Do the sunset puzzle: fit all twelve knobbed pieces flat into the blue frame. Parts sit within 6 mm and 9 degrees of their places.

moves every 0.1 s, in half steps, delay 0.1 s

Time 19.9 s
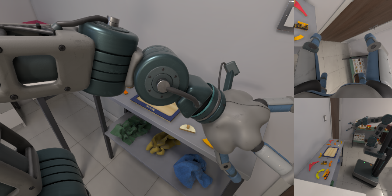C538 R556564295582556493504481402160t500407658i593500658m500593658r407500658e440511271

hold
B500500502
B500500508
B500500516
B500500525
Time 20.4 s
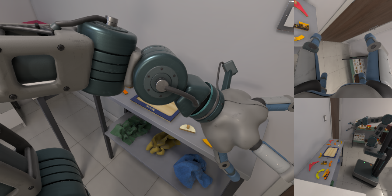C538 R555564296582556494506481402160t500407658i593500658m500593658r407500658e439511271

B500500533
R499500502 B500500540
B500500546
B500500552
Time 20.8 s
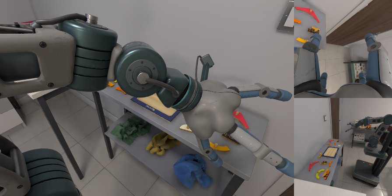C538 R547564307583556502516481403160t500407658i593500658m500593658r407500658e436511270

B500500558
B500500564
B500500568
R498500499 B500500572
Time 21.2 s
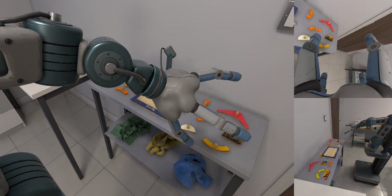C538 R535564320581556515531481407160t500407658i593500658m500593658r407500658e430511266

B500500576
B500500580
B500500582
B500500583
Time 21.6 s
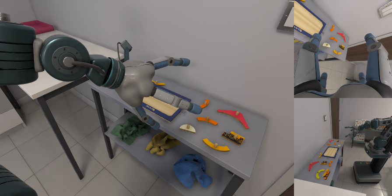C538 R509564338575556536554481418160t500407658i593500658m500593658r407500658e423511259

B500500583
B500500583
B500500582
B500500580
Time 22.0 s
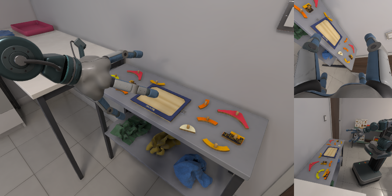C538 R481564348563556553573481434160t500407658i593500658m500593658r407500658e417511251

B500500577
B500500574
B500500570
B500500565
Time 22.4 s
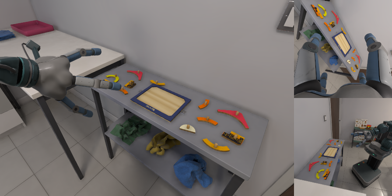C538 R454564352549556566586481452160t500407658i593500658m500593658r407500658e414511242

B500500559
B500500554
B500500547
R502500501 B500500541
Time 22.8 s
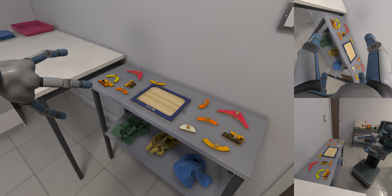C538 R435564350538556573592481467160t500407658i593500658m500593658r407500658e413511234

B500500533
B500500526
B500500518
R502500501 B500500510
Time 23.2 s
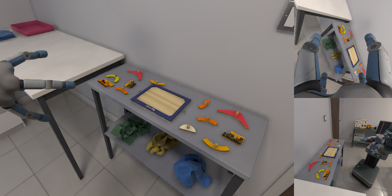C538 R422564347530556577595481477160t500407658i593500658m500593658r407500658e413511230

B501500502
B503500492
B508500482
B513500471
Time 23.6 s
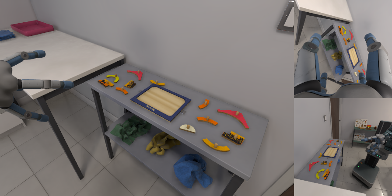C538 R422564347529556577596481478160t500407658i593500658m500593658r407500658e413511230

R500500504 B518499462
R501500503 B522499454
B526499447
R502502501 B529498441
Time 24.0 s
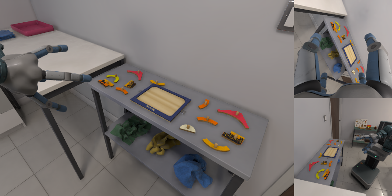C538 R433564358537556574593481467160t500407658i593500658m500593658r407500658e411511242

R502500501 B532498433
B535498429
B537497426
B538497422
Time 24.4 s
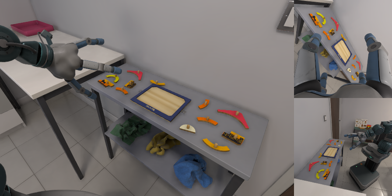C538 R455564373551556565584481450160t500407658i593500658m500593658r407500658e411511263

B538497422
B538497423
B538497423
B537497425
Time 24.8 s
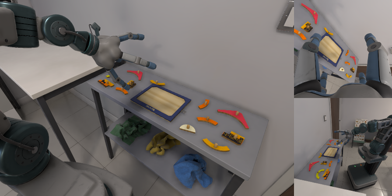C538 R490564386567556549568481429160t500407658i593500658m500593658r407500658e416511289

B536497428
B533498434
B530498440
B526498446
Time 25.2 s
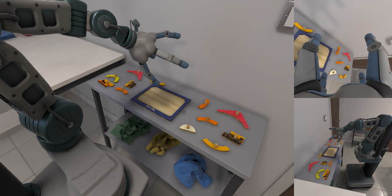C538 R519564390576556533551481416160t500407658i593500658m500593658r407500658e427511312

B523498453
B519499463
B514499472
R498500499 B509499480
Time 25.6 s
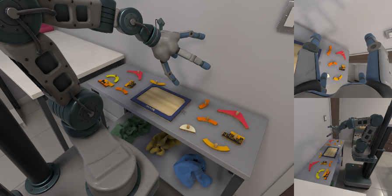C538 R537564389579556523539481410160t500407658i593500658m500593658r407500658e437511325

B505499489
R497500501
hold
hold
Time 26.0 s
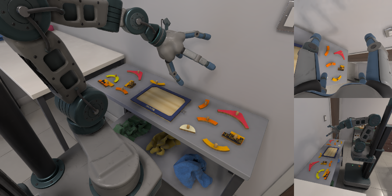C538 R541564389580556521537481409160t500407658i593500658m500593658r407500658e439511328

hold
R503500499t500507500i493500500m500493500r507500500 B500500500
R507502498497498501500t500512500i488500500m500488500r512500500
R513504499495496502500t500511500i489500500m500489500r511500500
R520504497495496502500t500511499i490500499m500489499r511500499
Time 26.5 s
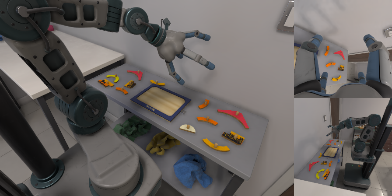C538 R541564389580556521537481409159t500411658i589500658m500589658r411500658e439511329

R526508495492496503500t500511500i489500500m500489500r511500500
R528512494491494505500t500511500i489500500m500489500r511500500
R530514495491494507500t500512500i489500500m500489500r511500500
R530514495491494507500t500511500i489500500m500489500r511500500
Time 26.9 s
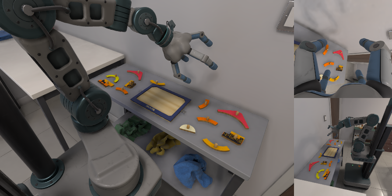C538 R546566388577560520541477412126t500428658i574500658m500573658r427500658e441511332

R529516497491494507500t500512500i489500500m500489500r511500500
R530516495491492507500t500512500i489500500m500489500r511500500
R528518494490492509500t500512500i489500500m500489500r511500500
R528518494490494509500t500512500i488500500m500488500r512500500
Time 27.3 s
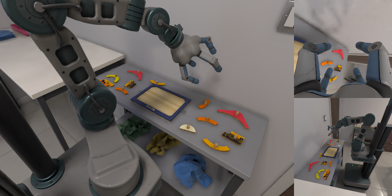C538 R552569387573565520547473416098t500443658i561500658m500561658r439500658e445510338

R529518497492494510500t500512500i488500500m500488500r512500500
R529522497492492510500t500512500i488500500m500488500r512500500
R532522495492492510500t500513500i487500500m500487500r513500500
R530522495492492510500t500513500i487500500m500487500r513500500
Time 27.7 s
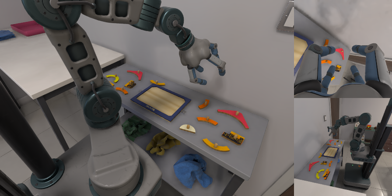C538 R558574386567572518553471421070t500458658i547500658m500547658r453500658e452509343

R530522495492492510500t500513500i487500500m500487500r513500500
R530524495491492512500t500506500i487500500m500487500r513500500
R529526497491492512500i494500499m500495499r505500499
R529526497491490512500t500509497i488500496m500488496r512500496
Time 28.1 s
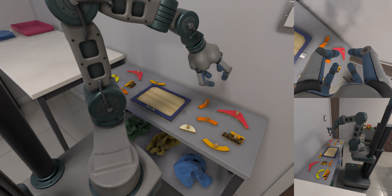C538 R564579385560578517560470426039t500473658i532500658m500532658r468500658e461509347

R530524495491490512500t500503500i495500500m500496500r504500500
R530526495491492512500t500506497i490500496m500489496r511500496
R532528495493492512500t500497501i501500501m500501501r499500501
R531528497493490512500i502500501
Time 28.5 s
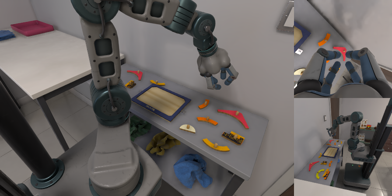C538 R571585384552584515567471432026t500478656i523500656m500523656r477500656e472509351

R530528495493490512500m500504502r496500502
R530528495493490512500
R530530495493490512500
R532530495493492512500
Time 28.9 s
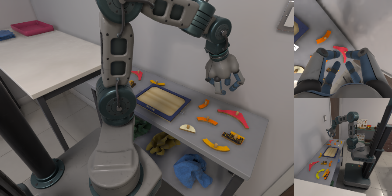C538 R576590383544589514574473438030t500476657i524500657m500524657r476500657e484509353

R529530497493490512500
R529532497494490515500
R532532495494490515500
R532532495494490515500
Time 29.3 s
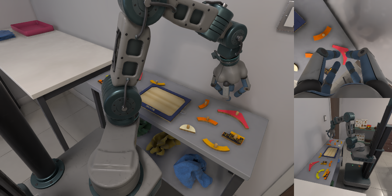C538 R582597382534593512580478445030t500475657i524500657m500525657r475500657e497511356

R530532495495490513500
R530534495495490513500
R532534495494490515500
R532534495494490515500
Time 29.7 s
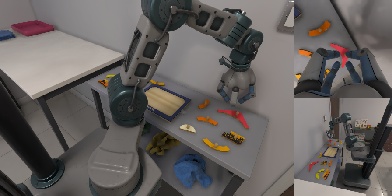C538 R589605381522597510587485452030t500475657i524500657m500525657r475500657e510515357

R529532497497490514500
R527530498497490514500
R522526498497492512500
R516520498499494508500
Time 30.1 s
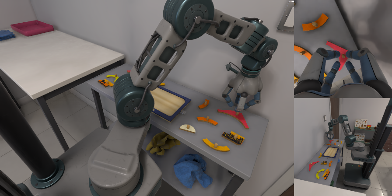C538 R595612380510599507591494459030t500475657i524500657m500525657r475500657e524520358

R510512497
R507506498499498502500
hold
hold
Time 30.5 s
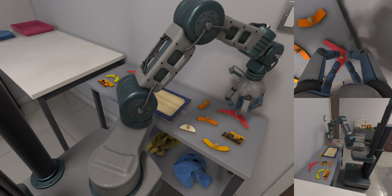C538 R598615380506600507593497462030t500475657i524500657m500525657r475500657e529523358

hold
hold
hold
R497502497500502500500t500505500i496500500m500496500r504500500
R493502495
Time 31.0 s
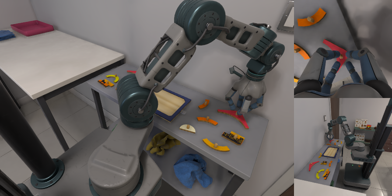C538 R598615380506600507593497462030t500475657i524500657m500525657r475500657e530523358

R495506496t500505500i496500500m500496500r504500500
R498510499t500505500i496500500m500496500r504500500
R500516500t500505500i496500500m500496500r504500500
R500518500t500505500i496500500m500496500r504500500
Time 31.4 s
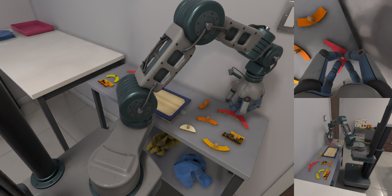C538 R597617379506600507592497462018t500482657i519500657m500520657r480500657e529523358

R501514498t500505500i496500500m500496500r504500500
R501510498t500505500i496500500m500496500r504500500
Rt500505500i496500500m500496500r504500500
R500500500t500501500i496500500m500501500r504500500
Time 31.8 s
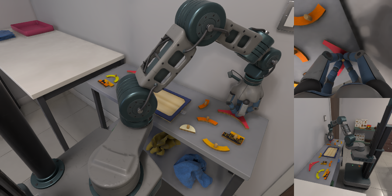C538 R597619379506600507592497462009t500488658i515500657m500516657r484500657e530524358

R499494502t500499500i496500500m500501500r505500500
R497488501t500502499i499500499m500498499r501500499
R490472503500504500500t500507497i494500496m500491496r506500496
R480460507500506500500t500510495i488500493m500486494r512500493
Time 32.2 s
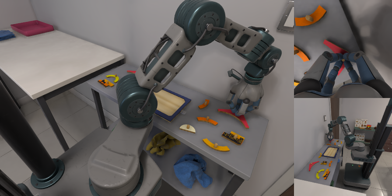C538 R597618379506600507592497462009t500488658i514500658m500517658r486500658e530523358

R461458517500510500500t500511494i485500492m500484492r516500491
R440464526500516500500r515500492
R414474537499524502500
R397484543499528502500
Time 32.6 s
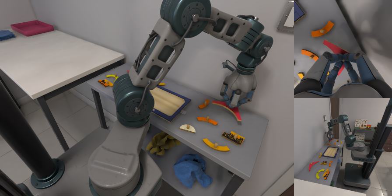C538 R587609383507600506588497453005t500490657i512500657m500515657r487500657e520519359

R389492546499530502500m500484492e405482516
R389498546500530500500
R387500546500530500500
R392500543500530500500
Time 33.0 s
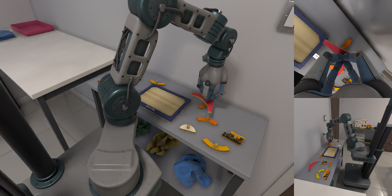C538 R563608394508600505575497434005t500490657i512500657m500515657r487500657e501514362

R403500539499526502500
R418500534499522502500
R435502528499518502500
R451506521500514500500
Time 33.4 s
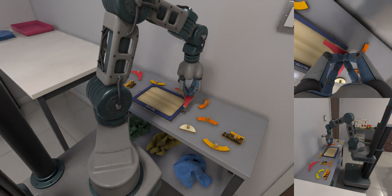C538 R544608401508600503562498422005t500490657i512500657m500514657r487500657e486512362

R467512513500508500500
R482518508500504500500
R492526503
R497528501
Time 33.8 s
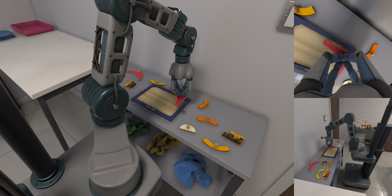C538 R538611404509600503557497418005t500490657i512500657m500514657r487500657e482512363

R502522501
R503514499i487500493m500484491r513500493
hold
hold
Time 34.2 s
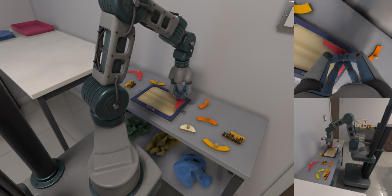C538 R538615404508600503557497418005t500490657i512500657m500514657r487500657e484513364

hold
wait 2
R497504501
R497506501500498500500
R497510501
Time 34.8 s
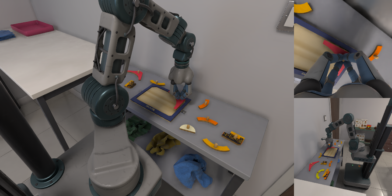C538 R537616404508600503557497418005t500490657i512500657m500514657r487500657e484513364

R500510500
R506508502
R510506502
Rm500483490
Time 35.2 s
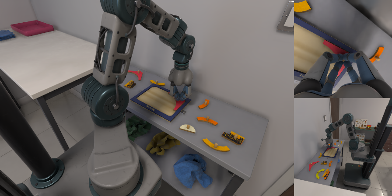C538 R538618404508600503558497419005t500490657i512500657m500514657r487500657e485513365

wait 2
Rt500505498i494500497m500491496r507500497
R500500500t500501500i501500500m500500501r500500501
Rt500498500i502500500m500502500r498500500
R500500500t500496500i504500500m500504500r496500500
R500498500t500488499i510500500m500510499r490500499
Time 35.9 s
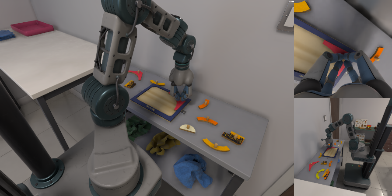C538 R538618404508600503558497419009t500488658i514500657m500516658r486500658e485513365

R500492500t500486499i511500500m500511499r488500499
R500486500t500491500i507500500m500506500r493500500
R499482502m500501500
R495478507500496500500
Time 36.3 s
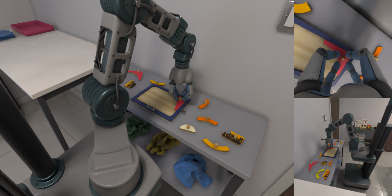C538 R538616405508600503558497419031t500475657i524500657m500526657r475500657e485513365

R490476515499492502500
R476478533497486501500
R462482552497478501500
R446488571497468501500
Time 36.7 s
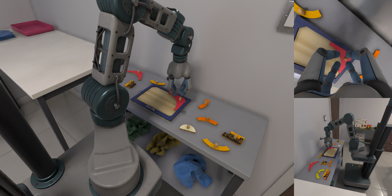C538 R535611410508600502564497423030t500475657i524500657m500525657r475500657e483513365

R434496586497462501500
R429500592497460501500i501500500
R429500592499458502500
R429500592499458502500
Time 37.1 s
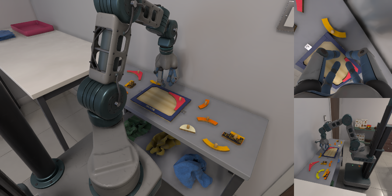C538 R521610428506600502583496444030t500475657i524500657m500525657r475500657e480514371

R429500592500458500500e481526548
R429500592500458500500
R429500592499460502500
R432500591499460502500
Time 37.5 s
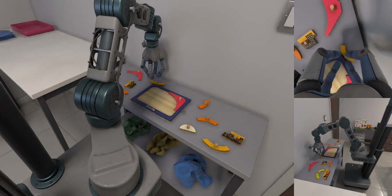C538 R505610448505600503596496472030t500475657i525500657m500525657r475500657e476520382

R432502589499460502500
R436506580500464500500
R447514569500468500500
R459516555502474501500
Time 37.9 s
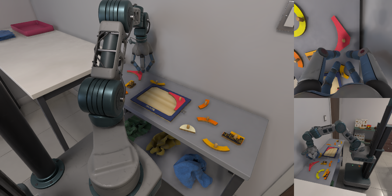C538 R492611466504600502600496500030t500475657i525500657m500525657r475500657e474528394

R470514542502482501500
R481510527502488501500
R490510515
hold
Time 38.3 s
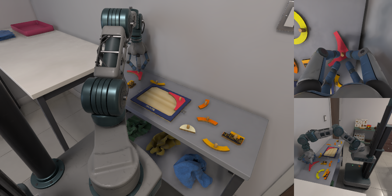C538 R486614474503600503599496512030t500475657i525500657m500525657r475500657e473535402

R499502502
hold
hold
hold
R501506498t500505500i496500500m500496500r505500500
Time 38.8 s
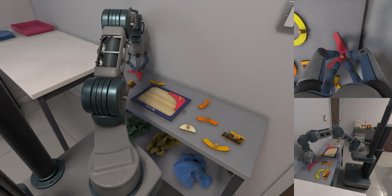C538 R485614474503600503599497512030t500475657i525500657m500525657r475500657e473536402

R499514497
R498520499t500505500i496500500m500495500r505500500
R500520500t500505500i496500500m500495500r505500500
R500516500t500505500i496500500m500495500r505500500
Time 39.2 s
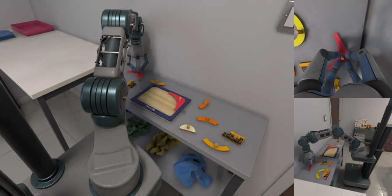C538 R485618474503600503599497512020t500481658i521500657m500520657r480500657e473536402

R500508500t500505500i496500500m500495500r505500500
R500504500t500505500i496500500m500495500r505500500
Rt500505500i496500500m500495500r505500500
Rt500505500i496500500m500495500r505500500
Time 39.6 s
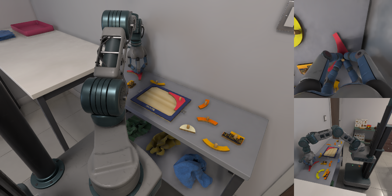C538 R485619474503600503599497512009t500487658i516500657m500515658r486500658e473537403

R501498498t500500499i496500501m500500499r500500499
R501494498i495500500m500500499r500500499
R501488498499498502500t500506497i496500497m500492496r507500496
R506472491499494502500t500510496i492500494m500487494r514500494
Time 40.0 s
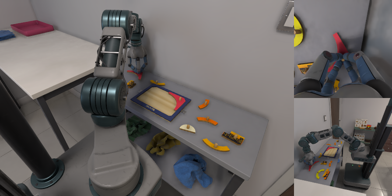C538 R485619474503600503599497512009t500487657i513500658m500515658r486500658e473536403

R510460480500488500500i491500494m500487494
R519458458500476500500
R527462438500462500500
R539472412500448500500t500509496i490500495m500487494r513500493
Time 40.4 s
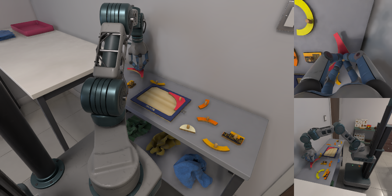C538 R487612470502600504597497522006t500489658i513500657m500513658r488500658e474530398

R547484394497438501500t500510495i489500494m500485493r515500492e506442421
R550494384497434501500t500511495i487500493m500484492r516500491e506450419
R547498387498434499500t500511494m499483491r517500490e509456422
R544500399498440499500e510466431
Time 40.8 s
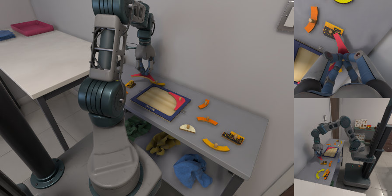C538 R497608446500600505576497565005t500489658i513500657m500513658r488500658e475518381

R539500412498450499500
R530504430498460499500m499483491
R523506449497468501500
R515512467497480501500
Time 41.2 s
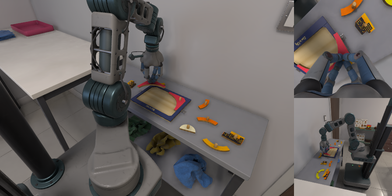C538 R505608428499600505549496587005t500489658i513500657m500513658r488500658e476512368

R509518482500490500500
R503526493
R501528498
R500522500498500499500
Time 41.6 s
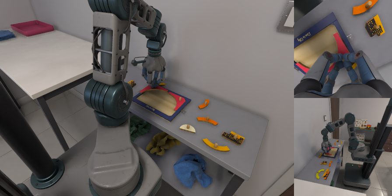C538 R506613425498600504542497591005t500489658i513500657m500513658r488500658e478511366

R500514500
hold
hold
hold
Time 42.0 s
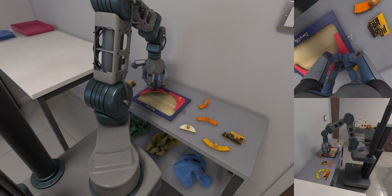C538 R506616425499600504542497591005t500489658i513500657m500513658r488500658e479512368

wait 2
R501502498
R499506497
R499510497m499483491
R500510500m499483491
R500508504m499483491
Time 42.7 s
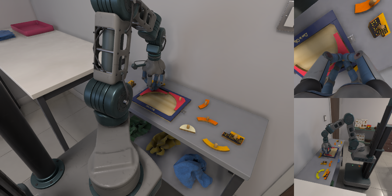C538 R506617424499600504542497591005t500489658i513500657m500513658r488500658e479512368

R500506511m499483491
R505502515m499483491
R510500517m499483491
R513502516502498501500m498483491
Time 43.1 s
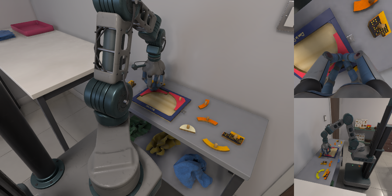C538 R506618426499600504542497591005t500489658i513500657m500513658r488500658e480513370

R510502513m498483491
R507502509m498483491
Rm498483491
Rm498483491
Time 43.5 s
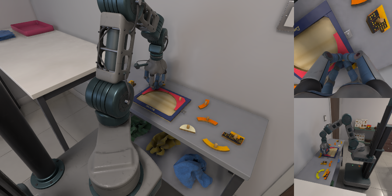C538 R509618429498600504541497591005t500489658i513500657m500513658r488500658e482514372

Rm498483491
Rt500508496i490500494m499487493r513500493
Rt500503499i497500498m500496498r504500498
R502500501t500499500i501500500m500501500r499500500
Rt500497500i503500500m500503500r497500500
R500500500t500495500i505500500m500505500r495500500
R500496500t500487499i513500500m500512499r488500499
R500492500i509500500m500509499r490500499
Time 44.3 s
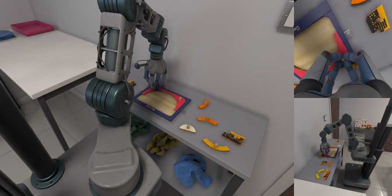C538 R509618429498600504541497591012t500485658i516500657m500516658r485500658e482514372

R500486500t500493500i505500501m500506500
R501482498t500499500r498500500
R507478492
R517478483
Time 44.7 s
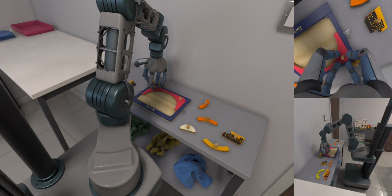C538 R509615429498600505541497591031t500475658i524500657m500525658r475500657e481513371

R533478466498502499500
R547482448
R566488427
R582496414498502499500
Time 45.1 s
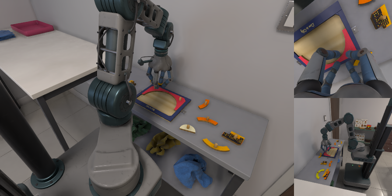C538 R515611422499600504542497591031t500475657i524500658m500525658r475500657e482511366

R586500407
R586500407497502501500
R585500405497504501500e528498479
R587502405
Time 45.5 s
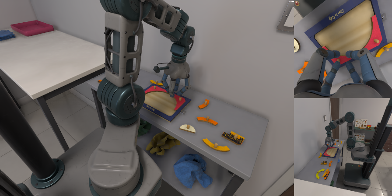C538 R532610403499600503543497590031t500475657i524500658m500525658r475500657e487510358

R584500407496502499500
R587500405
R587500405498502499500
R586500407498504499500
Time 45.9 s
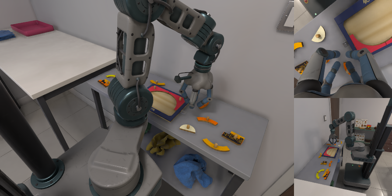C538 R548610385499600502545499590031t500475657i524500658m500525658r475500657e495509354

R586500407
R584502408496502499500
R576506416
R565512429499502497500
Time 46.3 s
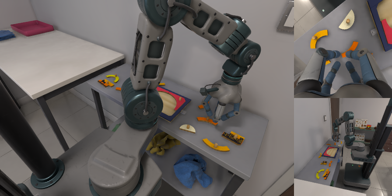C538 R567610365499600501546499589031t500475657i524500658m500525658r475500657e508510349

R550516445
R538514459498502499500
R523512475
R514510486
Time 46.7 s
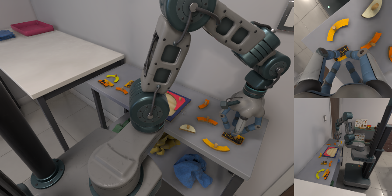C538 R580613350499600500547500588031t500475657i524500658m500525658r475500657e518512345

hold
hold
R500500500
hold
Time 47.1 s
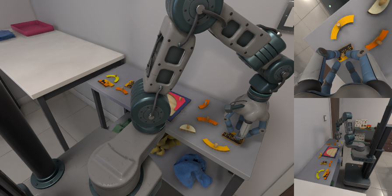C538 R582615348499600500547500588031t500475657i524500658m500525658r475500657e521512344

hold
R498508499t500505500i494500500m500494500r505500500
R498514499
R498520499t500505500i494500500m500494500r505500500
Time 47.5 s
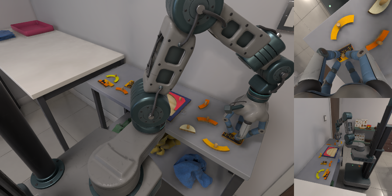C538 R582616348499600500547500588026t500478657i522500658m500523658r477500657e521512344

R500520500t500505500i494500500m500494500r505500500
R500514500t500505500i494500500m500494500r505500500
R500508500t500505500i494500500m500494500r505500500
R500504500t500505500i494500500m500494500r505500500
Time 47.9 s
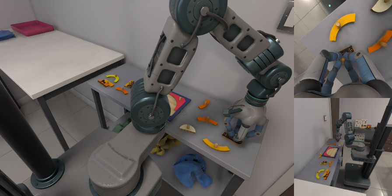C538 R582619348499600500547500588012t500484658i515500658m500515658r483500657e523513344

Rt500505500i494500499m500494499r505500500
Rt500502499i496500498m500496498r502500499
Rt500505496i491500494m500491494r508500495
R500496500t500508494i485500491m500485491r514500492
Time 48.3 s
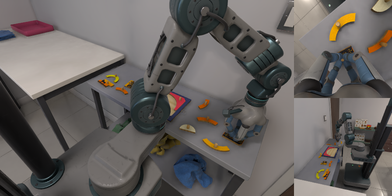C538 R582619348500600500547500588007t500486658i512500659m500513659r485500658e523513344

R497486501t500510495i484500491m500484491r515500492
R491472505
R482460512t500509496r514500492
R465458523
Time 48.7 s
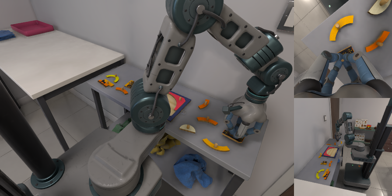C538 R581615348499600500547500588005t500487657i511500657m500512657r486500657e521512344

R445464534500498500500
R424474550
R408484558500498500500
R402494562500496500500
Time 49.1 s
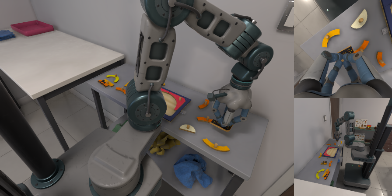C538 R568609357500600500547500588005t500487657i511500657m500512657r486500657e507510346

R400498562e414496515
R400500562
R400500563499498502500
R402500562499496502500
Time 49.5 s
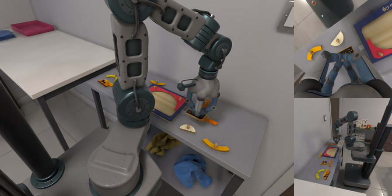C538 R549608369501600500545500589005t500487657i511500657m500512657r486500657e488509349

R405500561
R413500556502496501500
R426500546
R443502535
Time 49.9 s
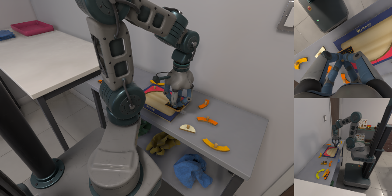C538 R527608383501600500543500590005t500487657i511500657m500512657r486500657e475509348

R455506527
R471512519
R485518511
R494526504
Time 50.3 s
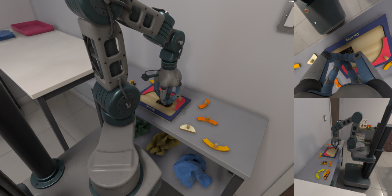C538 R519610388500600500543500590005t500487657i511500657m500512657r486500657e471509347

R497528501e508500518
R500522500e506500517
R502512501500498500500e504500512
R503506499
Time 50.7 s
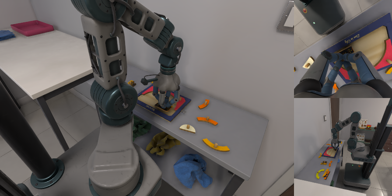C538 R518615389500600500542500591005t500487657i511500657m500512657r486500657e473509351

hold
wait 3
R498502499
R497506501
R497508501
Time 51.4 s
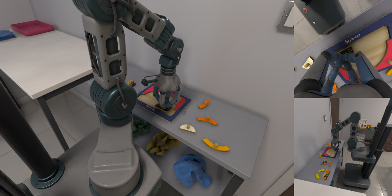C538 R518616388500600500542500591005t500487657i511500657m500512657r486500657e473509351

R500510500e498502510
R500508494e494502509
R500504489e494500504
R510502487e497500501
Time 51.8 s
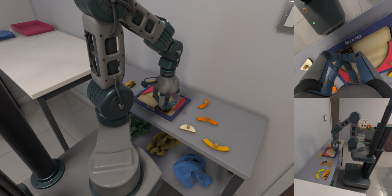C538 R518618388500600500542500591005t500487657i511500657m500512657r486500657e473509353

R515500484e502500501
R517502485
R513502488
R507502492
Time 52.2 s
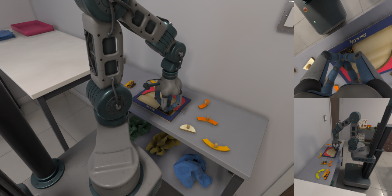C538 R520618386500600500542500591005t500487657i511500657m500512657r486500657e473509353

hold
hold
R500500500t500504498i492500496m500492496r507500496
R500498500t500499500i499500500m500499500r499500500
Rt500498500i502500500m500502500r498500500
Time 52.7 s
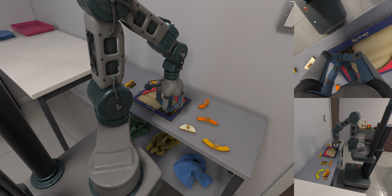C538 R521618385500600500542500591006t500487657i511500657m500512657r486500657e474509353

R500498500t500496500i504500500m500504500r496500500
R500496500t500490500i513500499m500511499r490500500
R500492500i513500499m500512499
R500486500i509500500m500508500r494500500
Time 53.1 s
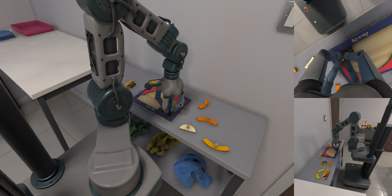C538 R521617385500600500542500591021t500479657i519500658m500519657r479500657e473509353

R499482502i503500500
R495478507500502500500
R488476515500504500500
R473478530500506500500
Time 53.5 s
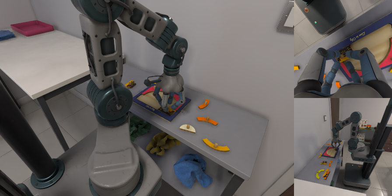C538 R521614385500600500542500591030t500476657i525500657m500525657r476500657e471509352

R459482548500510500500
R445490568500514500500
R433496581500516500500
R429500588500516500500
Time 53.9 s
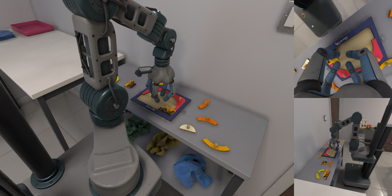C538 R511610397500600500550500587030t500476657i525500657m500525658r476500657e468509352

R429500588502516501500
R429500588502516501500
R426500589502516501500
R426500589502516501500
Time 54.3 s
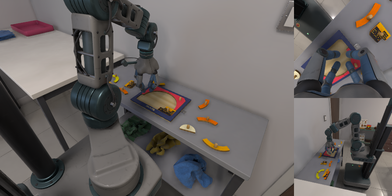C538 R498610414500600499559500581030t500476657i525500657m500525658r476500657e466510359

R429502586502516501500
R439506577502516501500
R447512567502514501500
R458514552502510501500
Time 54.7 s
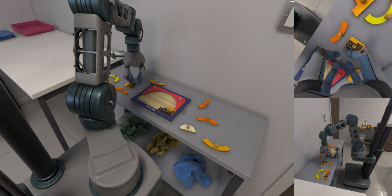C538 R482611434500600499569500572030t500476657i525500657m500525658r476500657e464514370

R467514539502506501500
R481512525502504501500
R490510513
R497506507
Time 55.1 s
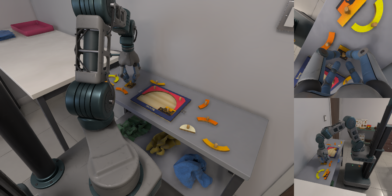C538 R476614441500600499573500569030t500476657i525500657m500525658r476500657e463517378

R499502502
hold
hold
hold
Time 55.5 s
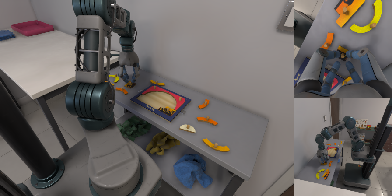C538 R475614442500600500572500569030t500476657i525500657m500525658r476500657e463517378

R501508498t500504500i495500500m500495500r504500500e495506502
R501514498
R500518500t500505500i495500500m500495500r504500500
R502520501t500505500i495500500m500495500r504500500
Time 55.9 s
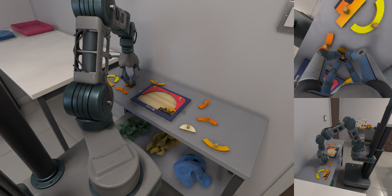C538 R475616442500600500572500569023t500479657i521500657m500521658r479500657e462518379

R503516499t500505500i495500500m500495500r504500500
R501510498t500505500i495500500m500495500r504500500
Rt500505500i495500500m500495500r504500500
R500500500t500505500i495500500m500495500r504500500
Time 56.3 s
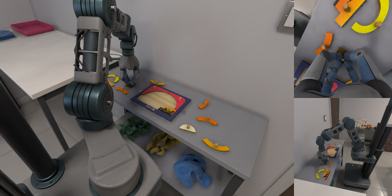C538 R475620442500600500572500569011t500485657i516500657m500516658r483500657e462519380

Rt500505500i495500500m500494500r505500500
Rt500499500i500500499m500499500
R500494500t500501499i498500499m500497499r501500500
R501488498500502500500t500506497i492500496m500491495r505500497
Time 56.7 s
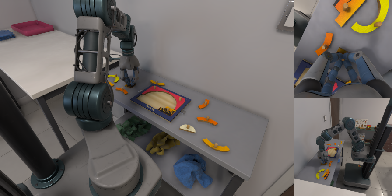C538 R475619442500600500572500569008t500487658i514500658m500514659r486500658e462519380

R504472495500508500500t500510495i486500493m500486492r510500494
R509460488500518500500t500509496i488500494m500487493
R516458476500534500500
R521464463500550500500
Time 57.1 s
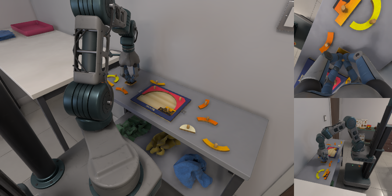C538 R477613440500600500579500562006t500488658i512500657m500513658r487500657e462517377

R531474450500568500500i488500494m500487493r510500495
R537484439499584502500t500510495i486500493m500485492r512500494
R541494435499592502500i485500492m500484491r513500493
R541498435498592499500t500511494i484500491m500483490r514500492
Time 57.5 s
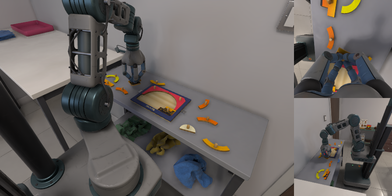C538 R483608429500600501599500513005t500488658i512500657m500513658r487500657e462513368

R539500434498592499500
R539500434498590499500
R536500441500580500500m500483491
R533500451500570500500
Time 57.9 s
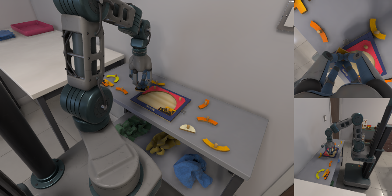C538 R492608415500600500586500449005t500488657i512500657m500513658r487500657e461511359

R524502462498556499500
R518506471498542499500
R512512481498526499500
R508518490500514500500
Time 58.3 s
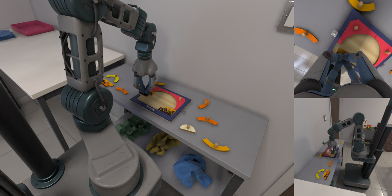C538 R496609407500600500561500421005t500488657i512500657m500513658r487500657e460510354

R504526495
R501528498
R500522500
R500514500
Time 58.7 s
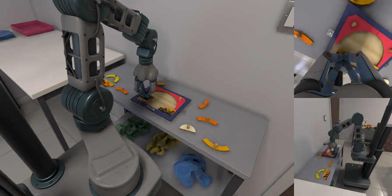C538 R497614406500600500557500418005t500488657i512500657m500513658r487500657e462510356

R500506500
hold
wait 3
R499502502
R499506502
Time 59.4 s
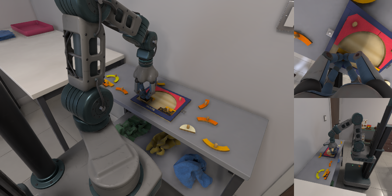C538 R497616406500600500558500418005t500488657i512500657m500513658r487500657e462510357

R502510501
R500510500
R496508499
R489504500
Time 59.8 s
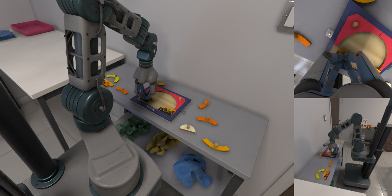C538 R497617406500600500558500418005t500488657i512500657m500513658r487500657e463511358

R485502505500502500500
R484500513
R487502516
R490502515
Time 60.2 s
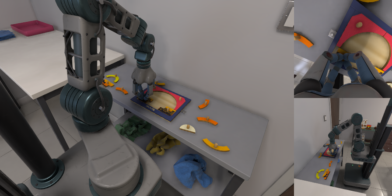C538 R494618408500600500557500418005t500488657i512500657m500513658r487500657e462511358

hold
R499500504
hold
hold
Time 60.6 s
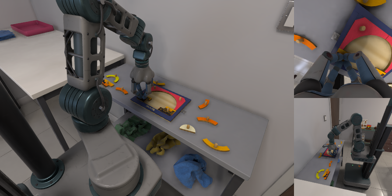C538 R493618409500600500557500418005t500489657i512500657m500513658r487500657e462511359

Rt500505497i492500496m500491495r507500496
R500498500t500499500i499500500m500499500r499500500
Rt500498500i502500500m500502500r498500500
Rt500496500i504500500m500504500r496500500
R500496500t500490500i510500499m500510499r490500500
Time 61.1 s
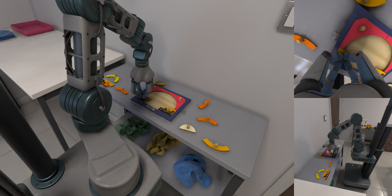C538 R493618409500600500557500418009t500486658i514500658m500515659r485500657e462511359

R500492500t500489500i511500499m500512499r489500500
R500486500i508500500m500508499r493500500
R503482499t500497500m500503500
R512478498500498500500
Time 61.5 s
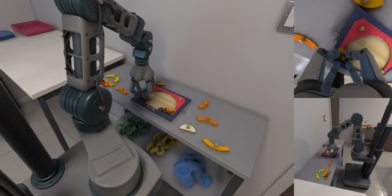C538 R493616410500600500557500418031t500475658i524500657m500525657r475500657e462511358

R522478498500496500500
R543478495500492500500
R564480491500488500500
R589488486500486500500e536506517
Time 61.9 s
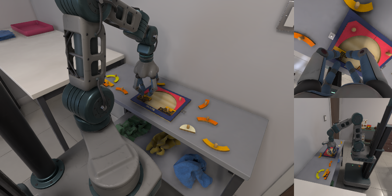C538 R499611409500600500561500421031t500475658i524500657m500525658r475500657e463510357

R608498483500482500500
R615502481498480499500
R620500481498480499500
R617500482500480500500
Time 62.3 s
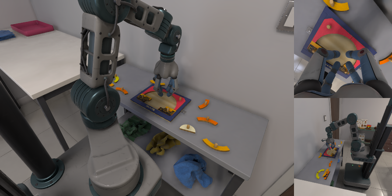C538 R519610405500600500569500428031t500475658i524500657m500525658r475500657e473512361

R615500481500480500500
R617500482501480498500
R615502481501482498500
R602508482500482500500
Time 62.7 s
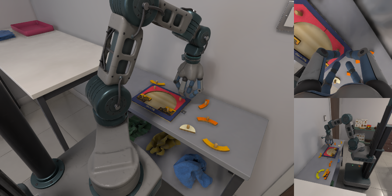C538 R547610401500600500580500441031t500475658i524500657m500525658r475500657e490514365

R588514485500486500500
R569514489501488498500
R550514492501490498500
R532512495
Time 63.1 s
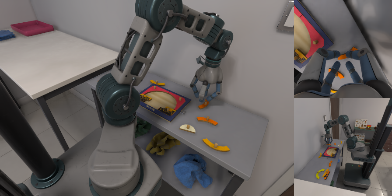C538 R564613398499600500586500449031t500475658i524500657m500525658r475500657e505518367

R518510498
R507504498
hold
R500500500
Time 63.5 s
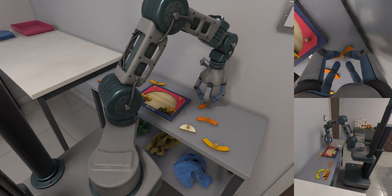C538 R568615397500600500587500450031t500475658i524500657m500525658r475500657e509520367

R500500500500498500500
hold
hold
R500508500t500505500i495500500m500494500r504500501
R500516500
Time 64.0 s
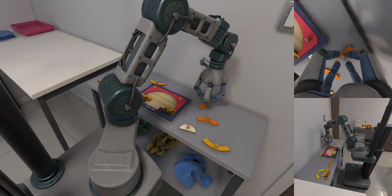C538 R568615397500600500587500451031t500475658i524500657m500525658r475500657e509520367

R500520500t500505500i495500500m500494500r505500500
R498518499t500505500i495500500m500494500r506500500
R498514499t500505500i495500500m500494500r506500500
R500510500t500505500i495500500m500494500r505500500
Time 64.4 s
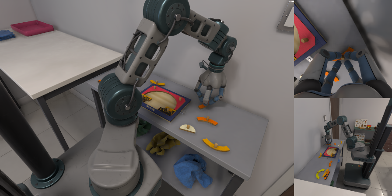C538 R568618397500600500587500451018t500481658i519500658m500518658r481500658e510521368

Rt500506500i495500500m500494500r506500500
Rt500506500i495500500m500494500r506500500
Rt500500499i497500500m500499500r506500500
Rt500504498i496500498m500494497r504500498
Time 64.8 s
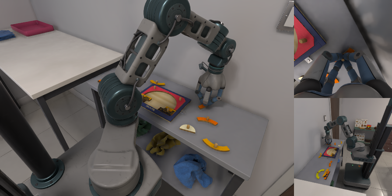C538 R568619397500600500587500451007t500487659i514500658m500513659r487500658e511521368

R500496500t500508496i490500494m500488493r509500494
R497488501t500512494i485500491m500483490r514500491
R491472501500496500500i484500491m500482490r516500491
R480460501500490500500m500483490r515500491
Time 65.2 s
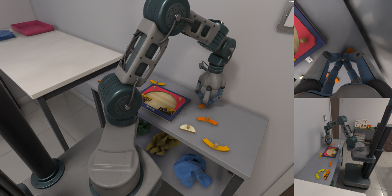C538 R568618397500600500587500451005t500488658i513500657m500512658r488500658e510521368

R458458503500480500500
R436464503500470500500
R411474503500458500500
R395484504500452500500e410480482
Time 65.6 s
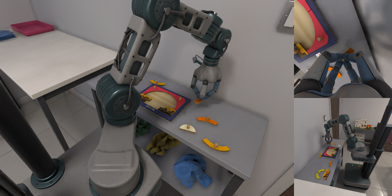C538 R559610398500600500593500464005t500488658i513500657m500512658r488500657e501516365

R398492502500454500500
R411498503499458502500
R432504503499466502500
R448508501499476502500
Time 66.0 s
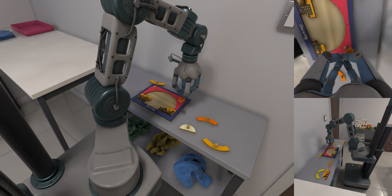C538 R538608399501600500600499497005t500488658i513500657m500512658r488500657e484512361

R465512501499486502500
R482518502500492500500
R493524502
R498526499
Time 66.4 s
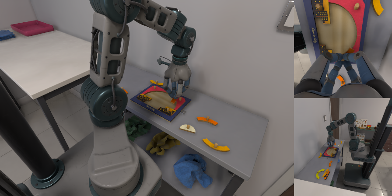C538 R530611399500600500600500510005t500488658i513500657m500512658r488500657e479511360

R501522498499500502500
R502516501
hold
hold
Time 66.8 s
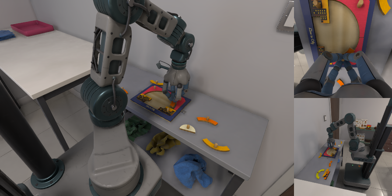C538 R530615399499600500599501510005t500488658i513500657m500512658r488500657e481512362

hold
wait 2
R501502498
R501506498
R501510498
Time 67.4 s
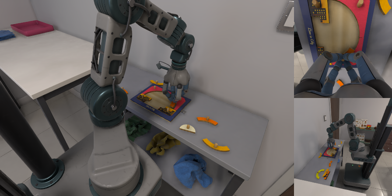C538 R530616399500600500599500510005t500488658i513500657m500512658r488500657e482512362

R501510498
R504510495500504500500
R506508490501508498500
R506504491501508498500
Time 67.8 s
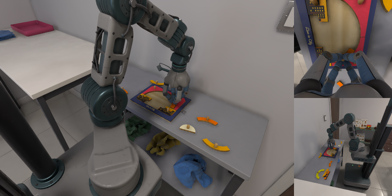C538 R530618399500600500600500509005t500488658i513500657m500512658r488500657e483513362

hold
hold
Rt500508496i488500494m501487493r511500494
R500498500t500503499i496500498m500496498r504500498
Rt500499500i501500500m500501500r499500500
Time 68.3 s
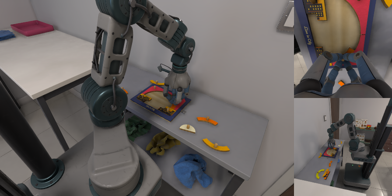C538 R531618397500600500600500506005t500488658i513500657m500512658r488500657e482513362

R500498500t500497500i503500500m500503500r497500500
R500496500t500495500i505500500m500505500r495500500
R500492500t500488499i512500499m500513499r488500499
R500486500t500490500i509500500m500510500r490500500
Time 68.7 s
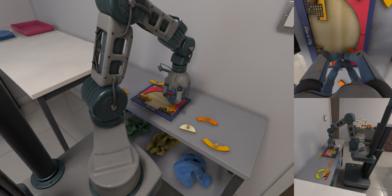C538 R531618397500600500600500506012t500484658i516500658m500515658r485500658e482512362

R503482499500498500500t500494500m500506499
R509478493499494502500t500499500r498500500
R519476486499486502500
R535478471500474500500
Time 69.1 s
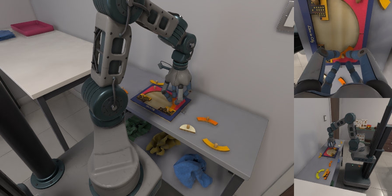C538 R532614397500600500600500508030t500475658i524500658m500524657r475500657e481512361

R554482457500460500500
R574490439500444500500
R588498430500434500500
R586506431500436500500
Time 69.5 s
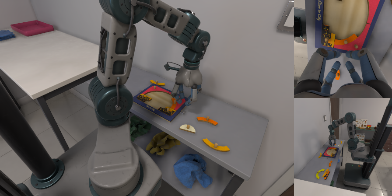C538 R540610390500600500595500530030t500475657i525500658m500524657r476500657e486511358

R574514439498444499500
R558516452499454497500
R544514466501466498500
R528510479500478500500
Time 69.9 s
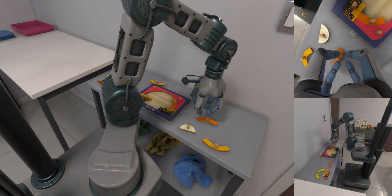C538 R558613375500600500571500570030t500475657i525500658m500524657r476500657e498512356

R516508487498488499500
R506506496
hold
R500500500500500500500
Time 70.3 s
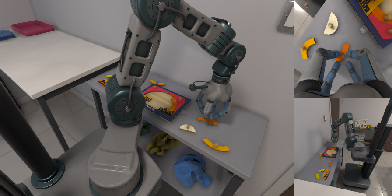C538 R562614372500600500563500578030t500475657i525500658m500524657r476500657e502513356

hold
hold
R500508500t500505500i495500500m500496500r505500500
R500516500
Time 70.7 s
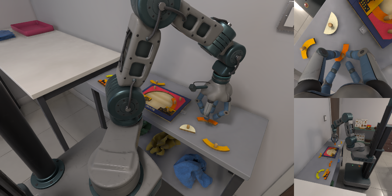C538 R562615372500600500563500578030t500476657i524500658m500524657r476500657e502513356

R500520500t500505500i495500500m500496500
R500520500t500505500i495500500m500496500r505500500
R500516500t500505500i495500500m500496500r505500500
R500508500t500505500i495500500m500496500r505500500
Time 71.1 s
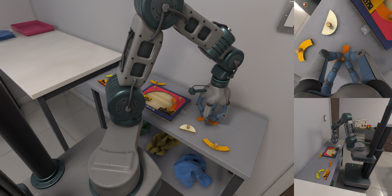C538 R562618372500600500563500578019t500481658i519500658m500520657r481500657e504514356

Rt500505500i494500500m500496500r505500500
Rt500505500i494500500m500495500r505500500
R500500500t500505500i494500500r505500500
Rt500501500i498500499m500499500r501500500
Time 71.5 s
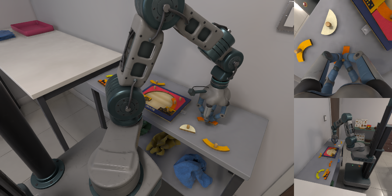C538 R562619372500600500563500578009t500487658i514500658m500515657r486500658e505514357

R500496500t500505497i492500496m500494497r507500496
R499488502t500508495i487500492m500488494r513500493
R493472506500498500500t500511493i483500490m500485491r516500490
R484460513500494500500t500510494
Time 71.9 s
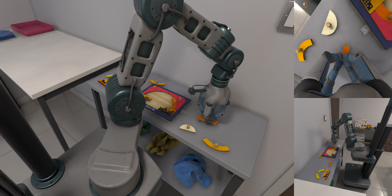C538 R562617372500600500563500578006t500489657i512500658m500514657r487500658e504513356

R468460526500488500500m500486492r515500491
R451464541500482500500t500509495r515500492
R432474557500476500500
R419484569500472500500e437496512
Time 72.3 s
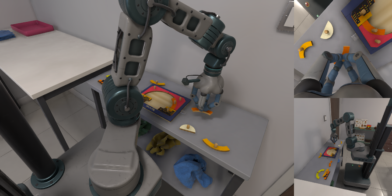C538 R554609379501600500554500584005t500489657i512500658m500514657r487500657e495511356

R411494572499468502500e441498513
R410498574499468502500
R415500574500468500500
R413500573502468501500
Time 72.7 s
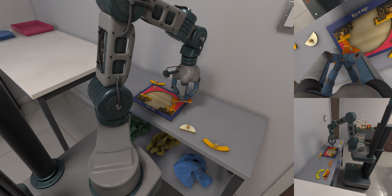C538 R536608394500600500534500594005t500489657i512500658m500514657r487500657e483511359

R410500574502468501500
R415500574500468500500
R424500567500472500500
R433500555501476503500
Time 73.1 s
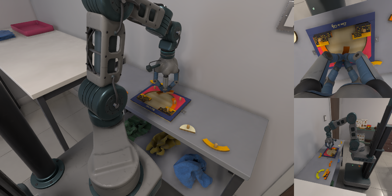C538 R517608410501600499511500599005t500489657i512500658m500514657r487500657e475511361

R449502542501480503500
R461508532500486500500
R476514523500492500500
R487518512502494501500
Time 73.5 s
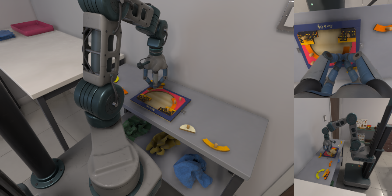C538 R507609419500600499498501600005t500489657i512500658m500514657r487500657e472511364

R496524505
R498526499
R500522500
R501514498
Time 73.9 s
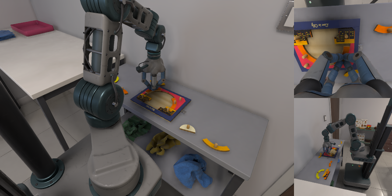C538 R506614420500600500496500600005t500489657i512500658m500514657r487500657e473512367

R501506498
R500502500
hold
hold
hold
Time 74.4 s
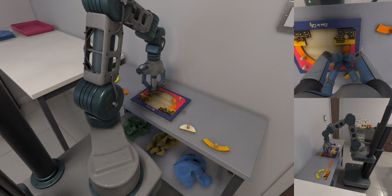C538 R506616420500600500496500600005t500489657i512500658m500514657r487500657e474513368

R501502498
R501506498
R501508498
R498510499
R492510503500494500500
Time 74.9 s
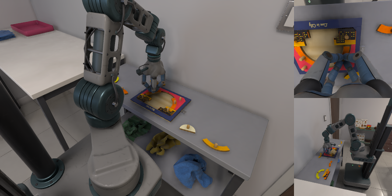C538 R506617420500600500496500600005t500489657i512500658m500514657r487500657e474513368

R487508506500490500500
hold
hold
R499500502500498500500
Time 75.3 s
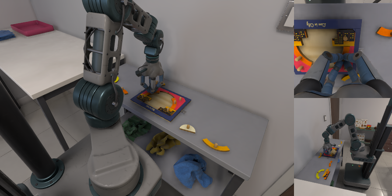C538 R504618420500600500492500600005t500489657i512500658m500514657r487500657e474513369

hold
hold
R500500500t500506497i488500493m500490495r512500494
Rt500502499i496500498m500496498r504500498
R500498500t500499500i501500500m500501500r499500500
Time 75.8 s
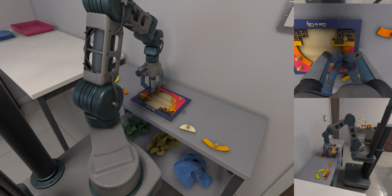C538 R504618420500600500491500600006t500489657i512500658m500514657r487500657e474513369

Rt500497500i503500500m500503500r497500500
R500496500t500495500i505500500m500505500r495500500
R500492500t500487500i513500500m500512500r488500500
R502486501t500490500i510500499m500509500r491500500
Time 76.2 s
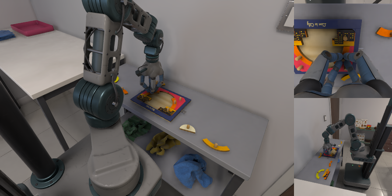C538 R504618420500600500491500600012t500485657i515500658m500517657r484500657e473513368

R500482500m500505500
R493478502500494500500i502500500
R481476503500486500500
R465478506500474500500e474498490
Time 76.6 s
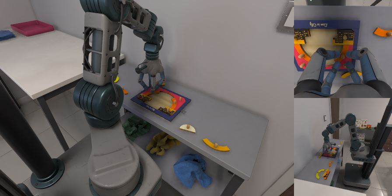C538 R504615421500600500491500600030t500476657i525500657m500525657r476500657e472512367

R451482511500462500500
R430488513500446500500
R418496517500434500500
R412500517500430500500
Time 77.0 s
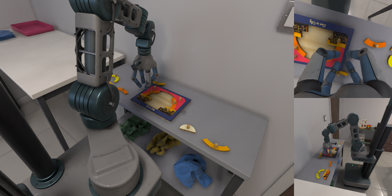C538 R493610423500600500463500593030t500475657i525500658m500525657r475500657e466511365

R411502518500430500500
R421506516500436500500
R432512514500446500500
R446516511500458500500
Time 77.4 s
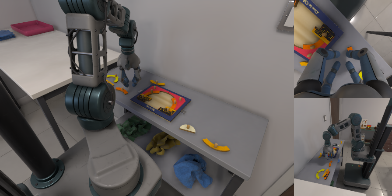C538 R477610426500600500426500567030t500475657i525500658m500525657r475500657e460511365

R460516508500468500500
R474512505500480500500
R486508503499488502500
hold
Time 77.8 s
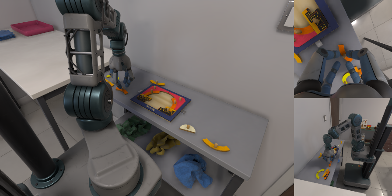C538 R466614428501600500409501542030t500475657i525500658m500525657r475500657e458512367

R500502500
hold
hold
hold
R500508500t500504500i494500500m500496500r505500500
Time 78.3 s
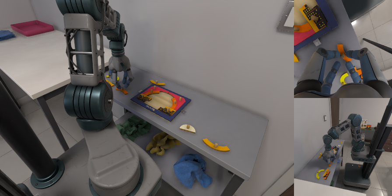C538 R465615429500600499408500540030t500475657i525500658m500525657r475500657e458512367

R500516500
R500520500t500504500i494500500m500496500r505500500
R500518500t500504500i494500499m500496500r505500500
R501514498t500504500i494500500m500496500r505500500
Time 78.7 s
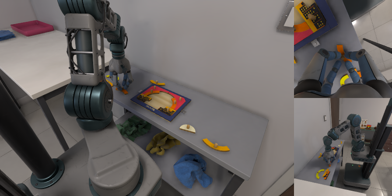C538 R465618429500600500408500540022t500480657i519500658m500521657r480500658e458513369

R501510498t500505500i494500500m500496500r505500500
Rt500505500i495500500m500496500r505500500
Rt500505500i494500500m500496500r505500500
Rt500505500i499500500m500496500r501500500
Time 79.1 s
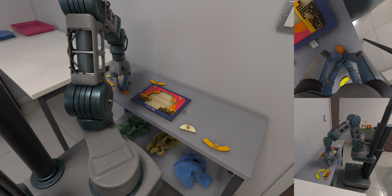C538 R465620429500600499408500540013t500485657i513500658m500517657r485500658e458513370

Rt500501500m500495500
R500494500t500499500m500495500r500500499
R502486501t500504497i491500496m500495497r508500496
R509472499t500509495i486500493m500491494r514500493
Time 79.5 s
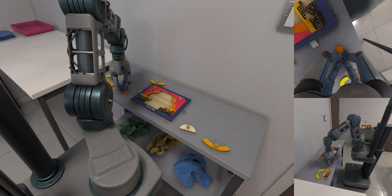C538 R465619428500600499408500540008t500486658i513500658m500514658r485500658e458513370

R521462495t500512494i482500490m500487491r518500491
R540458492502502501500i483500491e506492474
R561464488r516500492
R584474484m500487493
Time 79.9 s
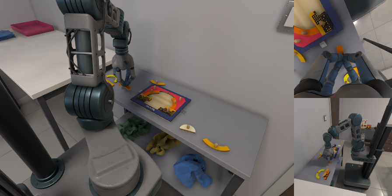C538 R470612428500600500408500540006t500488657i511500658m500513656r487500657e459512365

R602486480498502499500
R610494477
R608498476
R610500479501502498500
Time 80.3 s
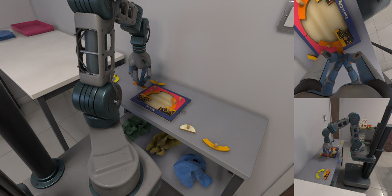C538 R493608423500600500409500541006t500488657i511500658m500513657r487500658e467511363

R608500478
R596500480500502500500
R582500483500502500500
R565502489
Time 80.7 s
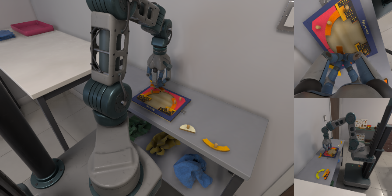C538 R514608418500600500409499542006t500488657i511500658m500513657r487500658e477511364

R549506491
R531512493
R519518497
R507526498
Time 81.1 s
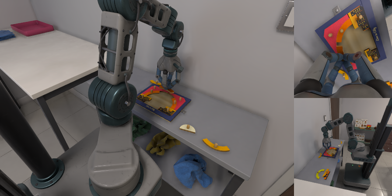C538 R524610416500600500410500543006t500488657i511500658m500513657r487500658e484511366

R500528500
R498522499
R500514500i483499491r516499491
R500506500
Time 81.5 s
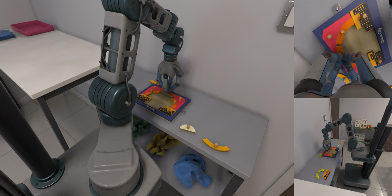C538 R524615416500600500410500543006t500488657i511500658m500513657r487500658e485512368

Ri483499491r516499491
Ri483499491r516499492
Ri483499491r516499492
R500500500500502500500i483499490r516499491
Ri483498490r516498491
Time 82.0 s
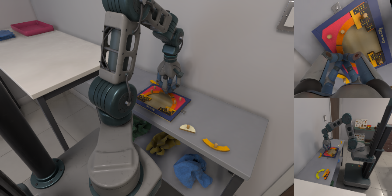C538 R524616416500600500410500543006t500488657i511500658m500513657r487500658e486512368

Ri483498490r516498491
Ri483498491r516498491
Ri483498491r516498491
R500502500i483498490r516498491
R501506498i483498490r516498491
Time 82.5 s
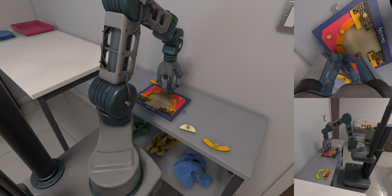C538 R524616416500600500410500544006t500488657i511500658m500513657r487500658e486512368

R501510498i483498490r516498491
R500510500i483498490r516498491
R501510503i483498490r516498491
R503508503i483498490r516498491
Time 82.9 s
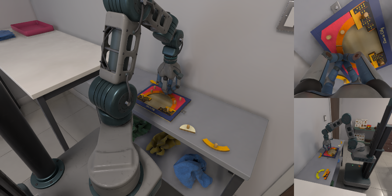C538 R524617416500600500410500544006t500488657i511500658m500513657r487500658e486513369

Ri483498490r516498491
Ri483498490r516498491
Ri483498490r516498491
Rt500510495i483498490r516498491
Rt500508496i487498493m500490495r512498494
Rt500503499i496499498m500497498r504499498
R500498500t500499500i501500500m500501500r499500500
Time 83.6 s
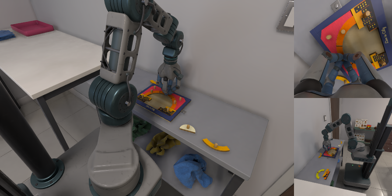C538 R524618417500600500410500544006t500488657i511500658m500513657r487500658e487513369

Rt500497500i503500500m500503500r497500500
R500498500t500495500i505500500m500505500r495500500
R500496500t500488499i514500499m500512500r488500499
R500492500t500491500i511500499m500509500r491500499
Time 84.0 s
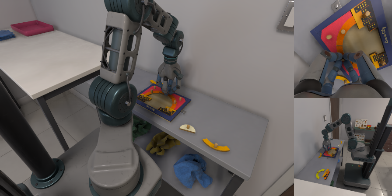C538 R524618417500600500410500544014t500483657i516500658m500517657r483500658e487513369

R500488500i507500499e490502498
R500482500i502500500
R495478507500498500500
R493476517500496500500
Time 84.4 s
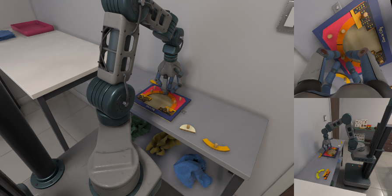C538 R524615417500600500410500543030t500476657i525500657m500525657r475500657e485513368

R487478532500492500500
R478482545500488500500m500500501
R470490564500484500500
R466498575500482500500
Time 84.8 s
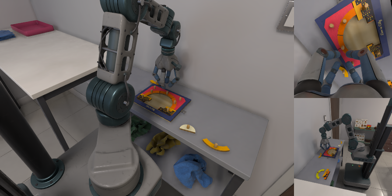C538 R521610425500600500407500537030t500476657i525500658m500525657r475500657e484513370

R467506573500482500500
R471512562500484500500
R478516549500488500500
R484516539502490501500
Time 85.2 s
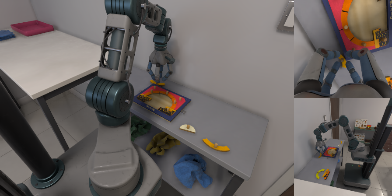C538 R514612439500600499403500525030t500476657i525500658m500525658r475500657e484517379

R490512524
R493508512
R497504503500498500500
hold
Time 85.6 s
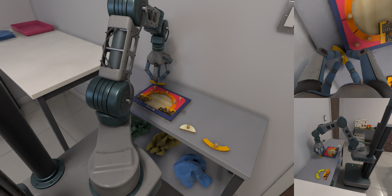C538 R512614444500600500402500522030t500476657i525500658m500525658r475500657e485520384

R502500501
hold
hold
hold
R501506498t500505500i495500500m500494500r504500501
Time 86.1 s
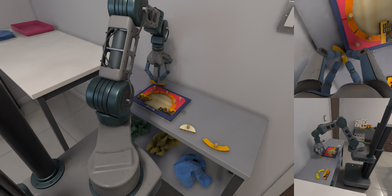C538 R512615444500600500402500521030t500476657i525500658m500525658r475500657e485520384

R503516499
R502520501t500505500i495500500m500494500r504500500
R500520500t500505500i495500500m500494500r506500500
R498514499t500505500i495500500m500494500r506500500
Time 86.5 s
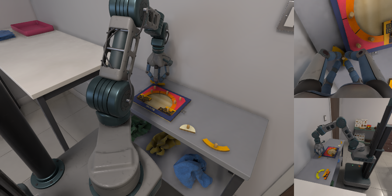C538 R512618444500600500402500521019t500481657i520500658m500519658r479500658e486521385

R500510500t500505500i495500500m500494500r505500500
Rt500505500i494500500m500494500r506500500
Rt500505500i495500500m500494500r506500500
Rt500500499i495500500m500499499r506500500
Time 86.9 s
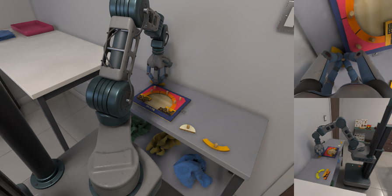C538 R512619444500600500402500521008t500486658i514500658m500513659r486500658e486521385

Rt500502499i498500499m500496498r502500499
R500498500t500506497i492500496m500490495r507500496
R500490500502502501500t500510495i487500492m500484491r513500492
R501474498502508501500t500511494i484500491m500482490r516500491
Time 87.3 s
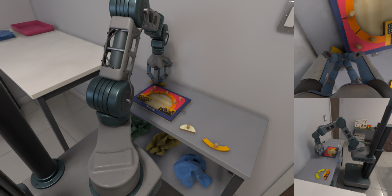C538 R512619444500600500402500521006t500487658i513500658m500512658r487500658e486521385

R500460494500516500500r515500491
R500458489500532500500
R498464482500548500500
R500474474500568500500
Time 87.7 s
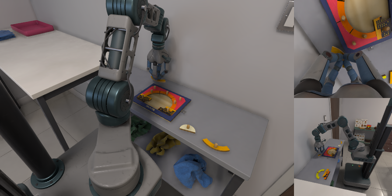C538 R512612443500600500406500534005t500488657i513500657m500512658r488500657e484519382

R499484470500582500500e478492479
R500494468497588501500
R498498467497590501500
R500500468500590500500
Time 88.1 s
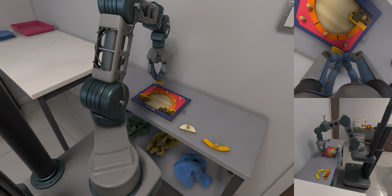C538 R512608436500600500445500584005t500488657i513500657m500512658r488500657e481517377

R500500468500590500500
R497500469500590500500
R500500468500590500500
R498500467497590501500
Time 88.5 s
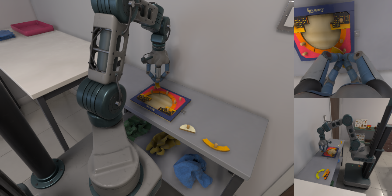C538 R512608429500600501508499600005t500488657i513500657m500512658r488500657e478515372

R500498468497590501500
R500500468500590500500
R500500468500588500500
R498500471500578500500
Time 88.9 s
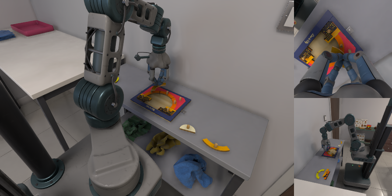C538 R511608422500600500568500573005t500488657i513500657m500512658r488500657e475513368

R501500477500568500500
R499502480500554500500
R500506485500540500500
R499514491500526500500
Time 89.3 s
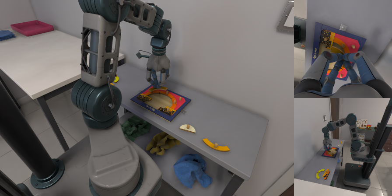C538 R511608417500600500594500535005t500488657i513500657m500512658r488500657e472512365

R500518496500516500500
R501524498
R500528500e501510513
R500522500
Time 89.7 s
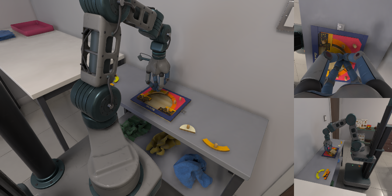C538 R511613416500600500597500525005t500488657i513500657m500512658r488500657e473513365

R498514499
hold
hold
hold
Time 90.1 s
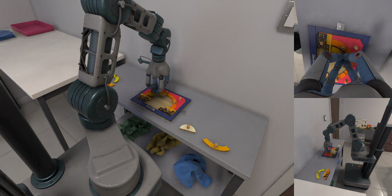C538 R511616416500600500597500526005t500488657i513500657m500512658r488500657e473514367

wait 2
R503504499
R503506499
R501508498
R498510499500498500500
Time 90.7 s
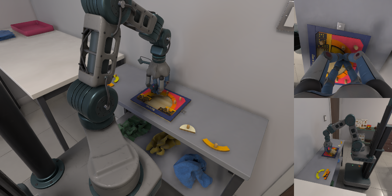C538 R511616416500600500597500526005t500488657i513500657m500512658r488500657e473514367

R494510504500490500500
R491506507500482500500
R491504505500486500500
hold
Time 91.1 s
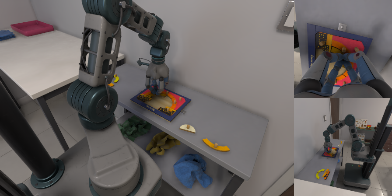C538 R510618417500600500595500532005t500488657i513500657m500512658r488500657e473514368

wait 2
R500502500t500505498i492500496m500491496r508500496
R500500500t500500501i499500500m500499500r500500501
Rt500498500i502500500m500502500r498500500
R500500500t500496499i504500499m500504499r496500499
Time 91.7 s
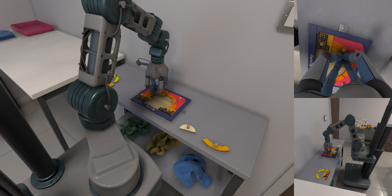C538 R510618417500600500594500534007t500487658i513500658m500513659r487500658e473514368

R500498500t500490499i510500499m500512499r490500499
R500492500t500488500i511500500m500512499r489500500
R500486500t500493500i508500500m500508499r492500500
R503482499500498500500
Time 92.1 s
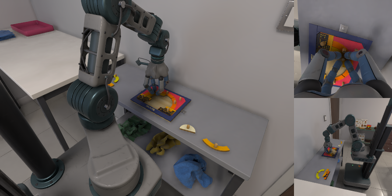C538 R510617417500600500594500534025t500478657i521500657m500522658r479500657e473514367

R506478491i501500500r499500500
R512478481500496500500
R524480460500494500500
R536482441500492500500
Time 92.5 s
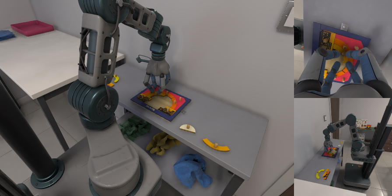C538 R511613416500600500594500535030t500475657i525500657m500525657r475500657e472513365

R551488419500488500500
R562496404498484499500
R567500395497484501500
R568500394497484501500
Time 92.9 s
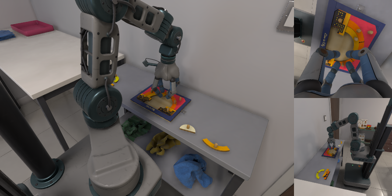C538 R521610399500600501590499544031t500475657i525500657m500525657r475500657e472510358

R565500395500482500500
R565500395500482500500
R567500395498484499500
R567502395498484499500
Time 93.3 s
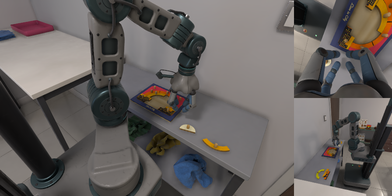C538 R535610376500600501584500555031t500475657i525500657m500525657r475500657e477509353

R567500395498484499500
R567500397498484499500
R560506408498484499500
R551514421498486499500
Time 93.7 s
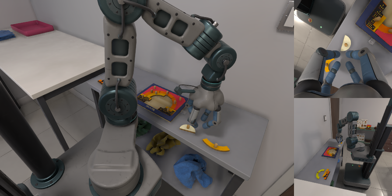C538 R549610354500600501577500564031t500475657i525500657m500525657r475500657e487509351

R540516438498490499500
R529514454498492499500
R518512471
R511510483
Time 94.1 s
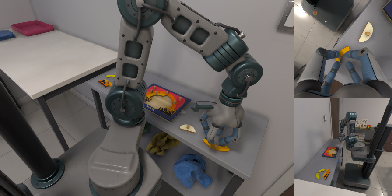C538 R558613340500600500571500571031t500475657i525500657m500525657r475500657e497510348

hold
R501502498500500500500
hold
hold
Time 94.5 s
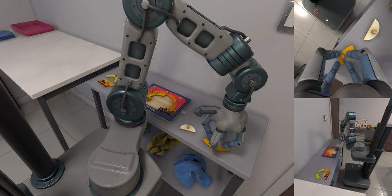C538 R559615338500600500570500571031t500475657i525500657m500525657r475500657e499510347

hold
R500506500t500504500i496500500m500496500r505500500e499506502
R498514499e504506501
R497520501t500504500i496500500r505500500e506504500
R500520500t500504500i496500500m500496500r505500500e509502499
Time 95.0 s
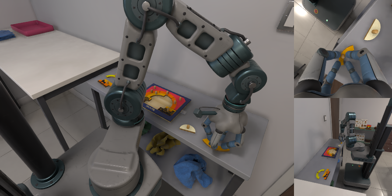C538 R559616338500600500570500571025t500478657i523500657m500523657r478500657e500511347

R500516500t500504500i496500500m500496500r505500500e507502498
R500508500t500504500i496500500m500496500r505500500e504502500
R500504500t500504500i496500500m500496500r505500500e502500501
Rt500504500i496500500m500496500r505500500e497502497
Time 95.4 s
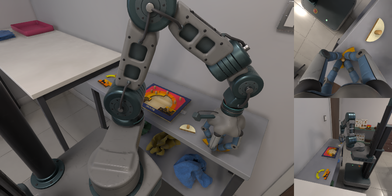C538 R559619338500600500570500571016t500483657i518500657m500518657r484500657e502512347

R500500500t500504500i496500500m500496500r505500500
R500498500t500504500i496500500m500496500r505500500
R503494499t500504500i501500500m500496500r500500499
R500486500500498500500t500502499i495500498m500496498r505500497
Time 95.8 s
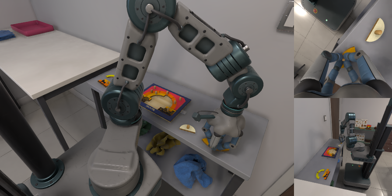C538 R559619338500600500570500571009t500487657i515500658m500515657r488500658e501512347

R495472507500492500500t500505496i489500494m500491494r511500493
R491462516500484500500t500509494i484500491m500486491r517500491
R483460532500470500500m500486492
R474464548500454500500r515500492
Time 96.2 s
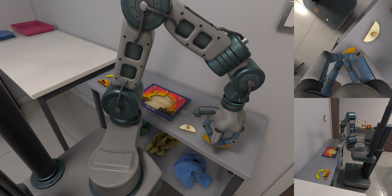C538 R558614339500600500566500575006t500488656i514500657m500513656r489500657e498511348

R465474566500436500500
R459484581500424500500
R457494586500418500500
R455498587500416500500
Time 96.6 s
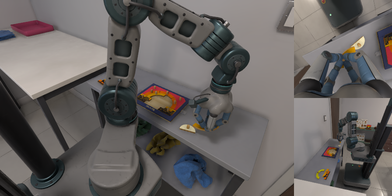C538 R553609350500600500535500594006t500488656i514500657m500513656r489500657e488510351

R455500586502416501500
R455500586502418501500
R455500586500418500500
R455500587500416500500
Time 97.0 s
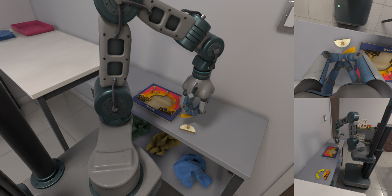C538 R542608371500600500467500594006t500488656i514500657m500513656r489500657e481509353

R456500588500416500500
R458500584502420501500
R460500574502428501500
R466500564502438501500
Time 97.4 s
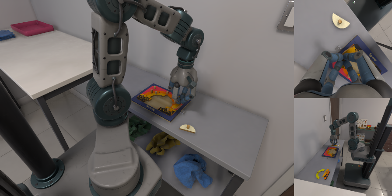C538 R533608389500600500419500558006t500488656i514500657m500513656r489500657e478510356

R473502552500450500500
R480506539500462500500
R488512525502476501500
R493518512502488501500
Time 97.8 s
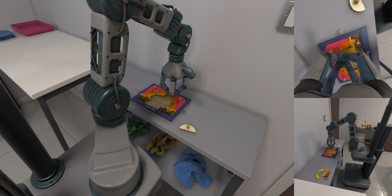C538 R527609401500600499403500523006t500488656i514500657m500513656r489500657e478510360

R499526504
R499528502500498500500e504508512
R500522500
R500514500
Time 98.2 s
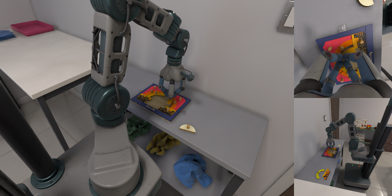C538 R526614403500600500401500517006t500488656i514500657m500513656r489500657e480511362

hold
hold
hold
hold
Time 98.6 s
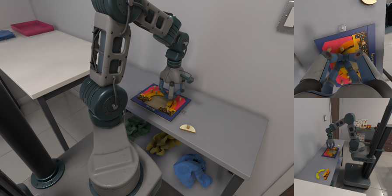C538 R526616403500600500401500517006t500488656i514500657m500513656r489500657e480512363

hold
R500502500
R502506501
R502510501
R502510501
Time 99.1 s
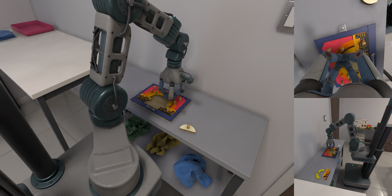C538 R526616403500600500401500517006t500488656i514500657m500513656r489500657e480512363

R502510501
R504508501500498500500
hold
hold
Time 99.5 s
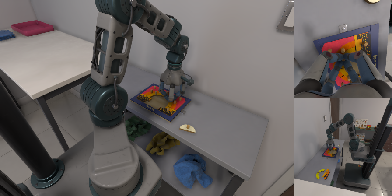C538 R527618403500600500401500516006t500488656i514500657m500513656r489500657e482513364

hold
Rt500504498i492500496m500493497r508500496
R500498500t500501500i501500500m500501500r501500500
Rt500498500i502500500m500502500r498500500
R500498500t500496500i504500500m500504500r496500500
R500496500t500489500i510500500m500510500r487500500
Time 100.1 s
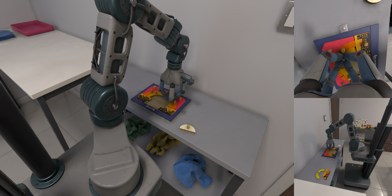C538 R527618403500600500401500516009t500487657i516500657m500515657r488500658e482513364

R500492500t500489500r487500499
R500486500t500493500i506500500m500506500r491500500
R500482500
R491478505500504500500
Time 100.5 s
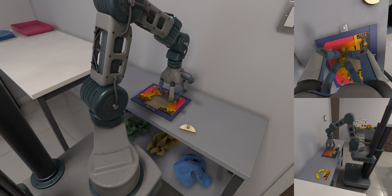C538 R527616403500600500401500516028t500476657i524500657m500524657r476500657e481512363

R483476515500510500500
R463478528500520500500t500500501
R446482543500530500500
R423488560500542500500
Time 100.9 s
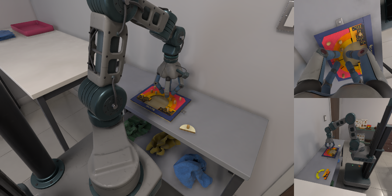C538 R521611408500600500404500526029t500476657i525500657m500524657r475500657e478512362

R406496575500550500500
R399500580500554500500
R399500580500556500500
R400500579502556501500
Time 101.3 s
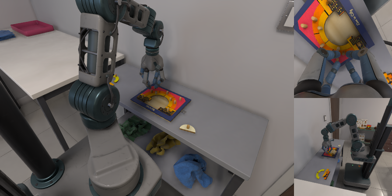C538 R504610421501600500416501555029t500476658i525500657m500524657r475500657e470513367

R398500578502556501500
R400500579501556503500e461528543
R399500580501556503500e462532547
R400502579502556501500
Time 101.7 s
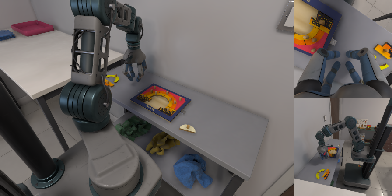C538 R480610441500600499450501587029t500476658i525500657m500524657r475500657e463517375

R403502577502554501500
R412506570502548501500
R424512560502542501500
R443516546502534501500
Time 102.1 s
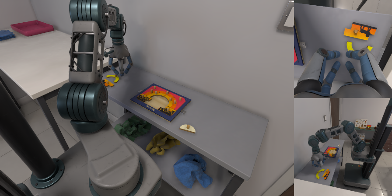C538 R460611456500600499485501599029t500476658i525500657m500524657r475500657e456525386

R458516535502526501500
R474512522502516501500
R486508514502510501500
R495504507
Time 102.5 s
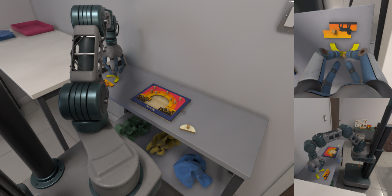C538 R452614463500600500502500600029t500476658i525500657m500524657r475500657e452531393

hold
hold
hold
hold
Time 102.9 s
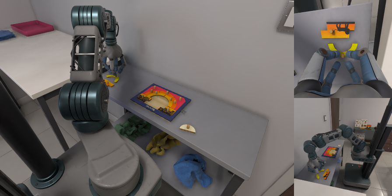C538 R452614464500600500503500600029t500476658i525500657m500524657r475500657e452532394

R501508498t500506500i495500500m500496501r505500500
R502516501
R502520501t500506500m500496500r505500500
R500520500t500506500i495500500m500494500r505500500
R501514498t500506500i495500500m500494500r505500500
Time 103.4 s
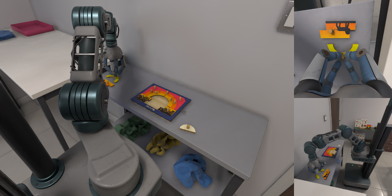C538 R452617464500600500503500600020t500482658i521500657m500521658r480500657e452532394

R500508500t500506500i495500500m500495500r505500500
Rt500506500i495500500m500494500r505500500
Ri495500500m500494500r505500500
R500500500t500500499i495500500m500499499r505500500
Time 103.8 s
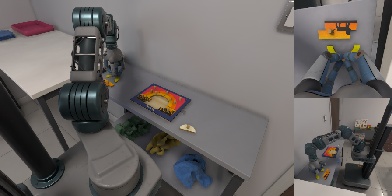C538 R452619464500600500503500600008t500488658i515500657m500515658r485500658e452533395

Ri500500499r503500500
R500496500t500507497i494500497m500491496r506500497
R501488498t500512495i488500493m500485493r511500493
R509472493t500514494i484500491m500481491r515500491
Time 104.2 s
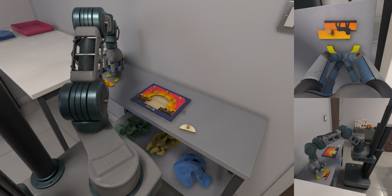C538 R452619464500600500503500600008t500488658i514500658m500515658r487500658e452533395

R519460486i484500491r515500491
R534458473t500512494
R549464459e513470462
R567474445
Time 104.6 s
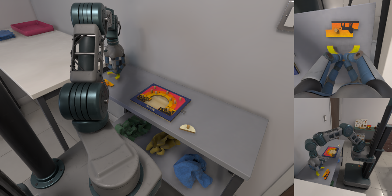C538 R455612461500600501503499600005t500490658i513500657m500514658r488500657e453528391

R580484433
R591492428498498499500
R592498427
R590500426
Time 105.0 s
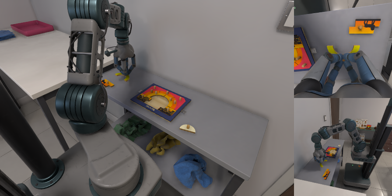C538 R472608447500600501502499600005t500490658i513500657m500514658r488500657e458520380

R589500428
R589498428
R589500428
R590500426e521490469
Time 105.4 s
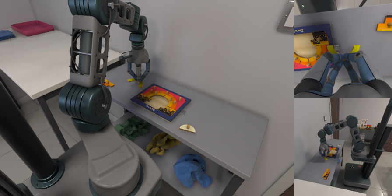C538 R491608432500600501502499600005t500490658i513500657m500514658r488500657e464515370

R589500428e521494474
R577498436500498500500
R568500447
R554504457
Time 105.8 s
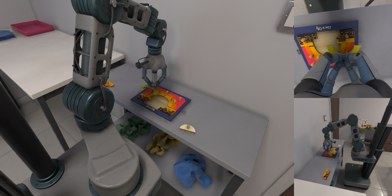C538 R509608417500600501501499600005t500490658i513500657m500514658r488500657e469513364

R539506466498500499500
R525512480
R515518489
R506526496
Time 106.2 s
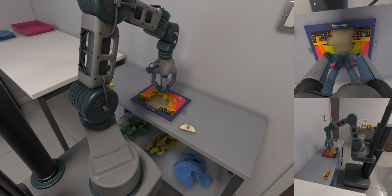C538 R518609409500600500501500600005t500490658i513500657m500514658r488500657e473512362

R501528498
R500522500
R500514500
hold
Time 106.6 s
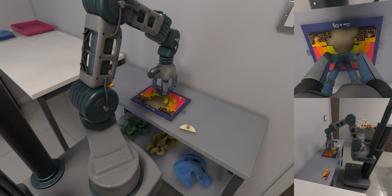C538 R518615409500600500501500600005t500490658i513500657m500514658r488500657e475513364

hold
hold
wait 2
R501502498500502500500
R501504496
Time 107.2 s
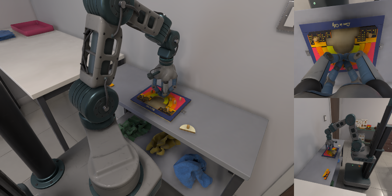C538 R518616409500600500501500600005t500490658i513500657m500514658r488500657e475514364

R501508498500502500500
R500512500500500500500i485501492m501482490r514501492
R499512504500490500500
R499508508500482500500
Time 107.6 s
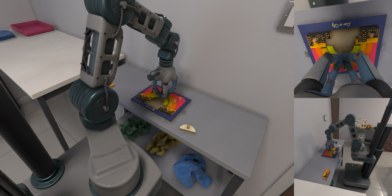C538 R519617408500600500502500600005t500490658i513500657m500514658r488500657e475514365

R500504506500484500500
Ri485501492m501482490r515501491
Ri485501492m501482490r514501491
Ri485501492m501482490r514501492
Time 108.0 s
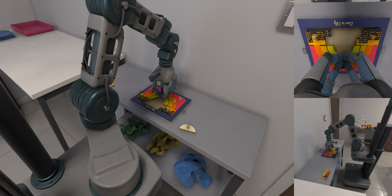C538 R518618409500600500492500600005t500490658i513500657m500514658r488500657e476514365

Rt500509496i489501494m501486493r511501494
R500500500t500503499i496500498m500495498r504500498
Rt500499500i501500500m500501500r499500500
R500500500t500497500i503500500m500503500r497500500
Rt500495500i505500500m500505500r495500500
R500496500t500484499i514500499m500513498r487500499
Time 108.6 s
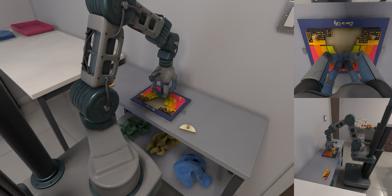C538 R518618409500600500492500600010t500487659i515500658m500516659r486500657e476514365

R500492500t500487499i510500500m500509499r490500500
R500486500t500493499i505500500m500505499
R501482498500502500500
R504478491500508500500m500499500
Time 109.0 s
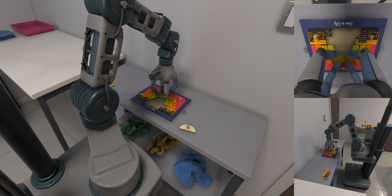C538 R518616409500600500492500600032t500474658i525500657m500526657r476500657e475514365

R508476480500516500500
R519478458500530500500
R527482438500544500500
R538488414500562500500
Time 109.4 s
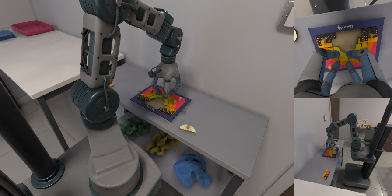C538 R521611403500600500509500600030t500475658i525500657m500525657r475500657e474512361

R546496396499576502500
R549500386499582502500
R549502388498582499500
R544506401498572499500
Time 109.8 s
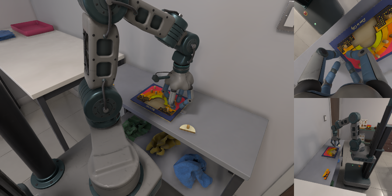C538 R529610384500600501554499584030t500475658i525500657m500525657r475500657e473510354

R538512414500562500500
R531516433499550502500
R521514448497538501500
R513512467498524499500
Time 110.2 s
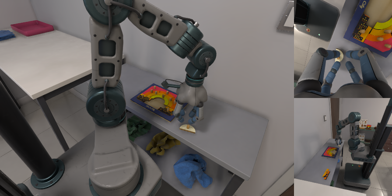C538 R538613364499600501588500547030t500475658i525500657m500525657r475500657e477510352

R509510482498512499500
R505506493500504500500
hold
hold
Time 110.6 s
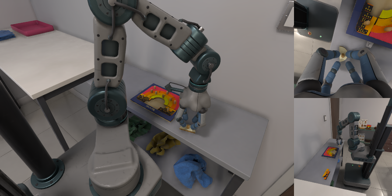C538 R539615360500600500592500539030t500475658i525500657m500525657r475500657e480510351

hold
hold
R500508500t500505500i495500500m500495500r505500500
R498516499
R500520500t500505500i495500500m500495500r505500500
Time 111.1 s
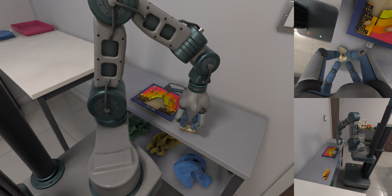C538 R539616360500600500592500540026t500478658i523500657m500523658r477500657e480510351

R500518500t500505500i495500500m500495500r505500500
R500514500t500505500i495500500m500495500r505500500
R500510500t500505500i495500500m500495500r505500500
Rt500505500i495500500m500495500r505500500
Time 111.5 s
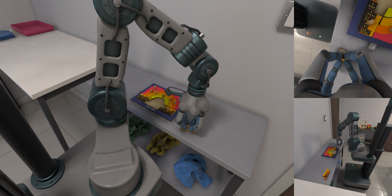C538 R539619360500600500592500540015t500483658i517500657m500517658r482500658e482510352

Rt500505500i495500500m500495500r505500500
Rt500506500i495500500m500495500r505500500
R500498500t500503498i497500498m500496498r504500498
R500494500t500506496i491500495m500490494r509500495
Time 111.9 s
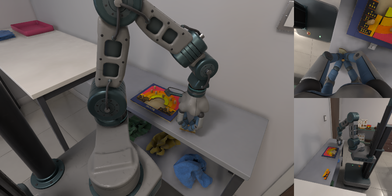C538 R539619360500600500592500540007t500488659i513500659m500514659r486500659e482510352

R499488502t500509493i485500491m500484490r515500491
R495472507498502499500t500510494i485500491r515500491
R489460517500504500500
R475458535500508500500i486500492r514500492
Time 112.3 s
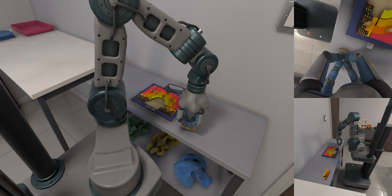C538 R538615361500600500592500539005t500488657i512500657m500513657r488500657e480510352

R464466552500512500500
R452476573500516500500
R441484589500520500500
R436494595499520502500
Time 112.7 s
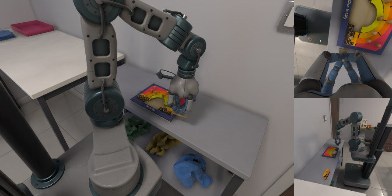C538 R530609374500600500596500529005t500488657i512500657m500513657r488500657e471509351

R436500595502520501500
R443500585502518501500
R452500573502516501500
R462504558502514501500e493508519
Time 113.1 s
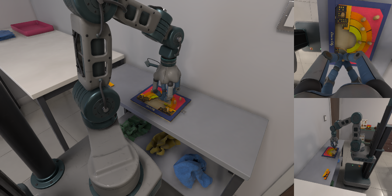C538 R517608393500600499599500516005t500488657i512500657m500513657r488500657e467509353

R472506545502510501500
R481512527500506500500
R492520514
R498526506
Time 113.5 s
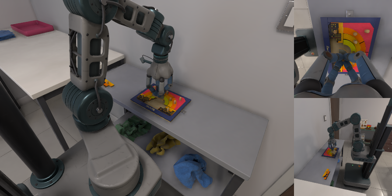C538 R512610402500600499600500509005t500488657i512500657m500513657r488500657e466511357

R497526501502500501500
R500522500
R503514499
hold
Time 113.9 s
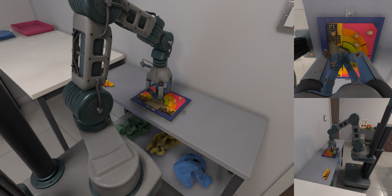C538 R512615402500600500600500509005t500488657i512500657m500513657r488500657e468512359

hold
R500500500
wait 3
R500502500
R500506500
R500510500
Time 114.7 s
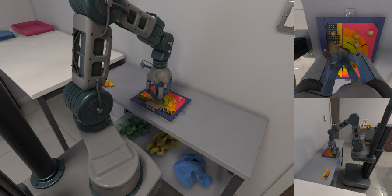C538 R512616402500600500600500509005t500488657i512500657m500513657r488500657e469512359

R502510501
R506508507
R510506513
R510504513
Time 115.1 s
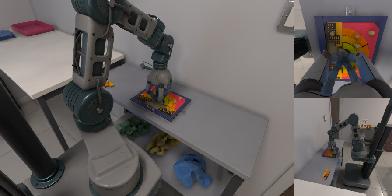C538 R512618403500600500600500509005t500488657i512500657m500513657r488500657e470512360

R507502509
hold
Rt500508496
hold
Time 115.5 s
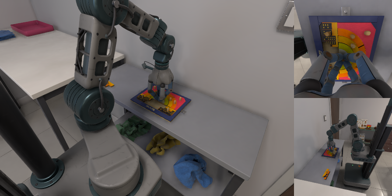C538 R514618405500600500600500509005t500488657i512500657m500513657r488500657e472513362

hold
R500498500t500504498i493500496m500492496r507500496
Rt500501500i499500500m500501500r501500500
Rt500498500i502500500m500502500r498500500
R500498500t500496500i504500500m500504500r496500500
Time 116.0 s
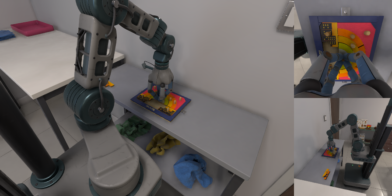C538 R514618405500600500600500509008t500487657i513500657m500514658r487500658e471513362

R500496500t500489499i510500499m500510499r489500499
R500492500t500489500i511500500m500510500r489500500
R500486500t500493500i508500500m500507500r493500500
R500482500
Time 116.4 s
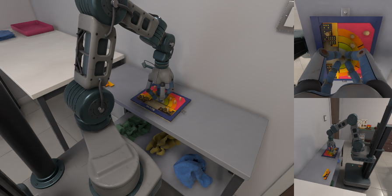C538 R514617405500600500600500509027t500476657i523500657m500523657r477500657e471513362

R492478503i501500500
R480476512500498500500
R459478522500494500500
R439482534500490500500
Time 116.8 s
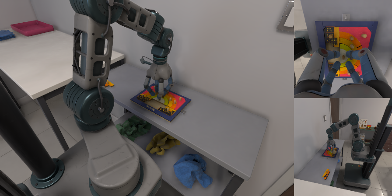C538 R511612406500600500600500510030t500476657i525500657m500525657r476500657e469512360

R416488544500486500500
R399496554500482500500
R390500560500480500500
R389500562500480500500
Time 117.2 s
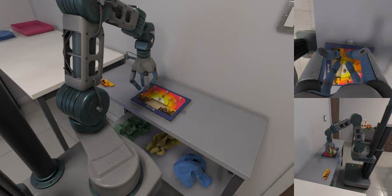C538 R492610417500600500598500521030t500476657i525500657m500525657r476500657e462512360

R388500559500482500500
R388500559502482501500
R390502560502482501500e462520530
R393502559501482503500e463524535
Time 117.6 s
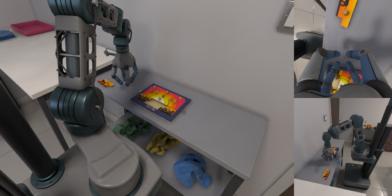C538 R468610430501600500594499534030t500476657i525500657m500525657r476500657e454514365

R401506553501482503500
R418512545502486501500
R437516535502490501500
R450514528500492500500
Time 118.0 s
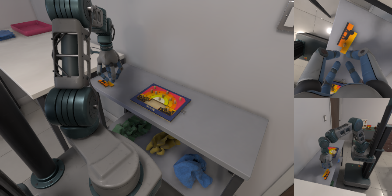C538 R449612441500600500589500545030t500476657i525500657m500525657r476500657e447519373

R471512519500494500500
R486510509
R495504502
R497500501
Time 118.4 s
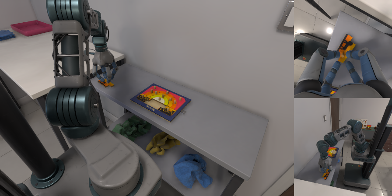C538 R443615444501600499588500548030t500476657i525500657m500525657r476500657e444522378

hold
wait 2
R500508500t500504500i496500500m500495500r505500500
R500516500
R500520500t500504500i496500500m500495500
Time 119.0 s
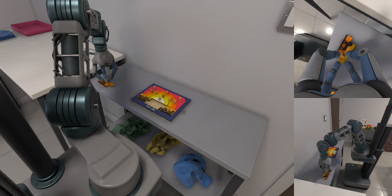C538 R443615444500600500588500548028t500476657i524500657m500524657r477500657e444522378

R500518500t500504500i496500500m500495500r505500500
R500514500t500504500i496500500m500495500r505500500
R500510500t500504500i496500500m500495500r505500500
Rt500504500i496500500m500495500r505500500
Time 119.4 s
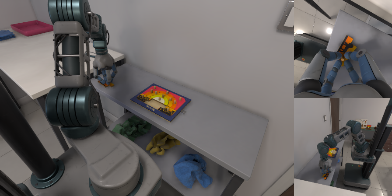C538 R442619444500600500588500548018t500481657i520500657m500518657r482500657e444523379

Rt500504500i496500500m500495500r505500500
Rt500504500i496500500m500495500r505500500
Rt500499500i495500500m500499500r501500500
R500494500t500502499i498500499m500496498r503500498
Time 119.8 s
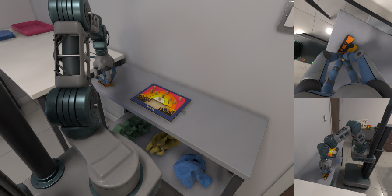C538 R442620444500600500588500548008t500486658i515500657m500513658r487500658e444523379

R501486498t500506497i493500496m500491495r509500495
R509472493502498501500t500508496i490500494m500488493r513500493
R520460487r512500494
R541458473500498500500m500489494r511500494
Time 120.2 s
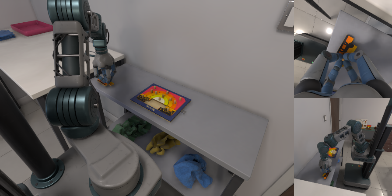C538 R443617444500600500588500548006t500487657i514500657m500512658r488500657e445522378

R559464459
R583474443500496500500t500506497
R601484430
R608492424498496499500
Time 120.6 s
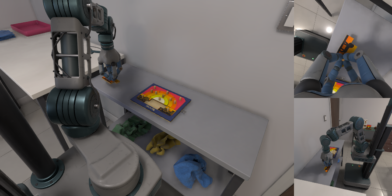C538 R455609435500600501587499550006t500487657i514500657m500512657r488500657e449516368

R608498424498494499500t500508496i488500494m500487493r513500493e524484456
R608500424498494499500i487500493m500485492r514500492e522488461
R608500424498496499500t500509495i486500492r515500491e522490466
R609500425498496499500
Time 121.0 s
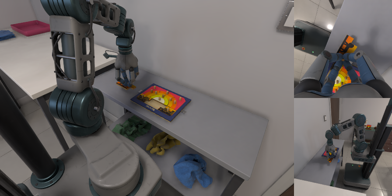C538 R478608419500600501585500553006t500487657i513500657m500512657r489500657e455511358

R607500426498496499500r515500492
R596500433498496499500
R580500444498496499500
R563504456498496499500
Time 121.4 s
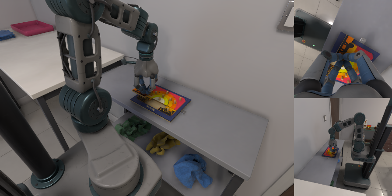C538 R500608403500600501583500556005t500487656i513500657m500512657r489500657e460510353

R548506465
R532512478t500507497i489500494m500487493r513500493
R518518488t500506497i491500495m500489494r510500494
R506526496
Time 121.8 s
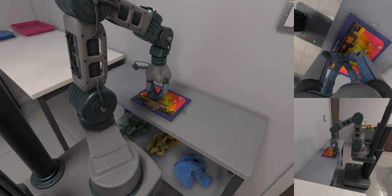C538 R510610396500600500582500557005t500487657i513500657m500512657r489500657e464509353

R503528499t500506497
R500522500
R500514500
hold
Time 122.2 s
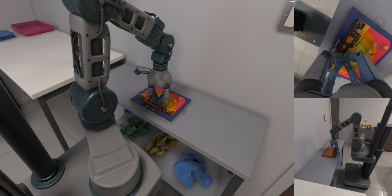C538 R511615395500600500582500557006t500487657i514500657m500512657r488500657e466510355

hold
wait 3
R500502500
R503506499
R503510499
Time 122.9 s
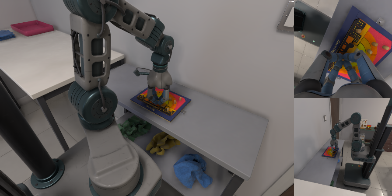C538 R511616395500600500582500557006t500487657i514500657m500512657r488500657e467510355

R501510498
R498510499
R500506500
R500504500
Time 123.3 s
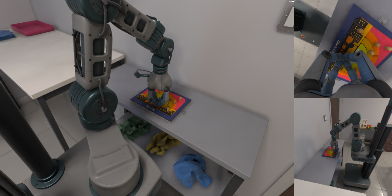C538 R511618395500600500582500557006t500487657i514500657m500512657r488500657e468510356

hold
R500500500
hold
Rt500504498i493500496m499492496r508500496
R500498500t500502500i498500499m500497499r503500499
Rt500499500i501500500m500501500r499500500
R500498500t500497500i503500500m500503500r497500500
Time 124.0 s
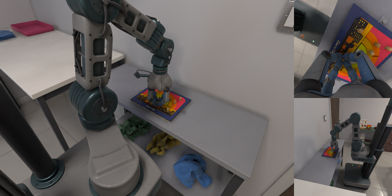C538 R511618395500600500582500557007t500486657i514500657m500512658r488500657e468510356

Rt500495499i505500499m500505499r495500499
R500496500t500489500i510500500m500513499r488500500
R500492500t500492500i508500500m500510500r490500500
R500486500i505500501
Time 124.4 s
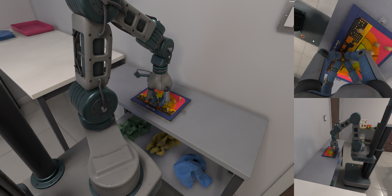C538 R511618395500600500582500557024t500478657i521500657m500521657r480500657e468510356

R501482498
R501478498
R502474501
R500464500503500499500
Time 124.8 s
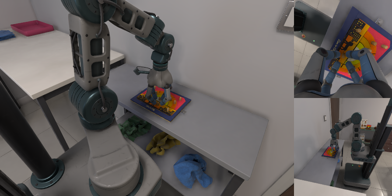C538 R511613395500600500582500557030t500476657i524500657m500525657r475500657e466510354

R500450500507500498500
R499428497513500494500
R500412496520500493500
R498414495523500490500
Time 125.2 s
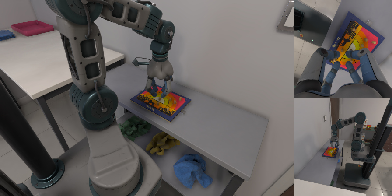C538 R511601395503600507582493557030t500476657i524500657m500525657r475500657e460509348

R498430495525500491500
R499452497523500492500
R501470498518500492500
R501486498512500496500
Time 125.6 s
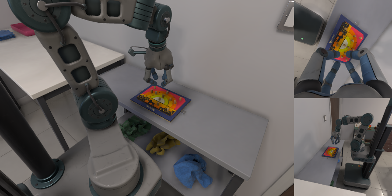C538 R511587394511596524581478554030t500476657i524500657m500525657r475500657e447510340

R500494500507500498500
hold
R500500500
hold
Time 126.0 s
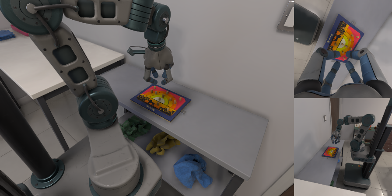C538 R511586394512595529581474553030t500476657i524500657m500525657r475500657e443511340

hold
hold
hold
hold
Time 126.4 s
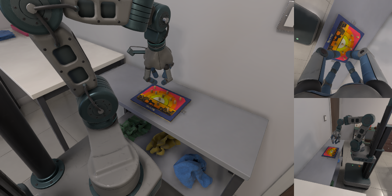C538 R511586394512595528581474553030t500476657i524500657m500525657r475500657e443511340

hold
hold
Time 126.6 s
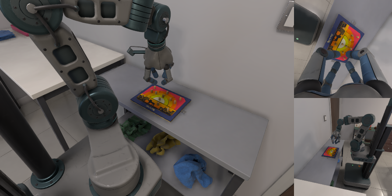C538 R511586394512595528581474553030t500476657i524500657m500525657r475500657e443511340

hold
hold
hold
hold
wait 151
done
